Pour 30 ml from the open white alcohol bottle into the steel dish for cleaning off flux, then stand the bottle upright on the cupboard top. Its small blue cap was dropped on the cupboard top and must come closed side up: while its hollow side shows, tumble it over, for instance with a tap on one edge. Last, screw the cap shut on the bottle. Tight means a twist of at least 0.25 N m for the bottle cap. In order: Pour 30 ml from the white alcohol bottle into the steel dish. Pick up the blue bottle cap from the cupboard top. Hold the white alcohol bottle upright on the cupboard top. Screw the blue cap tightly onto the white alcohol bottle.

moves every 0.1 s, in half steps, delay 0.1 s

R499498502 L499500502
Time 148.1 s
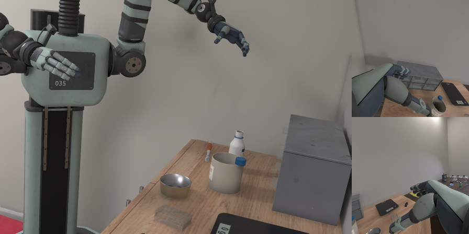C516 R443549495590543499513470405081t513490603i518589604m503590605r489590602e329525512 L547530582493549413401488501080t513510603i518411604m503411605r489410602e470484605

L501518498498500499500t500497501i500503501m500504500r500504500
L505546494496498498500t500494502m500502500
L508572488495498497500t500479504i500511503m500506501
L512586484494496495500t500499500i500501500m500501500
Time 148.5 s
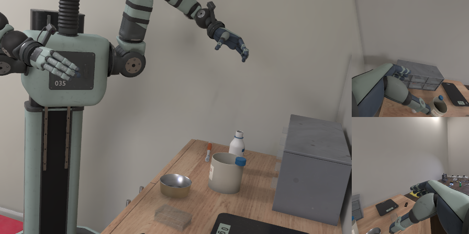C516 R443549495590543499513470405081t513490603i518589604m503590605r489590602e329525512 L548539581494547412401489501075t513502606i518416606m503414605r490414602e475485605

L512592484494496495500
L510594483494496495500e583524507
L510594483494496495500e593534513
L510592483494496495500e598544522
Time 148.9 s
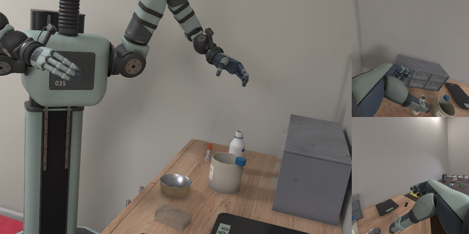C516 R443549495590543499513470405081t513490603i518589604m503590605r489590602e329525512 L551559576499542409400493498079t513506604i518414605m503414605r489414602e492490607

L510592483493498497500e603556531
L512594484493498497500e602568546
L512592484492496494500e594578572
L510590483492496494500e589590573
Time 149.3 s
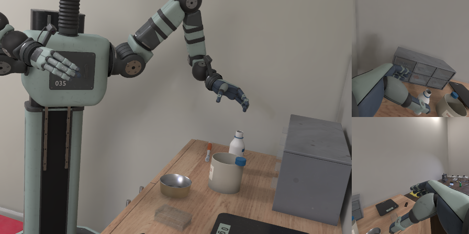C516 R443549495590544499514470405081t513490603i518589604m503590605r489590602e329525512 L554579572502537407400496496080t513507604i518414605m503414605r489414602e513504618

L508584484494496495500e577596557
L509574486495498496500e560594542
L508562488495498496500e545582537
L505548489
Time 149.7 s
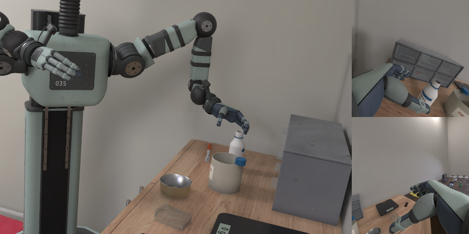C516 R443549495590544499513470405081t513490603i518589604m503590605r489590602e329525512 L556596568505533406400499494080t513507604i518414605m503414605r489414602e527524628

L503530495498498499500
L498512499
hold
hold
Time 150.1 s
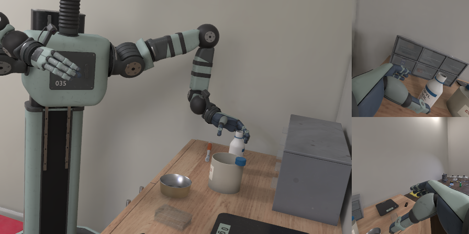C516 R443549495590544499513470405081t513490603i518589604m503590605r489590602e329525512 L557600568506533406400500493080t513507604i518414605m503414605r489414602e529530631

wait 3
L496496500
hold
hold
L498500499i500501500
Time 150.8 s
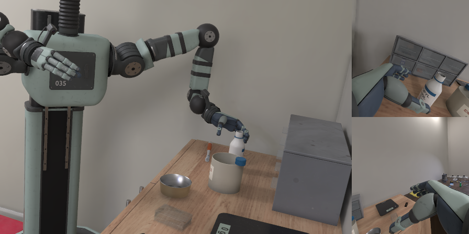C516 R443549495590544499513470405081t513490603i518589604m503590605r489590602e329525512 L557600567506533406400500493080t513507604i518414605m503414605r489414602e529529631

L500508478499500497500t500495500i500505500m500504500r500504500
L501518456t500494500i500506500m500505500r500505500
L502522445499500497500t500494500i500505500m500505500r500505500
L503522444t500496500i500504500m500505500r500505500
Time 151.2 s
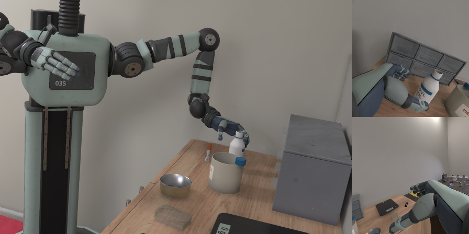C516 R443549495590544499513470405081t513490603i518589604m503590605r489590602e330525512 L557604559507532405400501493069t513501604i518421605m503419605r490419602e531536632

L502518450501500498500i500501500m500501500r500504500
L500516458502500496500t500491501i500505501m500502500
L500512467t500499500i500501500m500503500
L501510474e502538519
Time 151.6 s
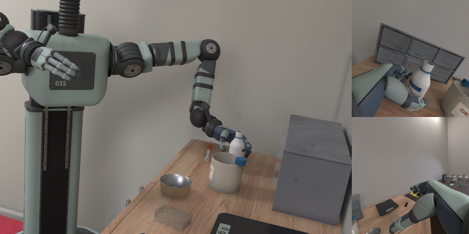C516 R443549495590544499513470405081t513490603i518589604m503590605r489590602e329525512 L558608550508532406400503493059t513495605i518424606m503422605r490422602e533545634

L501504485e499524511
hold
hold
hold
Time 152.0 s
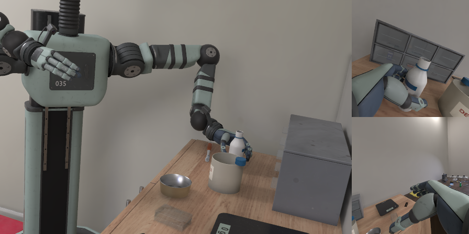C516 R443549495590544499513470405081t513490603i518589604m503590605r489590602e329525512 L558609548507532406400503493062t513498604i518423605m504424605r490422602e533548636

Lt500496500i500504500m500503500r500504500
Lt500494500i500506500m500505500r500505500
Lm500505500r500505500
Lt500495500i500505500m500505500r500505500
Lt500495500i500505500m500505500r500505500
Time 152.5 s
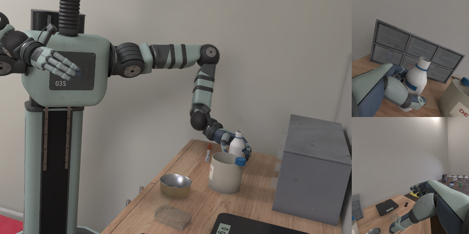C516 R443549495590544499513470405081t513490603i518589604m503590605r489590602e329525512 L558609548507532406400503493051t513493604i518429605m504429605r490428602e533548636

Lt500495500i500505500m500505500r500505500
Lt500496500i500505500m500505500r500505500
Lt500496500i500505500m500505500r500505500
Lt500501500i500505500m499500500r500505500
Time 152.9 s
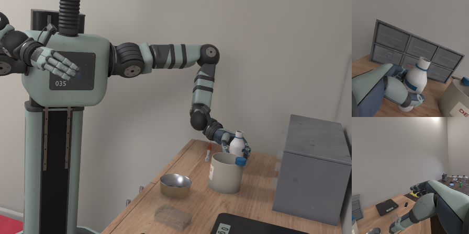C516 R443549495590544499513470405081t513490603i518589604m503590605r489590602e329525512 L558609548507532406400503493041t513488604i518435605m504434605r490434602e533548636

Lt500494500i500502500m500501500r500505500
Lt501483498i500506499m500503499r500501500
Lt502473494i500510498m500507498r500503499
Lt501473493i500512497m500507498
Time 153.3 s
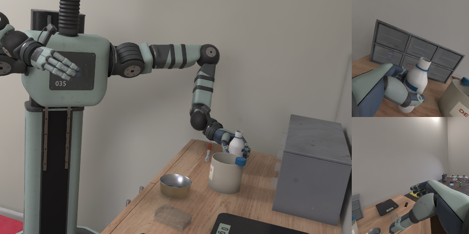C516 R443549495590544499513470405081t513490603i518589604m503590605r489590602e329525512 L558609548507532406400503493039t513487605i518437605m503435605r490436602e533548636

Lt501473493i499515497m500510498
hold
hold
hold
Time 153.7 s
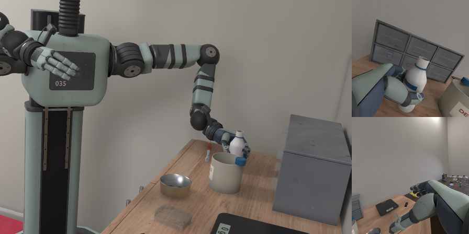C516 R443549495590544499513470405081t513490603i518589604m503590605r489590602e329525512 L558609548507532406400503493037t514486605i517437605m503435605r489436602e533548636

L494470504
L488442506503502499500
L473436496511506496500
L457452488521508492500e474396443
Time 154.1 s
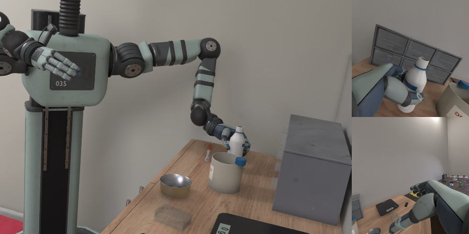C516 R444549495590544499513470405081t513490603i518589604m503590605r489590602e330525512 L557601548507534406400504494037t514486605i517437605m503435605r489436602e531533630

L447470481528510491500t499473493i500514497m501509498e465400424
R497500501 L443486475531512490500e460412421
L442492472531514490500e450420423
L441492474531514490500
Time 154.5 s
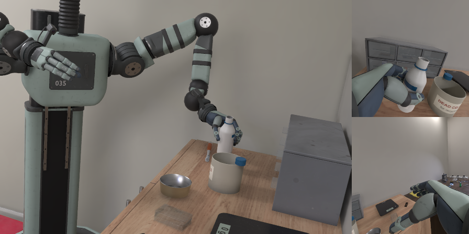C516 R443549495590544499513470405081t513490603i518589604m503590605r489590602e330525512 L546596543502552415401510504037t513486605i517437605m503435605r489436602e522514615

L441490476533514491500
L441492474533512491500
L445496467532510489500
L446502459531506486500
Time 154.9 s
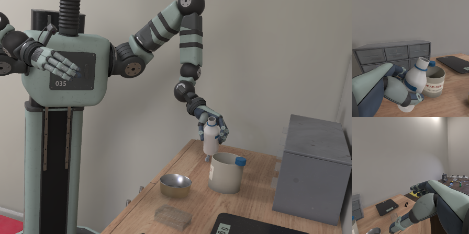C516 R443549495590544499513470405081t513490603i518589604m503590605r489590602e330525512 L534595538499571430402515516037t513486605i517437605m503435605r489436602e500499592

L450506443529500485500e337498363
L452510428526494482500e350526382
L457514422525490481500e396540415
L461516424523488480500e445542443
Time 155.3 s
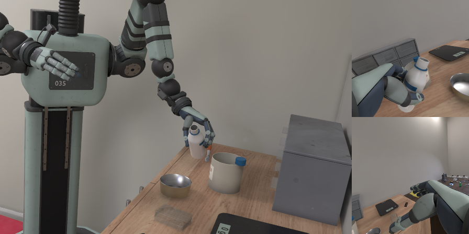C516 R443549495590543499513470405081t513490603i518589604m503590605r489590602e330525512 L523598524508584446405522520037t513486605i517437605m503435605r489436602e471502568

L473516441525490481500e475536459
L482516463527494484500e490530469
L492514485527498486500e503522479
L498512499526500488500e513518486
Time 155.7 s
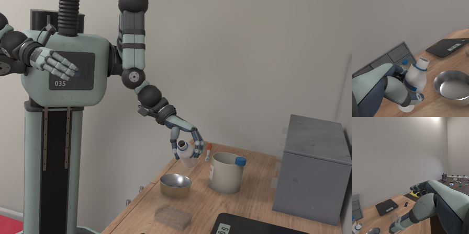C516 R443549495590543499513470405081t513490603i518589604m503590605r489590602e330525512 L517602513522591464407530519037t513486605i517437605m503435605r489436602e468508561

L502508505522500491500t502472492i500516496m500511497e516514490
L504506506516500494500e511510492
L502504505508500497500
hold
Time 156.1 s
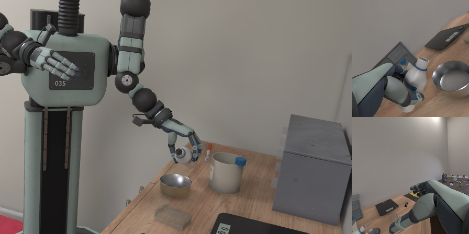C516 R443549495590543499513470405081t513490603i518589604m503590605r489590602e329525512 L518604514527594478408533524037t513486605i518438605m503436605r489436602e469510559

hold
hold
hold
hold
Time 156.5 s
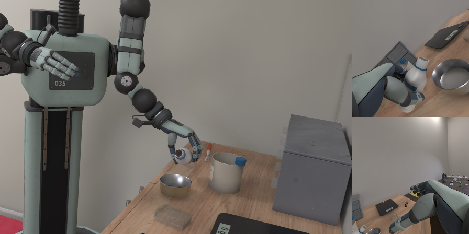C516 R443549495590543499513470405081t513490603i518589604m503590605r489590602e329525512 L518604514528594478409533524037t513486605i518438605m503436605r489436602e469510559

L505498504
hold
hold
hold
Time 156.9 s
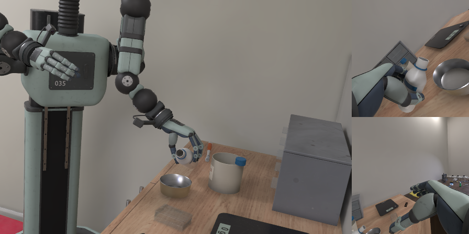C516 R443549495590543499513470405081t513490603i518589604m503590605r489590602e329525512 L518604514528593478409533524037t513486605i518438605m503436605r489436602e470510560

hold
hold
hold
hold
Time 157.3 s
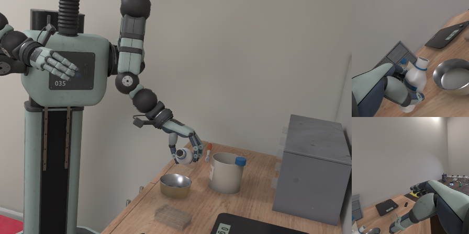C516 R443549495590543499513470405081t513490603i518589604m503590605r489590602e329525512 L518604514528593478409533524037t513486605i518438605m503436605r489436602e470510560

L502506501508500497500e514512493
L502512501514502493500e521520488
L502514501517502493500e516522485
L500514500517502493500e510522485
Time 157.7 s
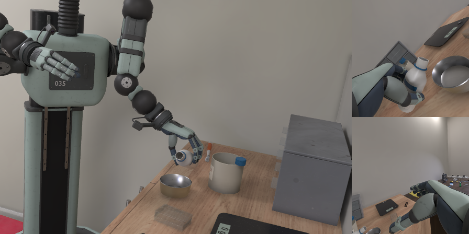C516 R443549495590543499513470405081t513490603i518589604m503590605r489590602e329525512 L519606514530594484410534527037t513486605i518438605m503436605r489436602e472513558

L500510500514500493500e507520486
L502510501512500494500e508518488
L502508501509502495500e509516491
L502506501508502497500e510514494
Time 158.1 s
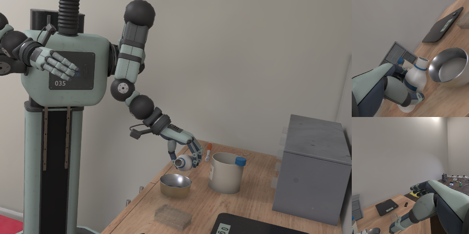C516 R443549495590543499513470405081t513490603i518589604m503590605r489590602e329525512 L519609514535594494412535531037t514486605i518438605m503436605r489436602e474516555

L501504503507500499500
L501500503505500498500e509510495
L499498502506500496500e504508495
L501498503506500496500e500508496
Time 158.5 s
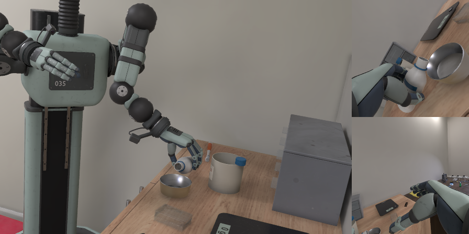C516 R443549495590543499513470405081t513490603i518589604m503590605r489590602e329525512 L519610514537593499412535533037t514486605i518438605m503436605r489436602e475518555

L501498503505500498500
L499496502505500498500
L499496502508500497500
L501498503508500497500
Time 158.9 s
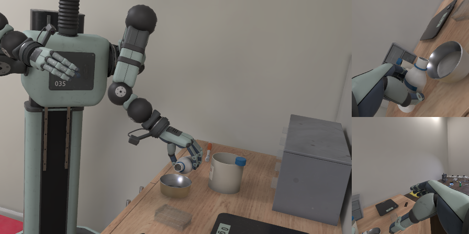C516 R443549495590543499513470405081t513490603i518589604m503590605r489590602e329525512 L519609514538592503413535535037t514486605i518438605m503436605r489436602e474519554

L501498503505500498500
L501496503505500498500
L501496503506500496500
L499496502506500496500
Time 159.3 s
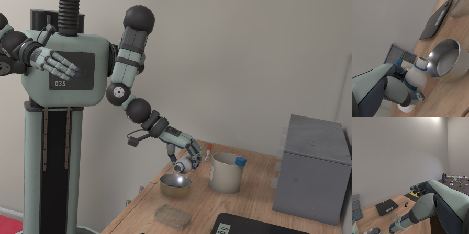C516 R443549495590543499513470405081t513490603i518589604m503590605r489590602e329525512 L519609514540591508414535536037t514486605i518438605m503436605r489436602e473519553

L499498502505500498500
L501498503505500498500e509508495
L502496501506500496500e513510495
L502496501506500496500e511510496
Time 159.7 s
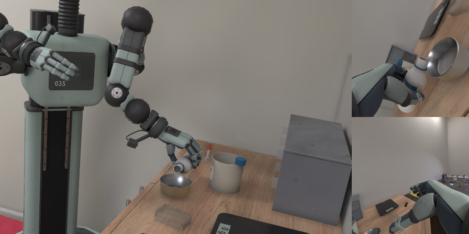C516 R443549495590543499513470405081t513490603i518589604m503590605r489590602e329525512 L519608514542590512415535538037t514486605i518438605m503436605r489436602e474520553

L499498502507500499500
L499496502505500498500
hold
hold
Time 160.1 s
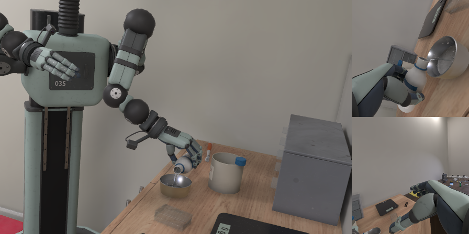C516 R443549495590543499513470405081t513490603i518589604m503590605r489590602e329525512 L519608514544589516415535540037t514486605i518438605m503436605r489436602e474521552

hold
hold
hold
hold
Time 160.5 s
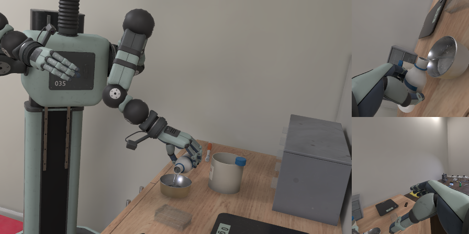C516 R443549495590543499513470405081t513490603i518589604m503590605r489590602e329525512 L519608514544589516415535540037t514486605i518438605m503436605r489436602e474521552

hold
L501498503502500501500
hold
hold
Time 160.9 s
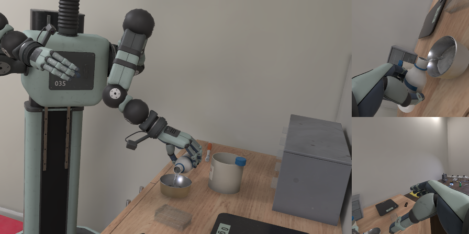C516 R443549495590543499513470405081t513490603i518589604m503590605r489590602e329525512 L519608514543589517415534540037t514486605i518438605m503436605r489436602e474521552

hold
hold
hold
hold
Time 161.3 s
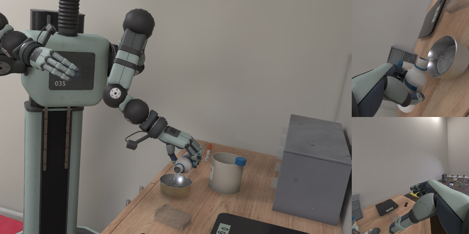C516 R443549495590543499513470405081t513490603i518589604m503590605r489590602e329525512 L519608514543589517415534540037t514486605i518438605m503436605r489436602e474521552

hold
hold
hold
hold
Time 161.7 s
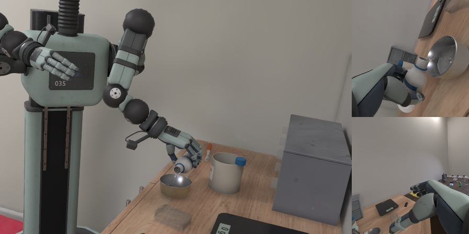C516 R443549495590543499513470405081t513490603i518589604m503590605r489590602e329525512 L519608514543589517415534540037t514486605i518438605m503436605r489436602e474521552

hold
hold
hold
hold
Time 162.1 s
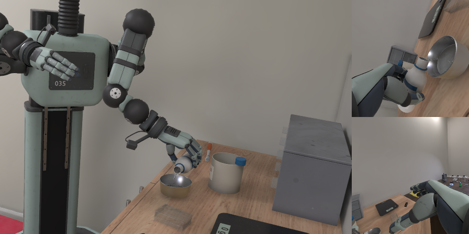C516 R443549495590543499513470405081t513490603i518589604m503590605r489590602e329525512 L519608514543589517415534540037t514486605i518438605m503436605r489436602e474521552

hold
hold
hold
hold
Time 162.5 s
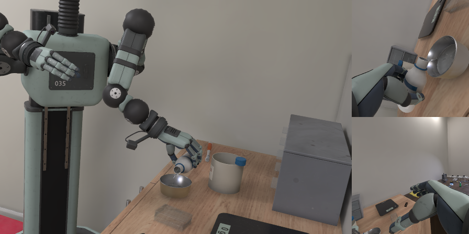C516 R443549495590543499513470405081t513490603i518589604m503590605r489590602e329525512 L519608514543589517415534540037t514486605i518438605m503436605r489436602e474521552

hold
hold
hold
hold
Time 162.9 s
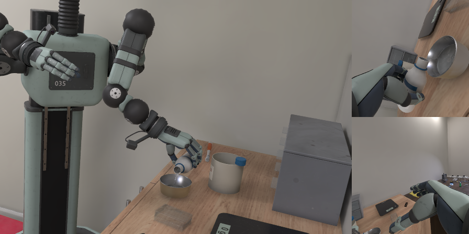C516 R443549495590543499513470405081t513490603i518589604m503590605r489590602e329525512 L519608514543589517415534540037t514486605i518438605m503436605r489436602e474521552

hold
hold
hold
hold
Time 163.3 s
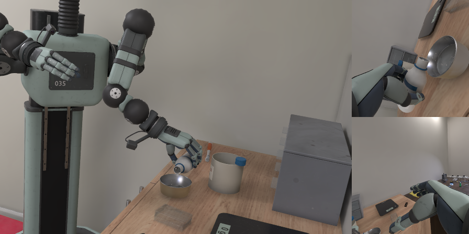C516 R443549495590543499513470405081t513490603i518589604m503590605r489590602e329525512 L519608514543589517415534540037t514486605i518438605m503436605r489436602e474521552

hold
hold
hold
hold
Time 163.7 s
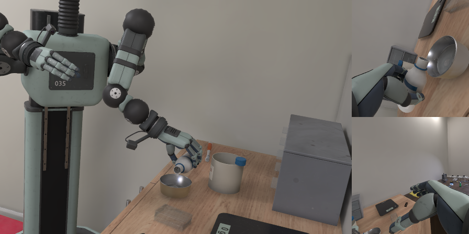C516 R443549495590543499513470405081t513490603i518589604m503590605r489590602e329525512 L519608514543589517415534540037t514486605i518438605m503436605r489436602e474521552

hold
hold
hold
hold
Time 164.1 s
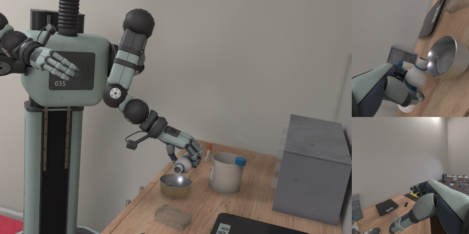C516 R443549495590543499513470405081t513490603i518589604m503590605r489590602e329525512 L519608514543589517415534540037t514486605i518438605m503436605r489436602e474521552

hold
hold
hold
hold
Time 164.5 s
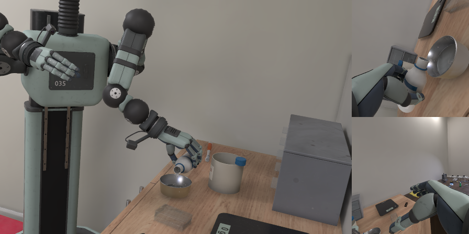C516 R443549495590543499513470405081t513490603i518589604m503590605r489590602e329525512 L519608514543589517415534540037t514486605i518438605m503436605r489436602e474521552

hold
hold
hold
hold
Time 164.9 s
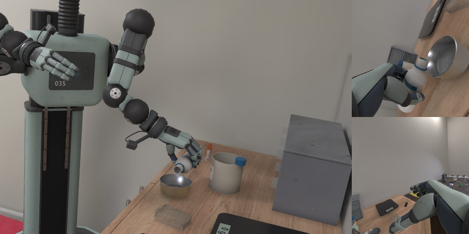C516 R443549495590543499513470405081t513490603i518589604m503590605r489590602e329525512 L519608514543589517415534540037t514486605i518438605m503436605r489436602e474521552

hold
hold
hold
hold
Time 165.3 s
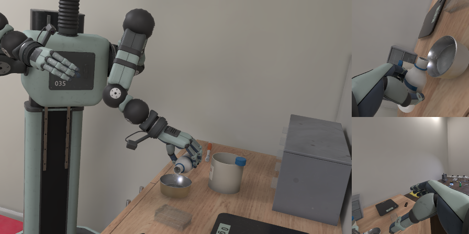C516 R443549495590543499513470405081t513490603i518589604m503590605r489590602e329525512 L519608514543589517415534540037t514486605i518438605m503436605r489436602e474521552

hold
hold
hold
hold
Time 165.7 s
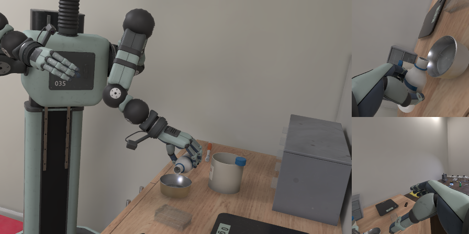C516 R443549495590543499513470405081t513490603i518589604m503590605r489590602e329525512 L519608514543589517415534540037t514486605i518438605m503436605r489436602e474521552

hold
hold
hold
hold
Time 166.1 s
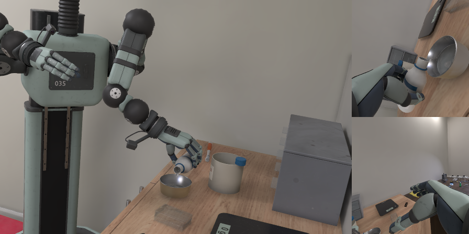C516 R443549495590543499513470405081t513490603i518589604m503590605r489590602e329525512 L519608514543589517415534540037t514486605i518438605m503436605r489436602e474521552

hold
hold
hold
hold
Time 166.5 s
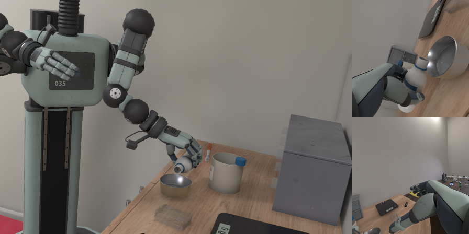C516 R443549495590543499513470405081t513490603i518589604m503590605r489590602e329525512 L519608514543589517415534540037t514486605i518438605m503436605r489436602e474521552

hold
hold
hold
hold
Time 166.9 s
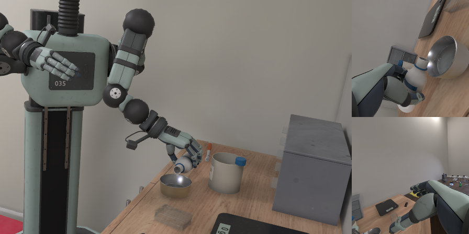C516 R443549495590543499513470405081t513490603i518589604m503590605r489590602e329525512 L519608514543589517415534540037t514486605i518438605m503436605r489436602e474521552

hold
hold
hold
hold
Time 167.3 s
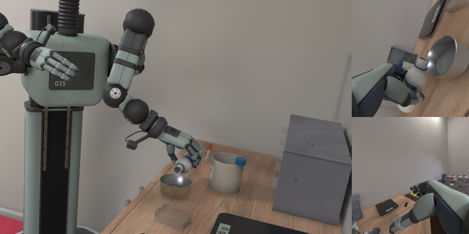C516 R443549495590543499513470405081t513490603i518589604m503590605r489590602e329525512 L519608514543589517415534540037t514486605i518438605m503436605r489436602e474521552

hold
hold
hold
hold
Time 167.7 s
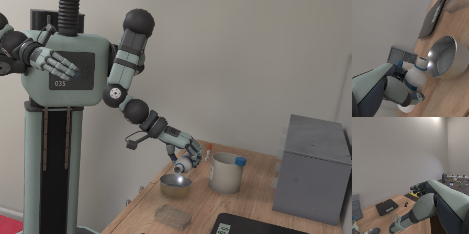C516 R443549495590543499513470405081t513490603i518589604m503590605r489590602e329525512 L519608514543589517415534540037t514486605i518438605m503436605r489436602e474521552

hold
L499498502501500498500
L499498502503500499500
L501498503505500498500
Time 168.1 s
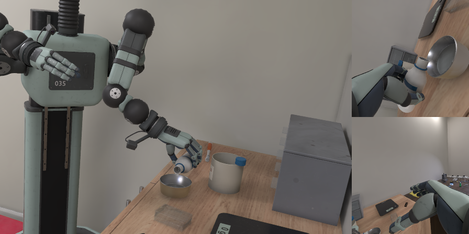C516 R443549495590543499513470405081t513490603i518589604m503590605r489590602e329525512 L519608514544588517415534540037t514486605i518438605m503436605r489436602e473522552

hold
L499498502504500497500
L499496502505500498500
hold
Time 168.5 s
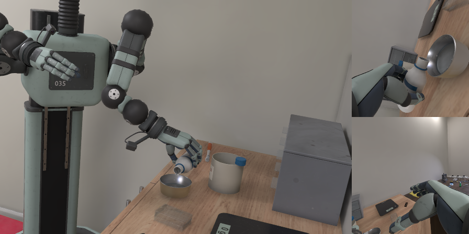C516 R443549495590543499513470405081t513490603i518589604m503590605r489590602e329525512 L519608514545587520416534541037t514486605i518438605m503436605r489436602e472522551

hold
hold
hold
hold
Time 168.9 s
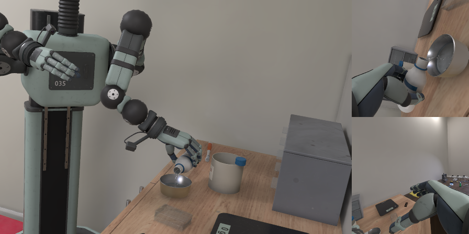C516 R443549495590543499513470405081t513490603i518589604m503590605r489590602e329525512 L519608514545587521416534542037t514486605i518438605m503436605r489436602e472522551

hold
hold
hold
hold
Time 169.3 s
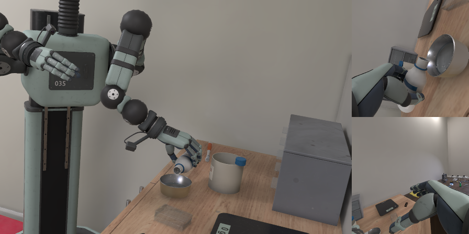C516 R443549495590543499513470405081t513490603i518589604m503590605r489590602e329525512 L519608514545587521416534542037t514486605i518438605m503436605r489436602e472522551

hold
hold
hold
hold
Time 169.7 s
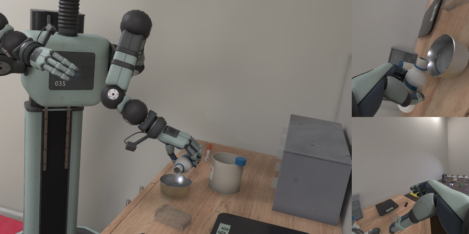C516 R443549495590543499513470405081t513490603i518589604m503590605r489590602e329525512 L519608514545587521416534542037t514486605i518438605m503436605r489436602e472522551

hold
hold
hold
hold
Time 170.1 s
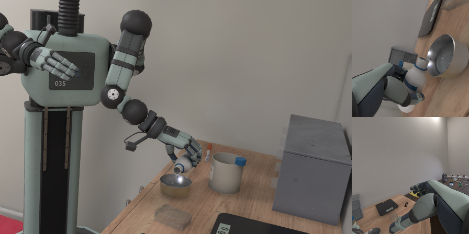C516 R443549495590543499513470405081t513490603i518589604m503590605r489590602e329525512 L519608514545587521416534542037t514486605i518438605m503436605r489436602e472522551

hold
hold
hold
hold
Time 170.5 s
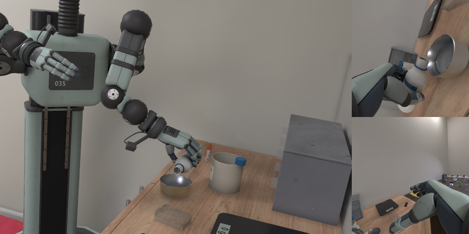C516 R443549495590543499513470405081t513490603i518589604m503590605r489590602e329525512 L519608514545587521416534542037t514486605i518438605m503436605r489436602e472522551

hold
hold
hold
hold
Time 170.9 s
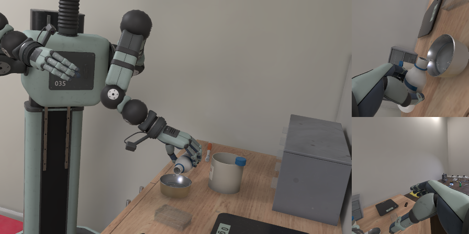C516 R443549495590543499513470405081t513490603i518589604m503590605r489590602e329525512 L519608514545587521416534542037t514486605i518438605m503436605r489436602e472522551

hold
hold
hold
hold
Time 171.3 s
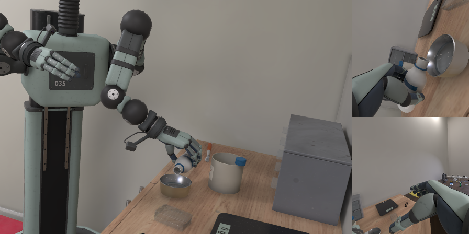C516 R443549495590543499513470405081t513490603i518589604m503590605r489590602e329525512 L519608514545587521416534542037t514486605i518438605m503436605r489436602e472522551

hold
hold
hold
hold
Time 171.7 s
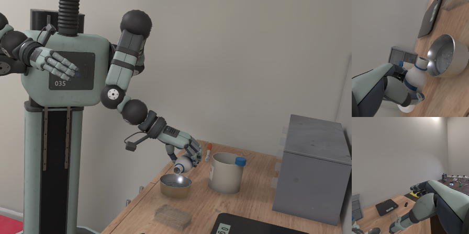C516 R443549495590543499513470405081t513490603i518589604m503590605r489590602e329525512 L519608514545587521416534542037t514486605i518438605m503436605r489436602e472522551

hold
L501498503488500506500
L501496503476500508500
L502496505468500511500
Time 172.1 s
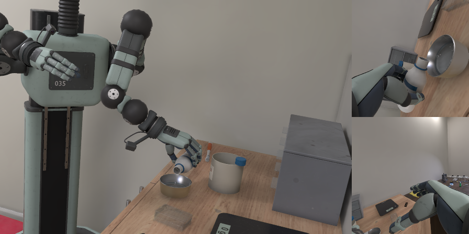C516 R443549495590543499513470405081t513490603i518589604m503590605r489590602e329525512 L519608514543589516415534540037t514486605i518438605m503436605r489436602e474520553

L502496505464500514500
L500494504464500514500
L500492504464500514500
L501488503464500514500
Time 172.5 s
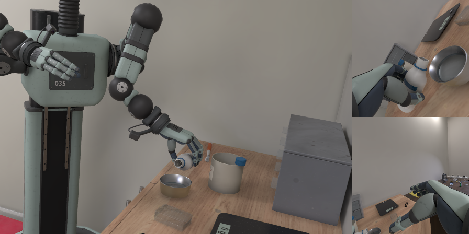C516 R443549495590543499513470405081t513490603i518589604m503590605r489590602e329525512 L519607514534594493412535531037t514486605i518438605m503436605r489436602e481515558

L500484500464500514500
L499480497464500514500
L498480499464500516500
L498482508464500516500
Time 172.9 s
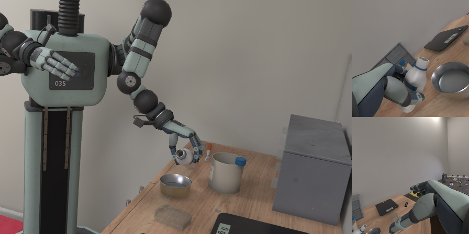C516 R443549495590543499513470405081t513490603i518589604m503590605r489590602e329525512 L518603512524591468408532522037t514486605i518438605m503436605r489436602e487511563

L501486516464502514500
L501492525464502514500
L502496532464502516500
L503496535465504517500
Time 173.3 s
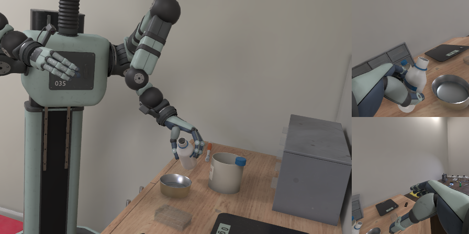C516 R443549495590543499513470405081t513490603i518589604m503590605r489590602e329525512 L518601515514582444405527515037t514486605i518438605m503436605r489436602e494510568

L503498535466504515500
L502498534464504514500
L500498533466504515500e541524511
L501498529471504515500e540528513
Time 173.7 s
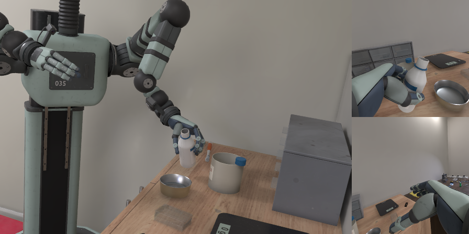C516 R443549495590543499513470405081t513490603i518589604m503590605r489590602e329525512 L518600522502563423402518512037t514486605i518438605m503436605r489436602e502513571

L502500523474502512500e548538510
L499500520478502509500e588562540
L499498521478502509500e591562559
L502498528472502511500e549536537
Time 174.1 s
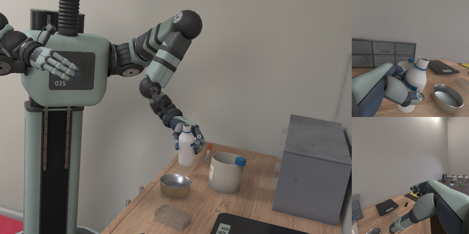C516 R443550495590543499513470405081t513490603i518589604m503590605r489590602e329525512 L518600526497551414401512511037t514486605i518438605m503436605r489436602e517524579

L499508526475502510500
L497512516484502506500
hold
hold
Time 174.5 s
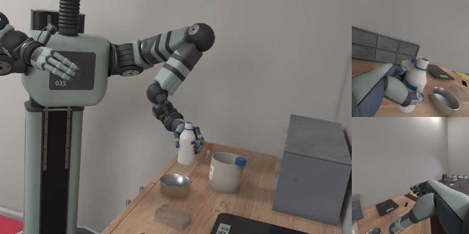C516 R443549495590543499513470405081t513490603i518589604m503590605r489590602e329525512 L519601530493537408401508511037t514486605i518438605m503436605r489436602e520528580

hold
hold
hold
L497498501
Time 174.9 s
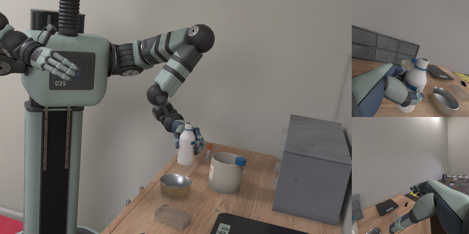C516 R443549495590543499513470405081t513490603i518589604m503590605r489590602e329525512 L519601530493537408401509511037t514486605i518438605m503436605r489436602e520528580

L496498500
hold
hold
L496514500499496502500
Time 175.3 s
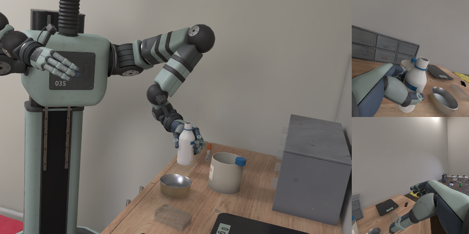C516 R443549495590543499513470405081t513490603i518589604m503590605r489590602e329525512 L518601529493537408401509511037t514486605i518438605m503436605r489436602e521528581

L496526500496492503500
L497528501495490502500
L499522502497492501500
L499512502
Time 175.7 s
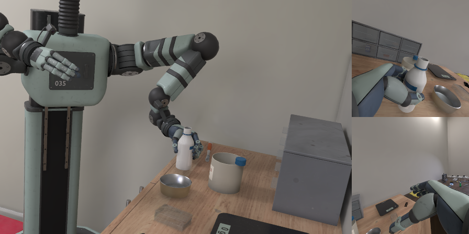C516 R443549495590544499513470405081t513490603i518589604m503590605r489590602e329525512 L518606529498535406400507505037t514486605i518438605m503436605r489436602e527537586

hold
hold
hold
hold
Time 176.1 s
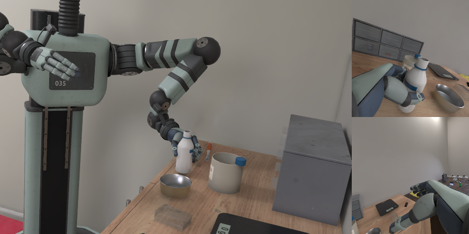C516 R443549495590543499513470405081t513490603i518589604m503590605r489590602e329525512 L518607529498535407400507505037t514486605i518438605m503436605r489436602e527538586

L498502504
L496508503
L497510501
L499510502
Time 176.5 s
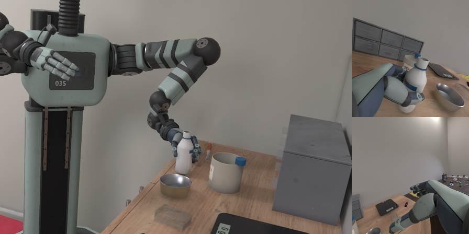C516 R443549495590543499513470405081t513490603i518589604m503590605r489590602e329525512 L518608529498535407400507505037t514486605i518438605m503436605r489436602e527539585

L499510502
L499496502
hold
hold
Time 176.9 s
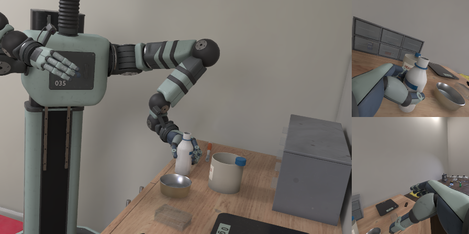C516 R443549495590543499513470405081t513490603i518589604m503590605r489590602e329525512 L518608529498535406400507505037t515486605i518437605m503436605r489437602e527539585

hold
hold
hold
Lt500484497i500509499m500506499r500502500
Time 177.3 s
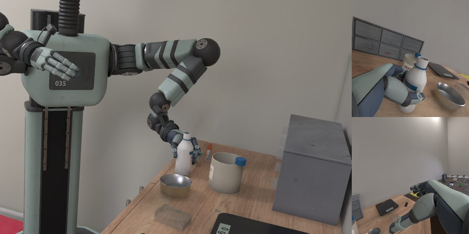C516 R443549495590543499513470405081t513490603i518589604m503590605r489590602e329525512 L518608529498535407400507505037t514486605i518437605m503436605r489437602e527539585

Lt500498500i500501500m500501500r500501500
Lt500501500i500499500m500499500r500499500
hold
Li500499500m500499500r500498500
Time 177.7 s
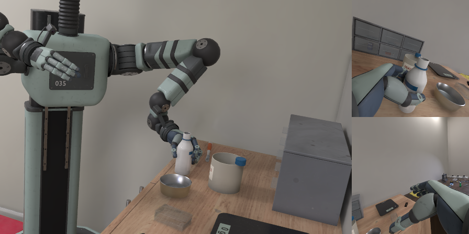C516 R443549495590543499513470405081t513490603i518589604m503590605r489590602e329525512 L518608529498535407400507505041t514489605i518436605m503435605r489436602e527539585

Lt500500499i500499500m500499500r500498500
Lt500504500i500496500m500495500r500495500
Lt499508500i500492500m500492500r500492500
Lt499509500i500490500m501490500r500490500
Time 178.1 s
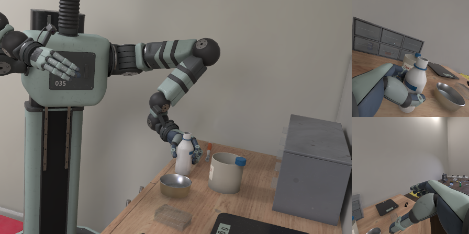C516 R443549495590543499513470405081t513490603i518589604m503590605r489590602e329525512 L518608529498535407400507505046t514491605i518433605m503431605r489432602e527539585

Lt499508500i500490500m501490500r500490500
Lm500495500
Lm500498500
hold
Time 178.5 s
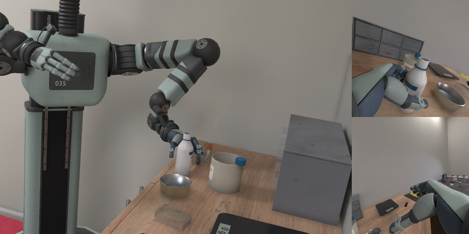C516 R443549495590543499513470405081t513490603i518589604m503590605r489590602e329525512 L518608529498535407400507505066t513500605i518422605m503421606r489421602e527539585

hold
L501480498502496510500t500502500i500498500m500498500r500498500
L503460495504494520500
L502450496505496522500t500501500
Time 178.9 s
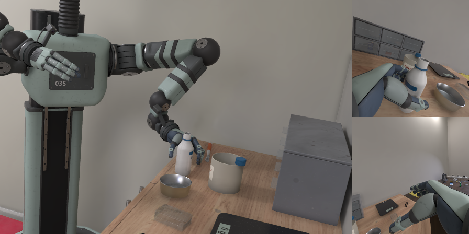C516 R443549495590544499513470405081t513490603i518589604m503590605r489590602e329525512 L518606528498536407400502503069t513502605i518420605m503420606r489420602e527534589

L499454497506496520500e463404513
L499454493505496518500e461406530
L500444491502496519500e473424556
L500422491502496523500e475432577
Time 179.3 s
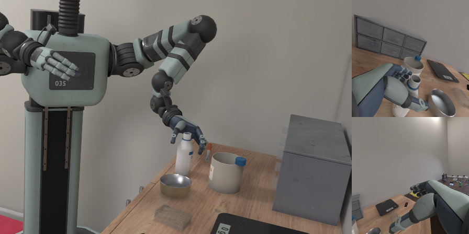C516 R443549495590543499513470405081t513490603i518589604m503590605r489590602e329525512 L519596527495539408401487500070t513502605i518420605m503419606r489419602e520516596

L506414487508494524500e472438577
L519438483519492516500e468452549
L533466478529492509500t500497500i500502500m500502500r500503500e470466512
L538486476533490505500t500494500i500506500m500506500r500507500e473476487
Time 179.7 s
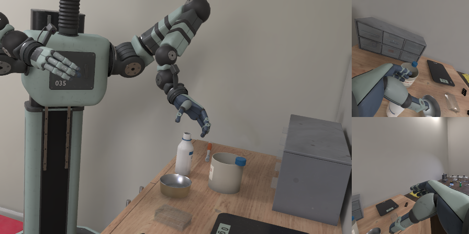C516 R443549496590543499513470405081t513490603i518589604m503590605r489590602e329525512 L521581524494546411404473493070t513502605i518420605m503419606r489419602e514505607

R509508504t500502501i500498501m500497500r500497500 L541494480536490504500t500491500i500509500m500509500r500510500
R530528516504496500500t500505501i500495501m500495500r500495500 L540498481536490504500t500490500i500510500m500510500r500505500
R551546529510494498500t500504501m500495500r500495500 L541496480534490503500t500495500i500502500m500501500r500504500
R566558534512494497500t500504501i500499500m500499500 L541500480535490501500t500501500i500499500m500501500r500501500
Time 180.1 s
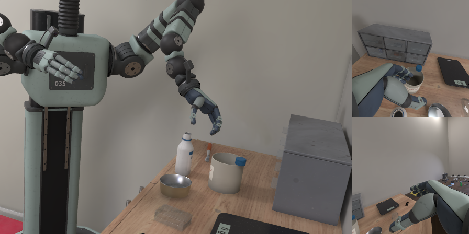C516 R447553497590543502515472405080t513493604i518585605m503586605r490586602e337523508 L530580519498567426406474479050t513492605i518430606m503429606r489428602e508502600

R573564537512492497500t500501500i500499500m500499500 L542500478537490502500t499499500i500502500m500503500r500504500
R574566540512490497500m500499500 L542500478536490504500t500497500i500502500m500501500
R572566539512492497500 L539500479534490503500t500486499i500507500m500503499
R572566539512492497500 L538502481534492503500t500499500i500501500m500502500
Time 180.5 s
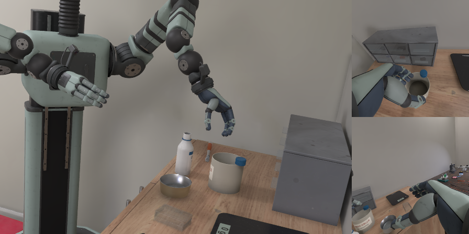C516 R463568505591541511520481404076t513495604i518583605m503584605r490584602e358526500 L540581514501584446408479466047t513490605i518431606m503430606r489431602e503503586

R572566539511492496500e588564469 L536506480534492503500t500502500m500502500
R572566539512492497500e586568477 L532516480534490503500i500499500
R572566539512492497500 L528524478534490503500
R572566539512492497500 L527526480534490503500
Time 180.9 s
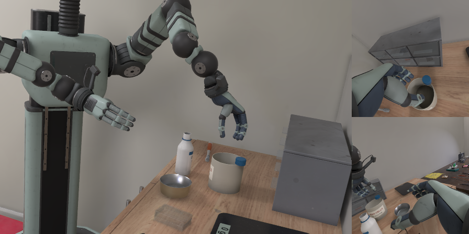C516 R479582513590538520525490404076t513495604i518583605m503584605r490584602e378539495 L547584510501595470411487456044t513489605i518432606m503432605r489432602e496512567

R570562535511492496500 L526526483532490502500
R563556535511492496500 L522524486526490501500
R554550530510494498500 L518518484520492501500
R543540525507494499500 L515512487515494501500
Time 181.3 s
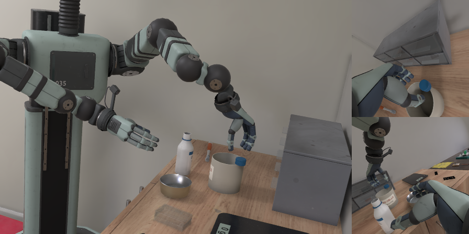C516 R494595520590534528531497405076t513495604i518583605m503584605r490584602e394549497 L553590507501600492415496447044t513489605i518432606m503432605r489432602e489535550

R532528517505496498500 L504508491513498502500e500586478
R514512509 L498502499507500499500
L496498503503500499500
hold
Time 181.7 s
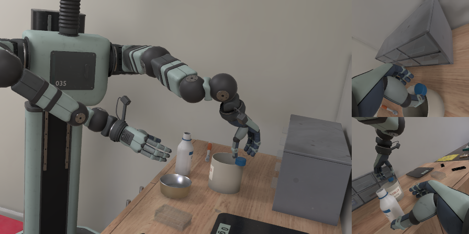C516 R500601523589532531533500406076t513495604i518583605m503584605r490584602e398553498 L554592505501600500415501447044t513489605i518432606m503432605r489432602e488546547

hold
hold
hold
L499498506
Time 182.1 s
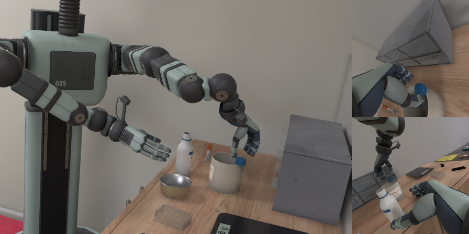C516 R500601523589532531533500406076t513495604i518583605m503584605r490584602e398553498 L554592505500600500416501446044t513489605i518432606m503432605r489432602e488546547

hold
L497498505
hold
hold
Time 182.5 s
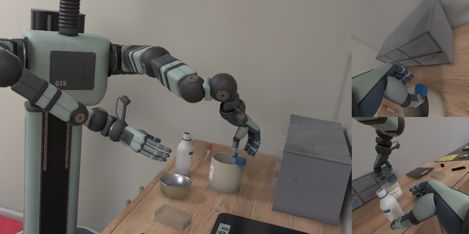C516 R500601523589532531533500406076t513495604i518583605m503584605r490584602e398553498 L555592505501600500416501446044t513489605i518432606m503432605r489432602e488545548

L492508503t500497500i500503500m500503500r500503500
L488518501i500502500m500501500r500504500
L491520500t500488498i500507499m500503499
L496516503t500498500i500502500m500502500
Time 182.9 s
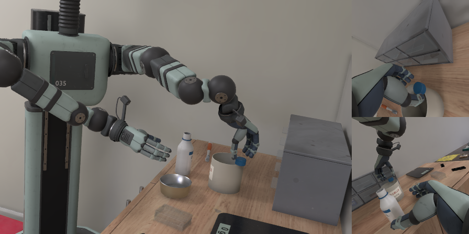C516 R500601523589532531533500406076t513495604i518583605m503584605r490584602e398553498 L553594505500600500416500446040t513487605i518435606m503434605r489435602e488547547

Lt500494499i500505499m500503499
L497502505t500504500i500498500m500501500
Lt500503500
hold
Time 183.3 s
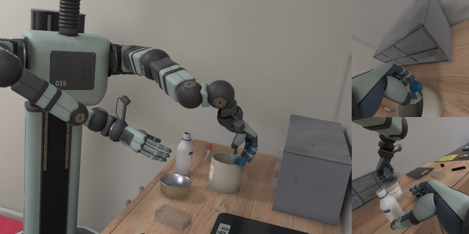C516 R500601523589532531533500406076t513495604i518583605m503584605r490584602e398553498 L554596505501600500416501446033t513483604i518438605m503436605r489436602e488547547

hold
hold
hold
L494498504
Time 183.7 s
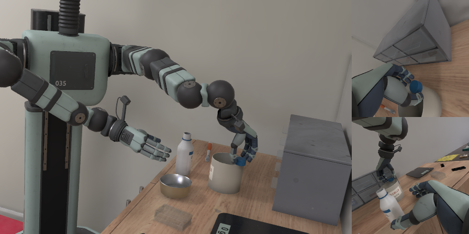C516 R500601523589532531533500406076t513495604i518583605m503584605r490584602e398553498 L554596505501600500416501446036t513485604i518436605m503436605r489436602e488547547

hold
hold
hold
L498500504
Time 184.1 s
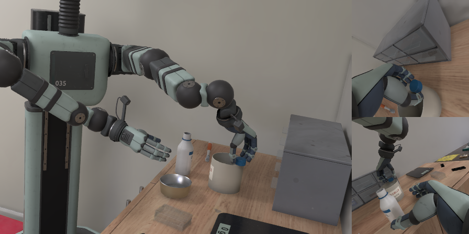C516 R500601523589532531533500406076t513495604i518583605m503584605r490584602e398553498 L553596505501600500416501446036t513485604i518436605m503436605r489436602e488547547

L499502502t500499500i500501500m500501500r500502500
Lt500495500i500504500m500504500r500505500
Lm500504500
Li500504500m500504500r500505500
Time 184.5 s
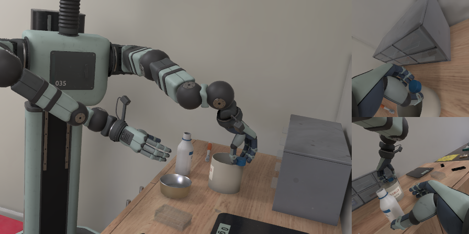C516 R500601523589532531533500406076t513495604i518583605m503584605r490584602e398553498 L553596504500600500416500446031t513482604i518438605m503439605r489439602e488548547

Lt500497500i500504500m500504500r500505500
Lt500497500i500504500m500504500r500505500
Li500504500m500504500r500505500
Lt500502500i500502500m500504500r500505500
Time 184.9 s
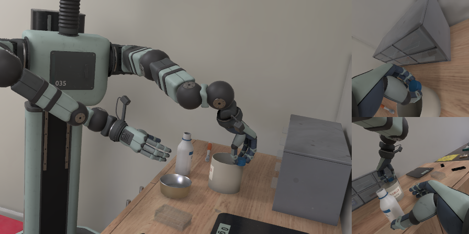C516 R500601523589532531533500406076t513495604i518583605m503584605r490584602e398553498 L553596505500600500416501446024t513480604i518442605m503443605r489445602e488548547

Lt500497500m500500499r500502500
Lt501490498i500503499m500500499
Lt501485496i500506498m500501499
Li499507498m500503499
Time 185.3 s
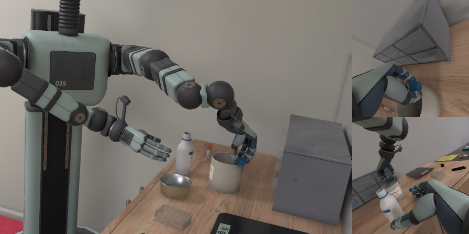C516 R500601523589532531533500406076t513495604i518583605m503584605r490584602e398553498 L553596505500600500416500446022t513478604i518443605m503443605r489448602e488548547

Lt500492499i499506499r500501500
Lt500493499i499507499m500504499
hold
Li500506498
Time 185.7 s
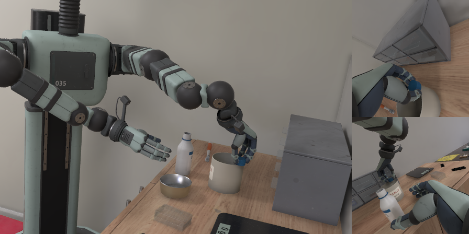C516 R500601523589532531533500406076t513495604i518583605m503584605r490584602e398553498 L553596505501600500416501446022t513478604i517444605m503443605r489448602e488548547

hold
R503500504t500502500i500499500m500498500r500498500 L496494505t501489497i500506498
R521508508498500499500t500506500i500495500m500495500r500495500 L492468507t501488496i500507498m501504499
R541516515496500498500m500495500r500495500 L485444513500498500500t501487496
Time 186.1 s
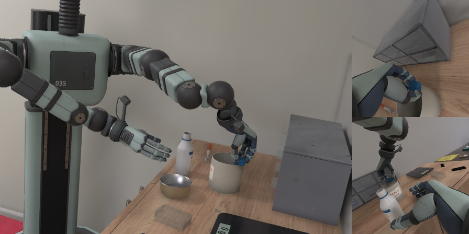C516 R501601524589532531533500406074t513496604i518582605m503583605r490583602e400553499 L553595505500600500416501446021t513478604i518444605m503444605r489449602e487546547

R550520520496500498500t500505500i500496500m500495500r500495500 L465444527500488500500i499508498m500505499r500501500
R551522518496500498500i500499500m500499500r500496500 L442458543500480500500
R546520515496500498500t500509500i500495500m500497500 L429472551500474500500t501487497i499509498m500506499e461426512
R540516514496500498500t500501500i500498500 L425480555501472498500t501485496i500510497m501506498e461418521
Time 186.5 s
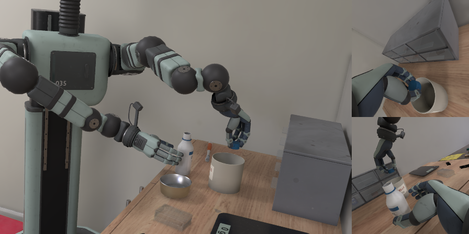C516 R512606527590532530533497406063t513502604i518577605m503578605r490577602e410559505 L545585510500600500422500438021t513477604i518444605m503444605r489449602e481532549

R532512513496500498500t500507500i500497500m500497500 L424484557503472499500t501483495i500511497m501507498e462428524
R523508509t500501500i500499500r500498500 L428486554502474501500t501482494e466442524
R512506503t500504500i500496500m500496500r500495500 L436490547502474501500i499511497m500507497e469456523
Rt500504500i500496500m500495500r500495500 L444492542500476500500e476466517
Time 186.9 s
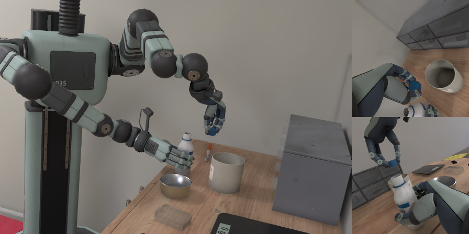C516 R518608529590532530533495406054t513508605i517574605m503575605r490575602e414562508 L530582522501600500436500423020t513477604i518445605m503444606r489450602e474517555

Ri500496500m500495500r500495500 L451496537500480500500t501485496i499509498e485474513
R497498501t500504500i500496500m500495500r500495500 L459504529502482501500t501488497i499508498m501506498e490486513
Rt500504500i500495500m500495500r500495500 L469512523502484501500
Ri500495500m500495500r500495500 L479516516500488500500
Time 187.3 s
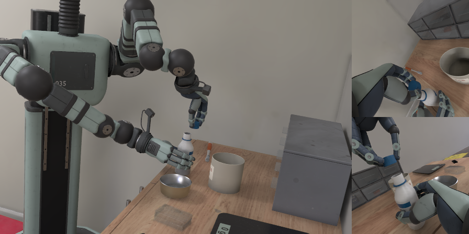C516 R519608529590532530533495406044t513512605i517569605m504569605r490568602e414562508 L520582528501600500448500415021t513477604i518444605m503444605r489450602e471512558

Rt500504500i500495500m500495500r500495500 L489510510500494500500
Rt500504500i500495500m500495500r500495500
Rt500499500i500495500m500499500r500501500
Rt500501500i500499500r500499500
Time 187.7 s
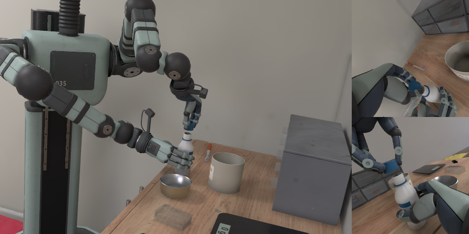C516 R519609529590532530533495406037t513513605i517563606m504564606r490564602e414562508 L519584530500600500452501412021t513478604i518444605m504444605r489450602e472511559

Rt500509498i500496499m500498499
R499498502t501518497i500493499m500495499r500498500
Rt501522495i500490497m500494498r500497499
Rt501520496i500490498r500496499
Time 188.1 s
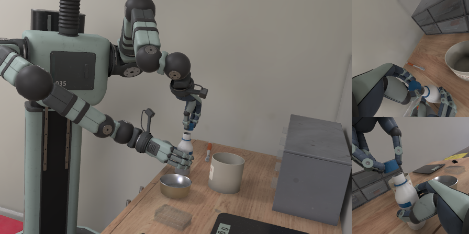C516 R519608529590532530533495406035t513515604i518562605m504564605r490565602e414562508 L519584530500600500452501413021t513478604i518444605m504444605r489450602e472511559

Ri500489497m500492498
Rt500520495i500490498m500493499
hold
hold
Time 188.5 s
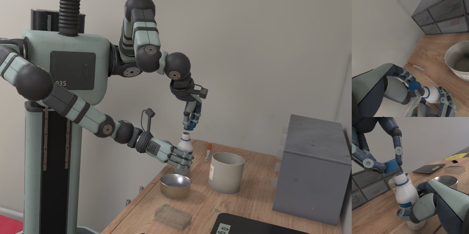C516 R519608529590532530533495406033t514516604i518561605m503563605r489564602e414562508 L518584530500600500451501413021t513478604i518444605m504444605r489450602e472511559

R497498501 L499500502
L500500500
hold
R497498501
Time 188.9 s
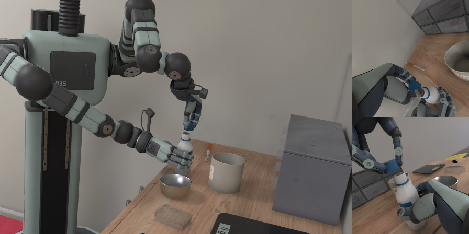C516 R519608529590532530533495406033t514516604i518561605m503563605r489564602e414562508 L519585529500600500451501413021t513478604i518444605m504444605r489450602e472512558

hold
L496498503
R497500501497500501500t500524494i499488498m500492498 L495500502t501484495i499509497
R498500504496500500500t500525493i499487497m500491498r501496499 L493504501t501483495i499510497
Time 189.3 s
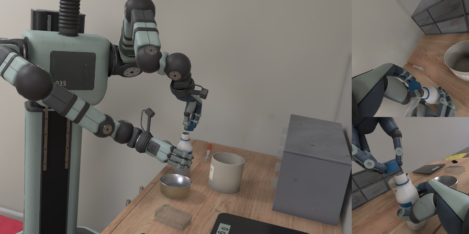C516 R519608529590532530533495406033t514516604i518561605m503563605r489564602e414562508 L519584529500600500451501413021t513478604i518444605m504444605r489450602e472512558

R497500505493500501500 L493506501
R498500504493500501500 L492506503m500507498
R498500504496500500500r500496500 L494504504
hold
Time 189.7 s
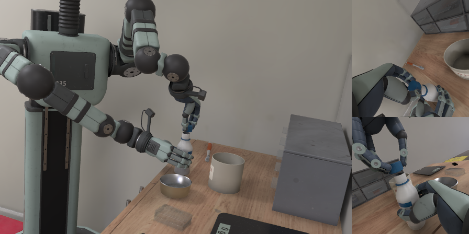C516 R519609529590534528533491406033t514516604i517560605m503563605r490563602e415561509 L517586529500600501451501413020t513477604i517445605m503444605r489450602e473512558

R497500501498500499500
hold
hold
L498500499
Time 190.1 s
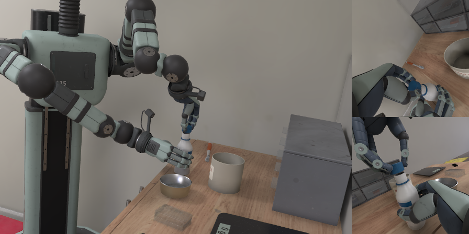C516 R519609529590534528533490406033t514516604i517560605m503563605r490563602e415561509 L517586529500600500452501413020t513477604i517445605m503444605r489450602e473512558

L498502499
L498504499
L497508501
L497510501
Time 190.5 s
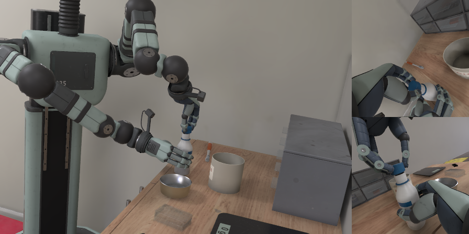C516 R519609529590534528533490406033t514516604i517560605m503563605r490563602e415561509 L517587529500600500452501413020t513477604i517445605m503444605r489450602e473513558

Rt498525493m501491498r500496499 L499510502
L499510502
L498510504
L496508503
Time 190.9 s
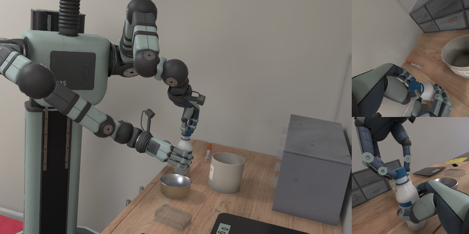C516 R519609529590534528533490406033t514516604i517560605m503563605r489563602e415561509 L517589529500600500451501413020t513477604i517445605m503444605r489450602e475513558

L497506501
L499498502t502481494i500511497m501507497
L499498502t502480494m501508497
hold
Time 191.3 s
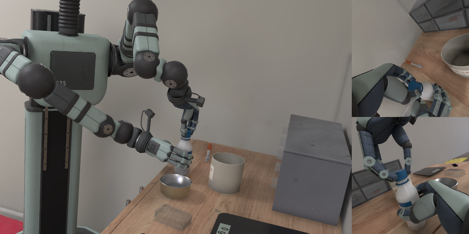C516 R519609529590534528533490406033t514516604i517560605m504563605r489563602e415561509 L517590529500600500452501413020t513477604i518445605m503444605r489450602e475513557

R497498501 Li499511496m500508497
hold
hold
L497500501500528500500t501484495i499509497m501507497
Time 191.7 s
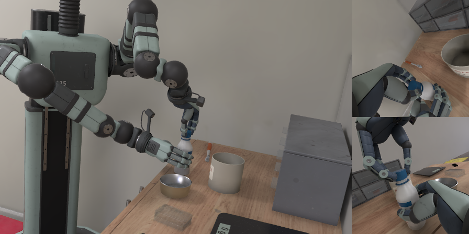C516 R519609529590534528533490406033t514516604i517560605m504563605r489563602e415561509 L517590529500600500452501413020t513477604i518445605m503444605r489450602e475513558

Rt497525493 L497498501500558500500
L496498503500582500500
L497500501499598502500
L497498501499604502500
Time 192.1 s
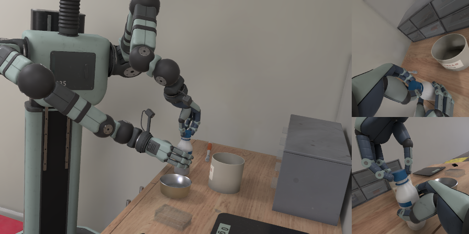C516 R518609529590534528533490406033t513516604i517560605m503563605r489563602e415561509 L517590529500600501412500452020t513477604i517445605m504444605r489450602e476503568

L497498501499604502500
L498500499499604502500t500483495i500509498m500506498
L498500499497606501500t500481494i500510497m500507497
L497498501497606501500t500483495i500509498m500506498
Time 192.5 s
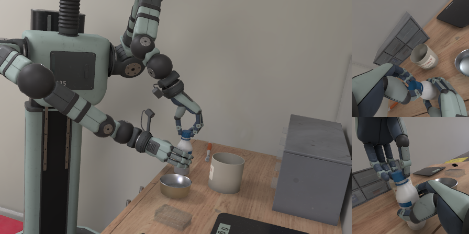C516 R518609529590534528533490406033t513516604i517560605m503563605r489563602e415561509 L517590529500600501402499518020t513477604i518445605m503444605r489450602e482493584

L497498501499606502500t500481494i499510497m500507498
L497500501500604500500t500483495i499509498
L497498501500604500500t501481494i499510497m501507497
L497498501499606502500t501478493i500512496m501508497
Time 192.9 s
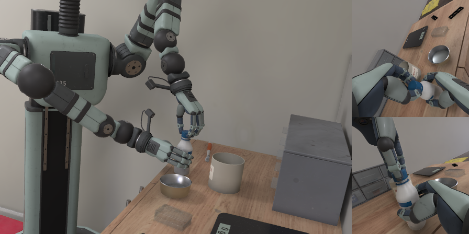C516 R519609529590534528533490406033t513516604i517560605m503563605r489563602e415561509 L516590529500600501443499582020t513477604i518445605m503444605r489450602e499495603

L497498501499600502500t500480493i500511496m501507497
L499498502498564499500t501478492i499511496m500508497
Lt501480493i499510497m500507497
Lt500483495i499508498
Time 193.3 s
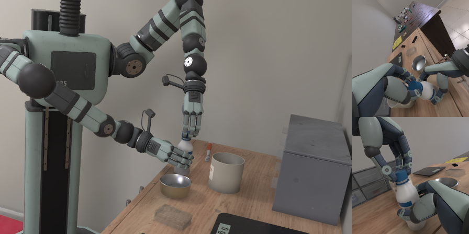C516 R519609529590534528533490406033t513516604i517560605m503563605r489563602e415561509 L517590529499600500496500600020t513477604i518445605m503445605r489450602e509500611

L496496498t500481494i499510497
L498498499500508500500t501475491i499514496m501509497
L497498501500544500500t502471487i499516494m501510496
Rt496525492r501496499 L499498502500584500500t502469487i499518494m501512496
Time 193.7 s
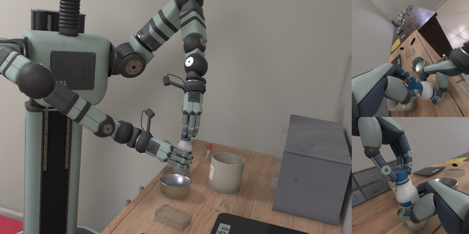C516 R519609529590534528533490406033t513516604i517560605m503563605r489563602e415561509 L516590529500600500503500600019t513477604i518445605m503445605r489450602e511502611

L499498502500604500500r500502500
L500498500499608502500
L497498501499610502500
L497498501499610502500
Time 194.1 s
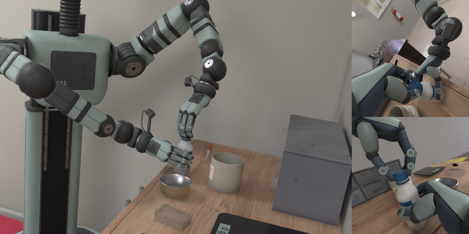C516 R519609529590534528533490406032t513517604i517561605m503563605r489563602e415561509 L517590529500600501570500572019t513477604i517445605m503445605r489451602e516508602

L497498501500608500500
L499498502500608500500
L499498502500610500500
L498498499502604501500
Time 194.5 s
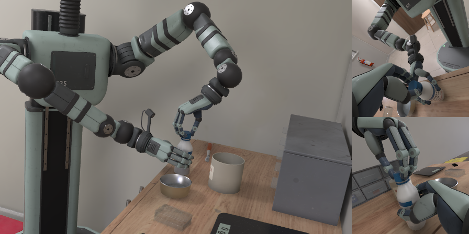C516 R519609529590534528533490406032t513517604i517561605m503563605r490563602e415561509 L517591530500600500600500500019t513476604i517445606m503444606r489451602e513514584

L498498499502580501500
L497498501500554500500
L496498503500540500500t498471487i500519492m501513494
L497498501500538500500
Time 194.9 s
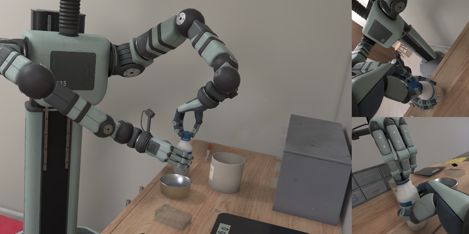C516 R519609529590534528533490406032t513517604i517561605m503563605r490563602e415561509 L517591530501600501586500449018t516476604i517444606m503445605r489451602e509517574

L497498501500538500500
L497498501500538500500
L497498501500538500500
L497498501500538500500t495471487i499519493m502512495e475506473
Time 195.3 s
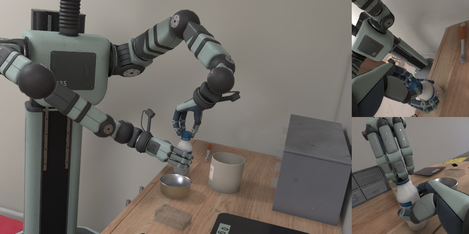C516 R519609529590534527532490406031t513517604i517560605m504562605r490563601e415561509 L517591530500600501569500427018t517475604i518445605m502445605r489451602e505519569

L497498501500538500500
L497498501500538500500
L499500502500538500500
L499500502500536500500t491471487m501510496
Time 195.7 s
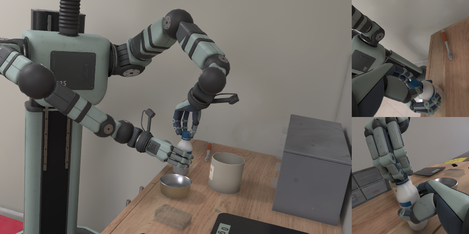C516 R519609529590534527532490406031t513517604i517560605m504561605r490563601e415561509 L517591529500600501546500411017t519475604i519444606m503447605r489451602e499518565

L499500502500524500500
Lt487471486i498521492
Rt496523493m500493497r501496500
Lt486472487
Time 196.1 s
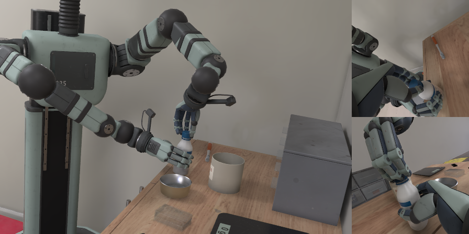C516 R519609529590534527532490406030t513518604i517560605m504561605r490563601e415561509 L517590529500600501534501406017t521475604i518443606m502447605r489451602e497519563

Lt491477491i500517495m502507497
Lt495493498i501506499m501503499
Lt500501500i501500500m500499500
Lr500499500
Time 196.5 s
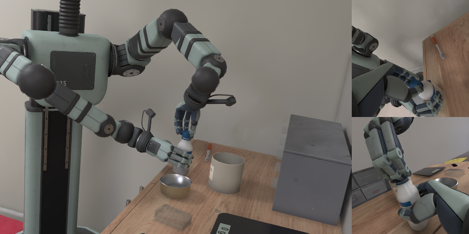C516 R519609530590534527532490406030t513518604i517560605m503561604r490564602e415561509 L517590529500600501534501406017t522475604i518442606m502447605r489451602e497519563

Lt498501500i500500499r500498500
Lt497501500i500500499m500498500r500498500
Lt497504500i500498500m500496500r500496500
Lt495508500i500495500m500491500r500491500
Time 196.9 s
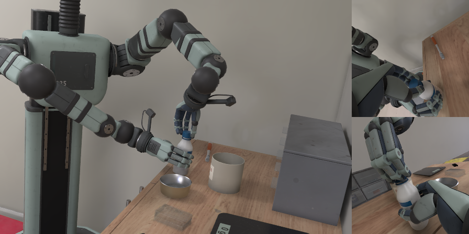C516 R519609530590534528533490406030t512518604i517560605m503561604r490564602e415561509 L517591529500600501533501406021t522476604i518440605m501446604r489450602e497519563

Lt493511500i500491499m501487500r500487500
Rt499522494 Lt494510500i500491499m502485500r500489500
Li500496500m502493501r500490500
Lt498503501i500500501m501499501
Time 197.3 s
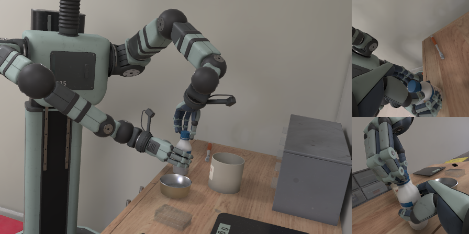C516 R519608530590534528533490406029t511518604i517559605m504561604r490564602e415561509 L517591529500600501533501406044t515488604i518431605m503431605r489436602e497519563

L497498501t498501500i500502500
hold
Lm500501500
hold
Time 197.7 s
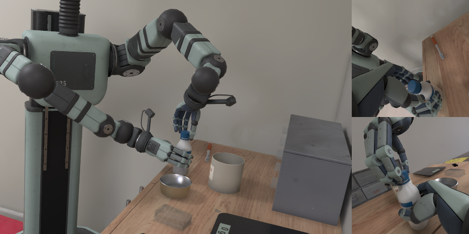C516 R519608530590534528533490406030t512518604i517559605m504561604r490564602e415561509 L518591529500600501533501406044t513489604i518432605m503432605r489432602e497519563

hold
Rt500511498i500494499m500496499r500498500 L497466501t500502501i500498501m500498500r500498500
Rt500501500i500499500m500499500r500499500 L499436502498498499500
Rt499500500i500501500m500501500r500501500 L507432508491486496500t500504500i500495500m500495500r500495500
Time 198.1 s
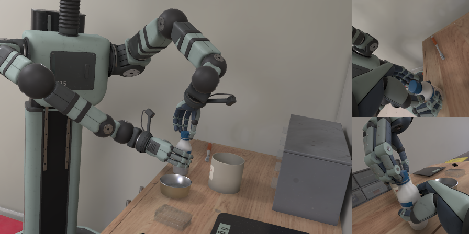C516 R519609529590534528533490406031t512517604i517559605m503561605r490564602e415561509 L518586529500600500534500406047t513490605i518431606m503431605r489431602e498516566

Rt499500500 L515444511485476495500t500504500
Rt499500500i500501500m500501500r500502500 L518454513483470494500m500497500
Rt499499500i500501500m500501500 L521460512483468494500
Rt499495500i500505500m500505500r500505500 L519464511483468494500
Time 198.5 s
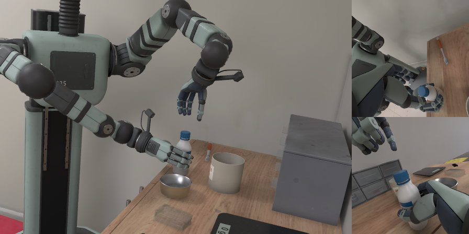C516 R519609529590534528533490406034t512516604i517561605m503563605r490566602e415561509 L521575531505599490550489414055t513494605i518427605m503427605r489427602e500508575

Rt500492500i500509500m500509500r500508500 L516466512483470494500
Rt501490500i500511500m500511500r500510500 L515468511485474495500
Rt501489500i500512500m500511500r500511500 L515470510486476493500
Rt501488500i500512500m500511500r500511500 L512476508489480495500
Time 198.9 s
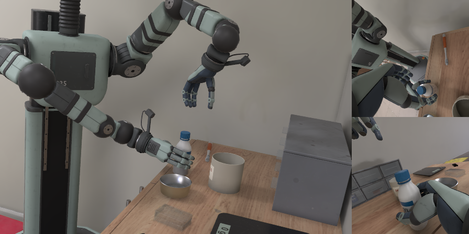C516 R519609529590534528533490406053t512507604i517572605m503573605r490575602e415561509 L526568533512597480566477429055t513495605i518427605m503427605r489426602e500503583

R494496499t500501500i500499500m500499500r500499500 L505482507493484497500
R477486493t500501500i500499500m500499500r500498500 L503490504495490497500
R457476488t500498500i500502500m500502500r500502500 L499496502
R441468481t500492500i500508500m500508500r500508500
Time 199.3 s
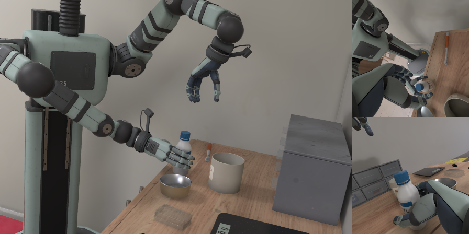C516 R516607528590534528533490406061t512503604i517576605m503577605r490579602e412558506 L528565534516596476572472437055t513495605i518427605m503427605r489426602e500501586

R434464480m500506500r500506500
R438466481r500502500
R447470486r500499500
R457476488
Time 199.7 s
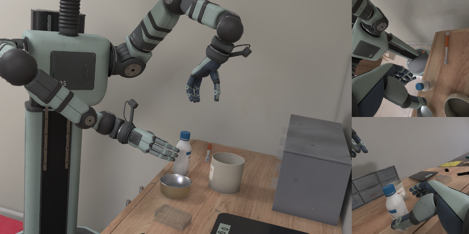C516 R503600524590534528533490406076t512495604i517584605m503584605r490585602e402549501 L528564534517596476572472437055t513495605i518427605m503427605r489426602e500501586

R467480491
R480488495
hold
hold
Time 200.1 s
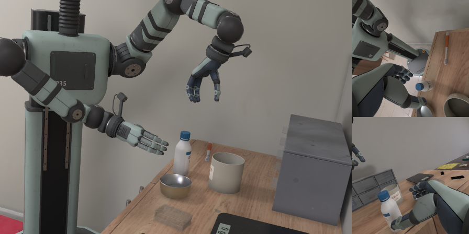C516 R497597523590534528533490406076t512495604i517584605m503584605r490584602e399546500 L528564534517596476572472437055t513495605i518427605m503427605r489426602e500501586

hold
hold
hold
hold
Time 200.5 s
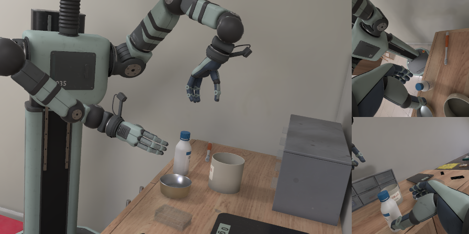C516 R497597523590534528533490406076t512495604i517584605m503584605r490584602e399546500 L528564534516596476572472437055t513495605i518427605m503427605r489426602e500501585

hold
hold
hold
hold
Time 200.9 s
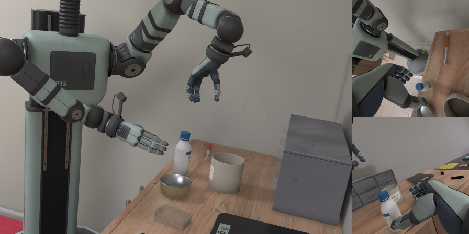C516 R497597523590534528533490406076t512495604i517584605m503584605r490584602e399546500 L528564534517596476572472437055t513495605i518427605m503427605r489426602e500501586

hold
hold
hold
hold
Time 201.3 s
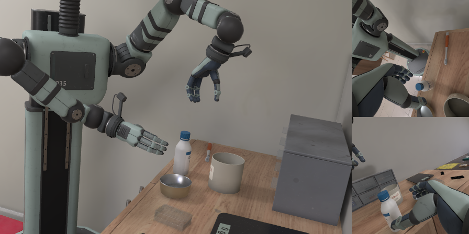C516 R497597523590534528533490406076t512495604i517584605m503584605r490584602e399546500 L528564534517596476572472437055t513495605i518427605m503427605r489426602e500501586

hold
hold
hold
hold
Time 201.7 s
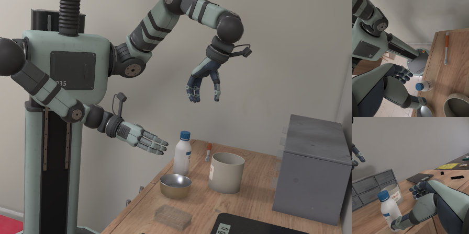C516 R497597523590534528533490406076t512495604i517584605m503584605r490584602e399546500 L528564534517596476572472437055t513495605i518427605m503427605r489426602e500501586

done
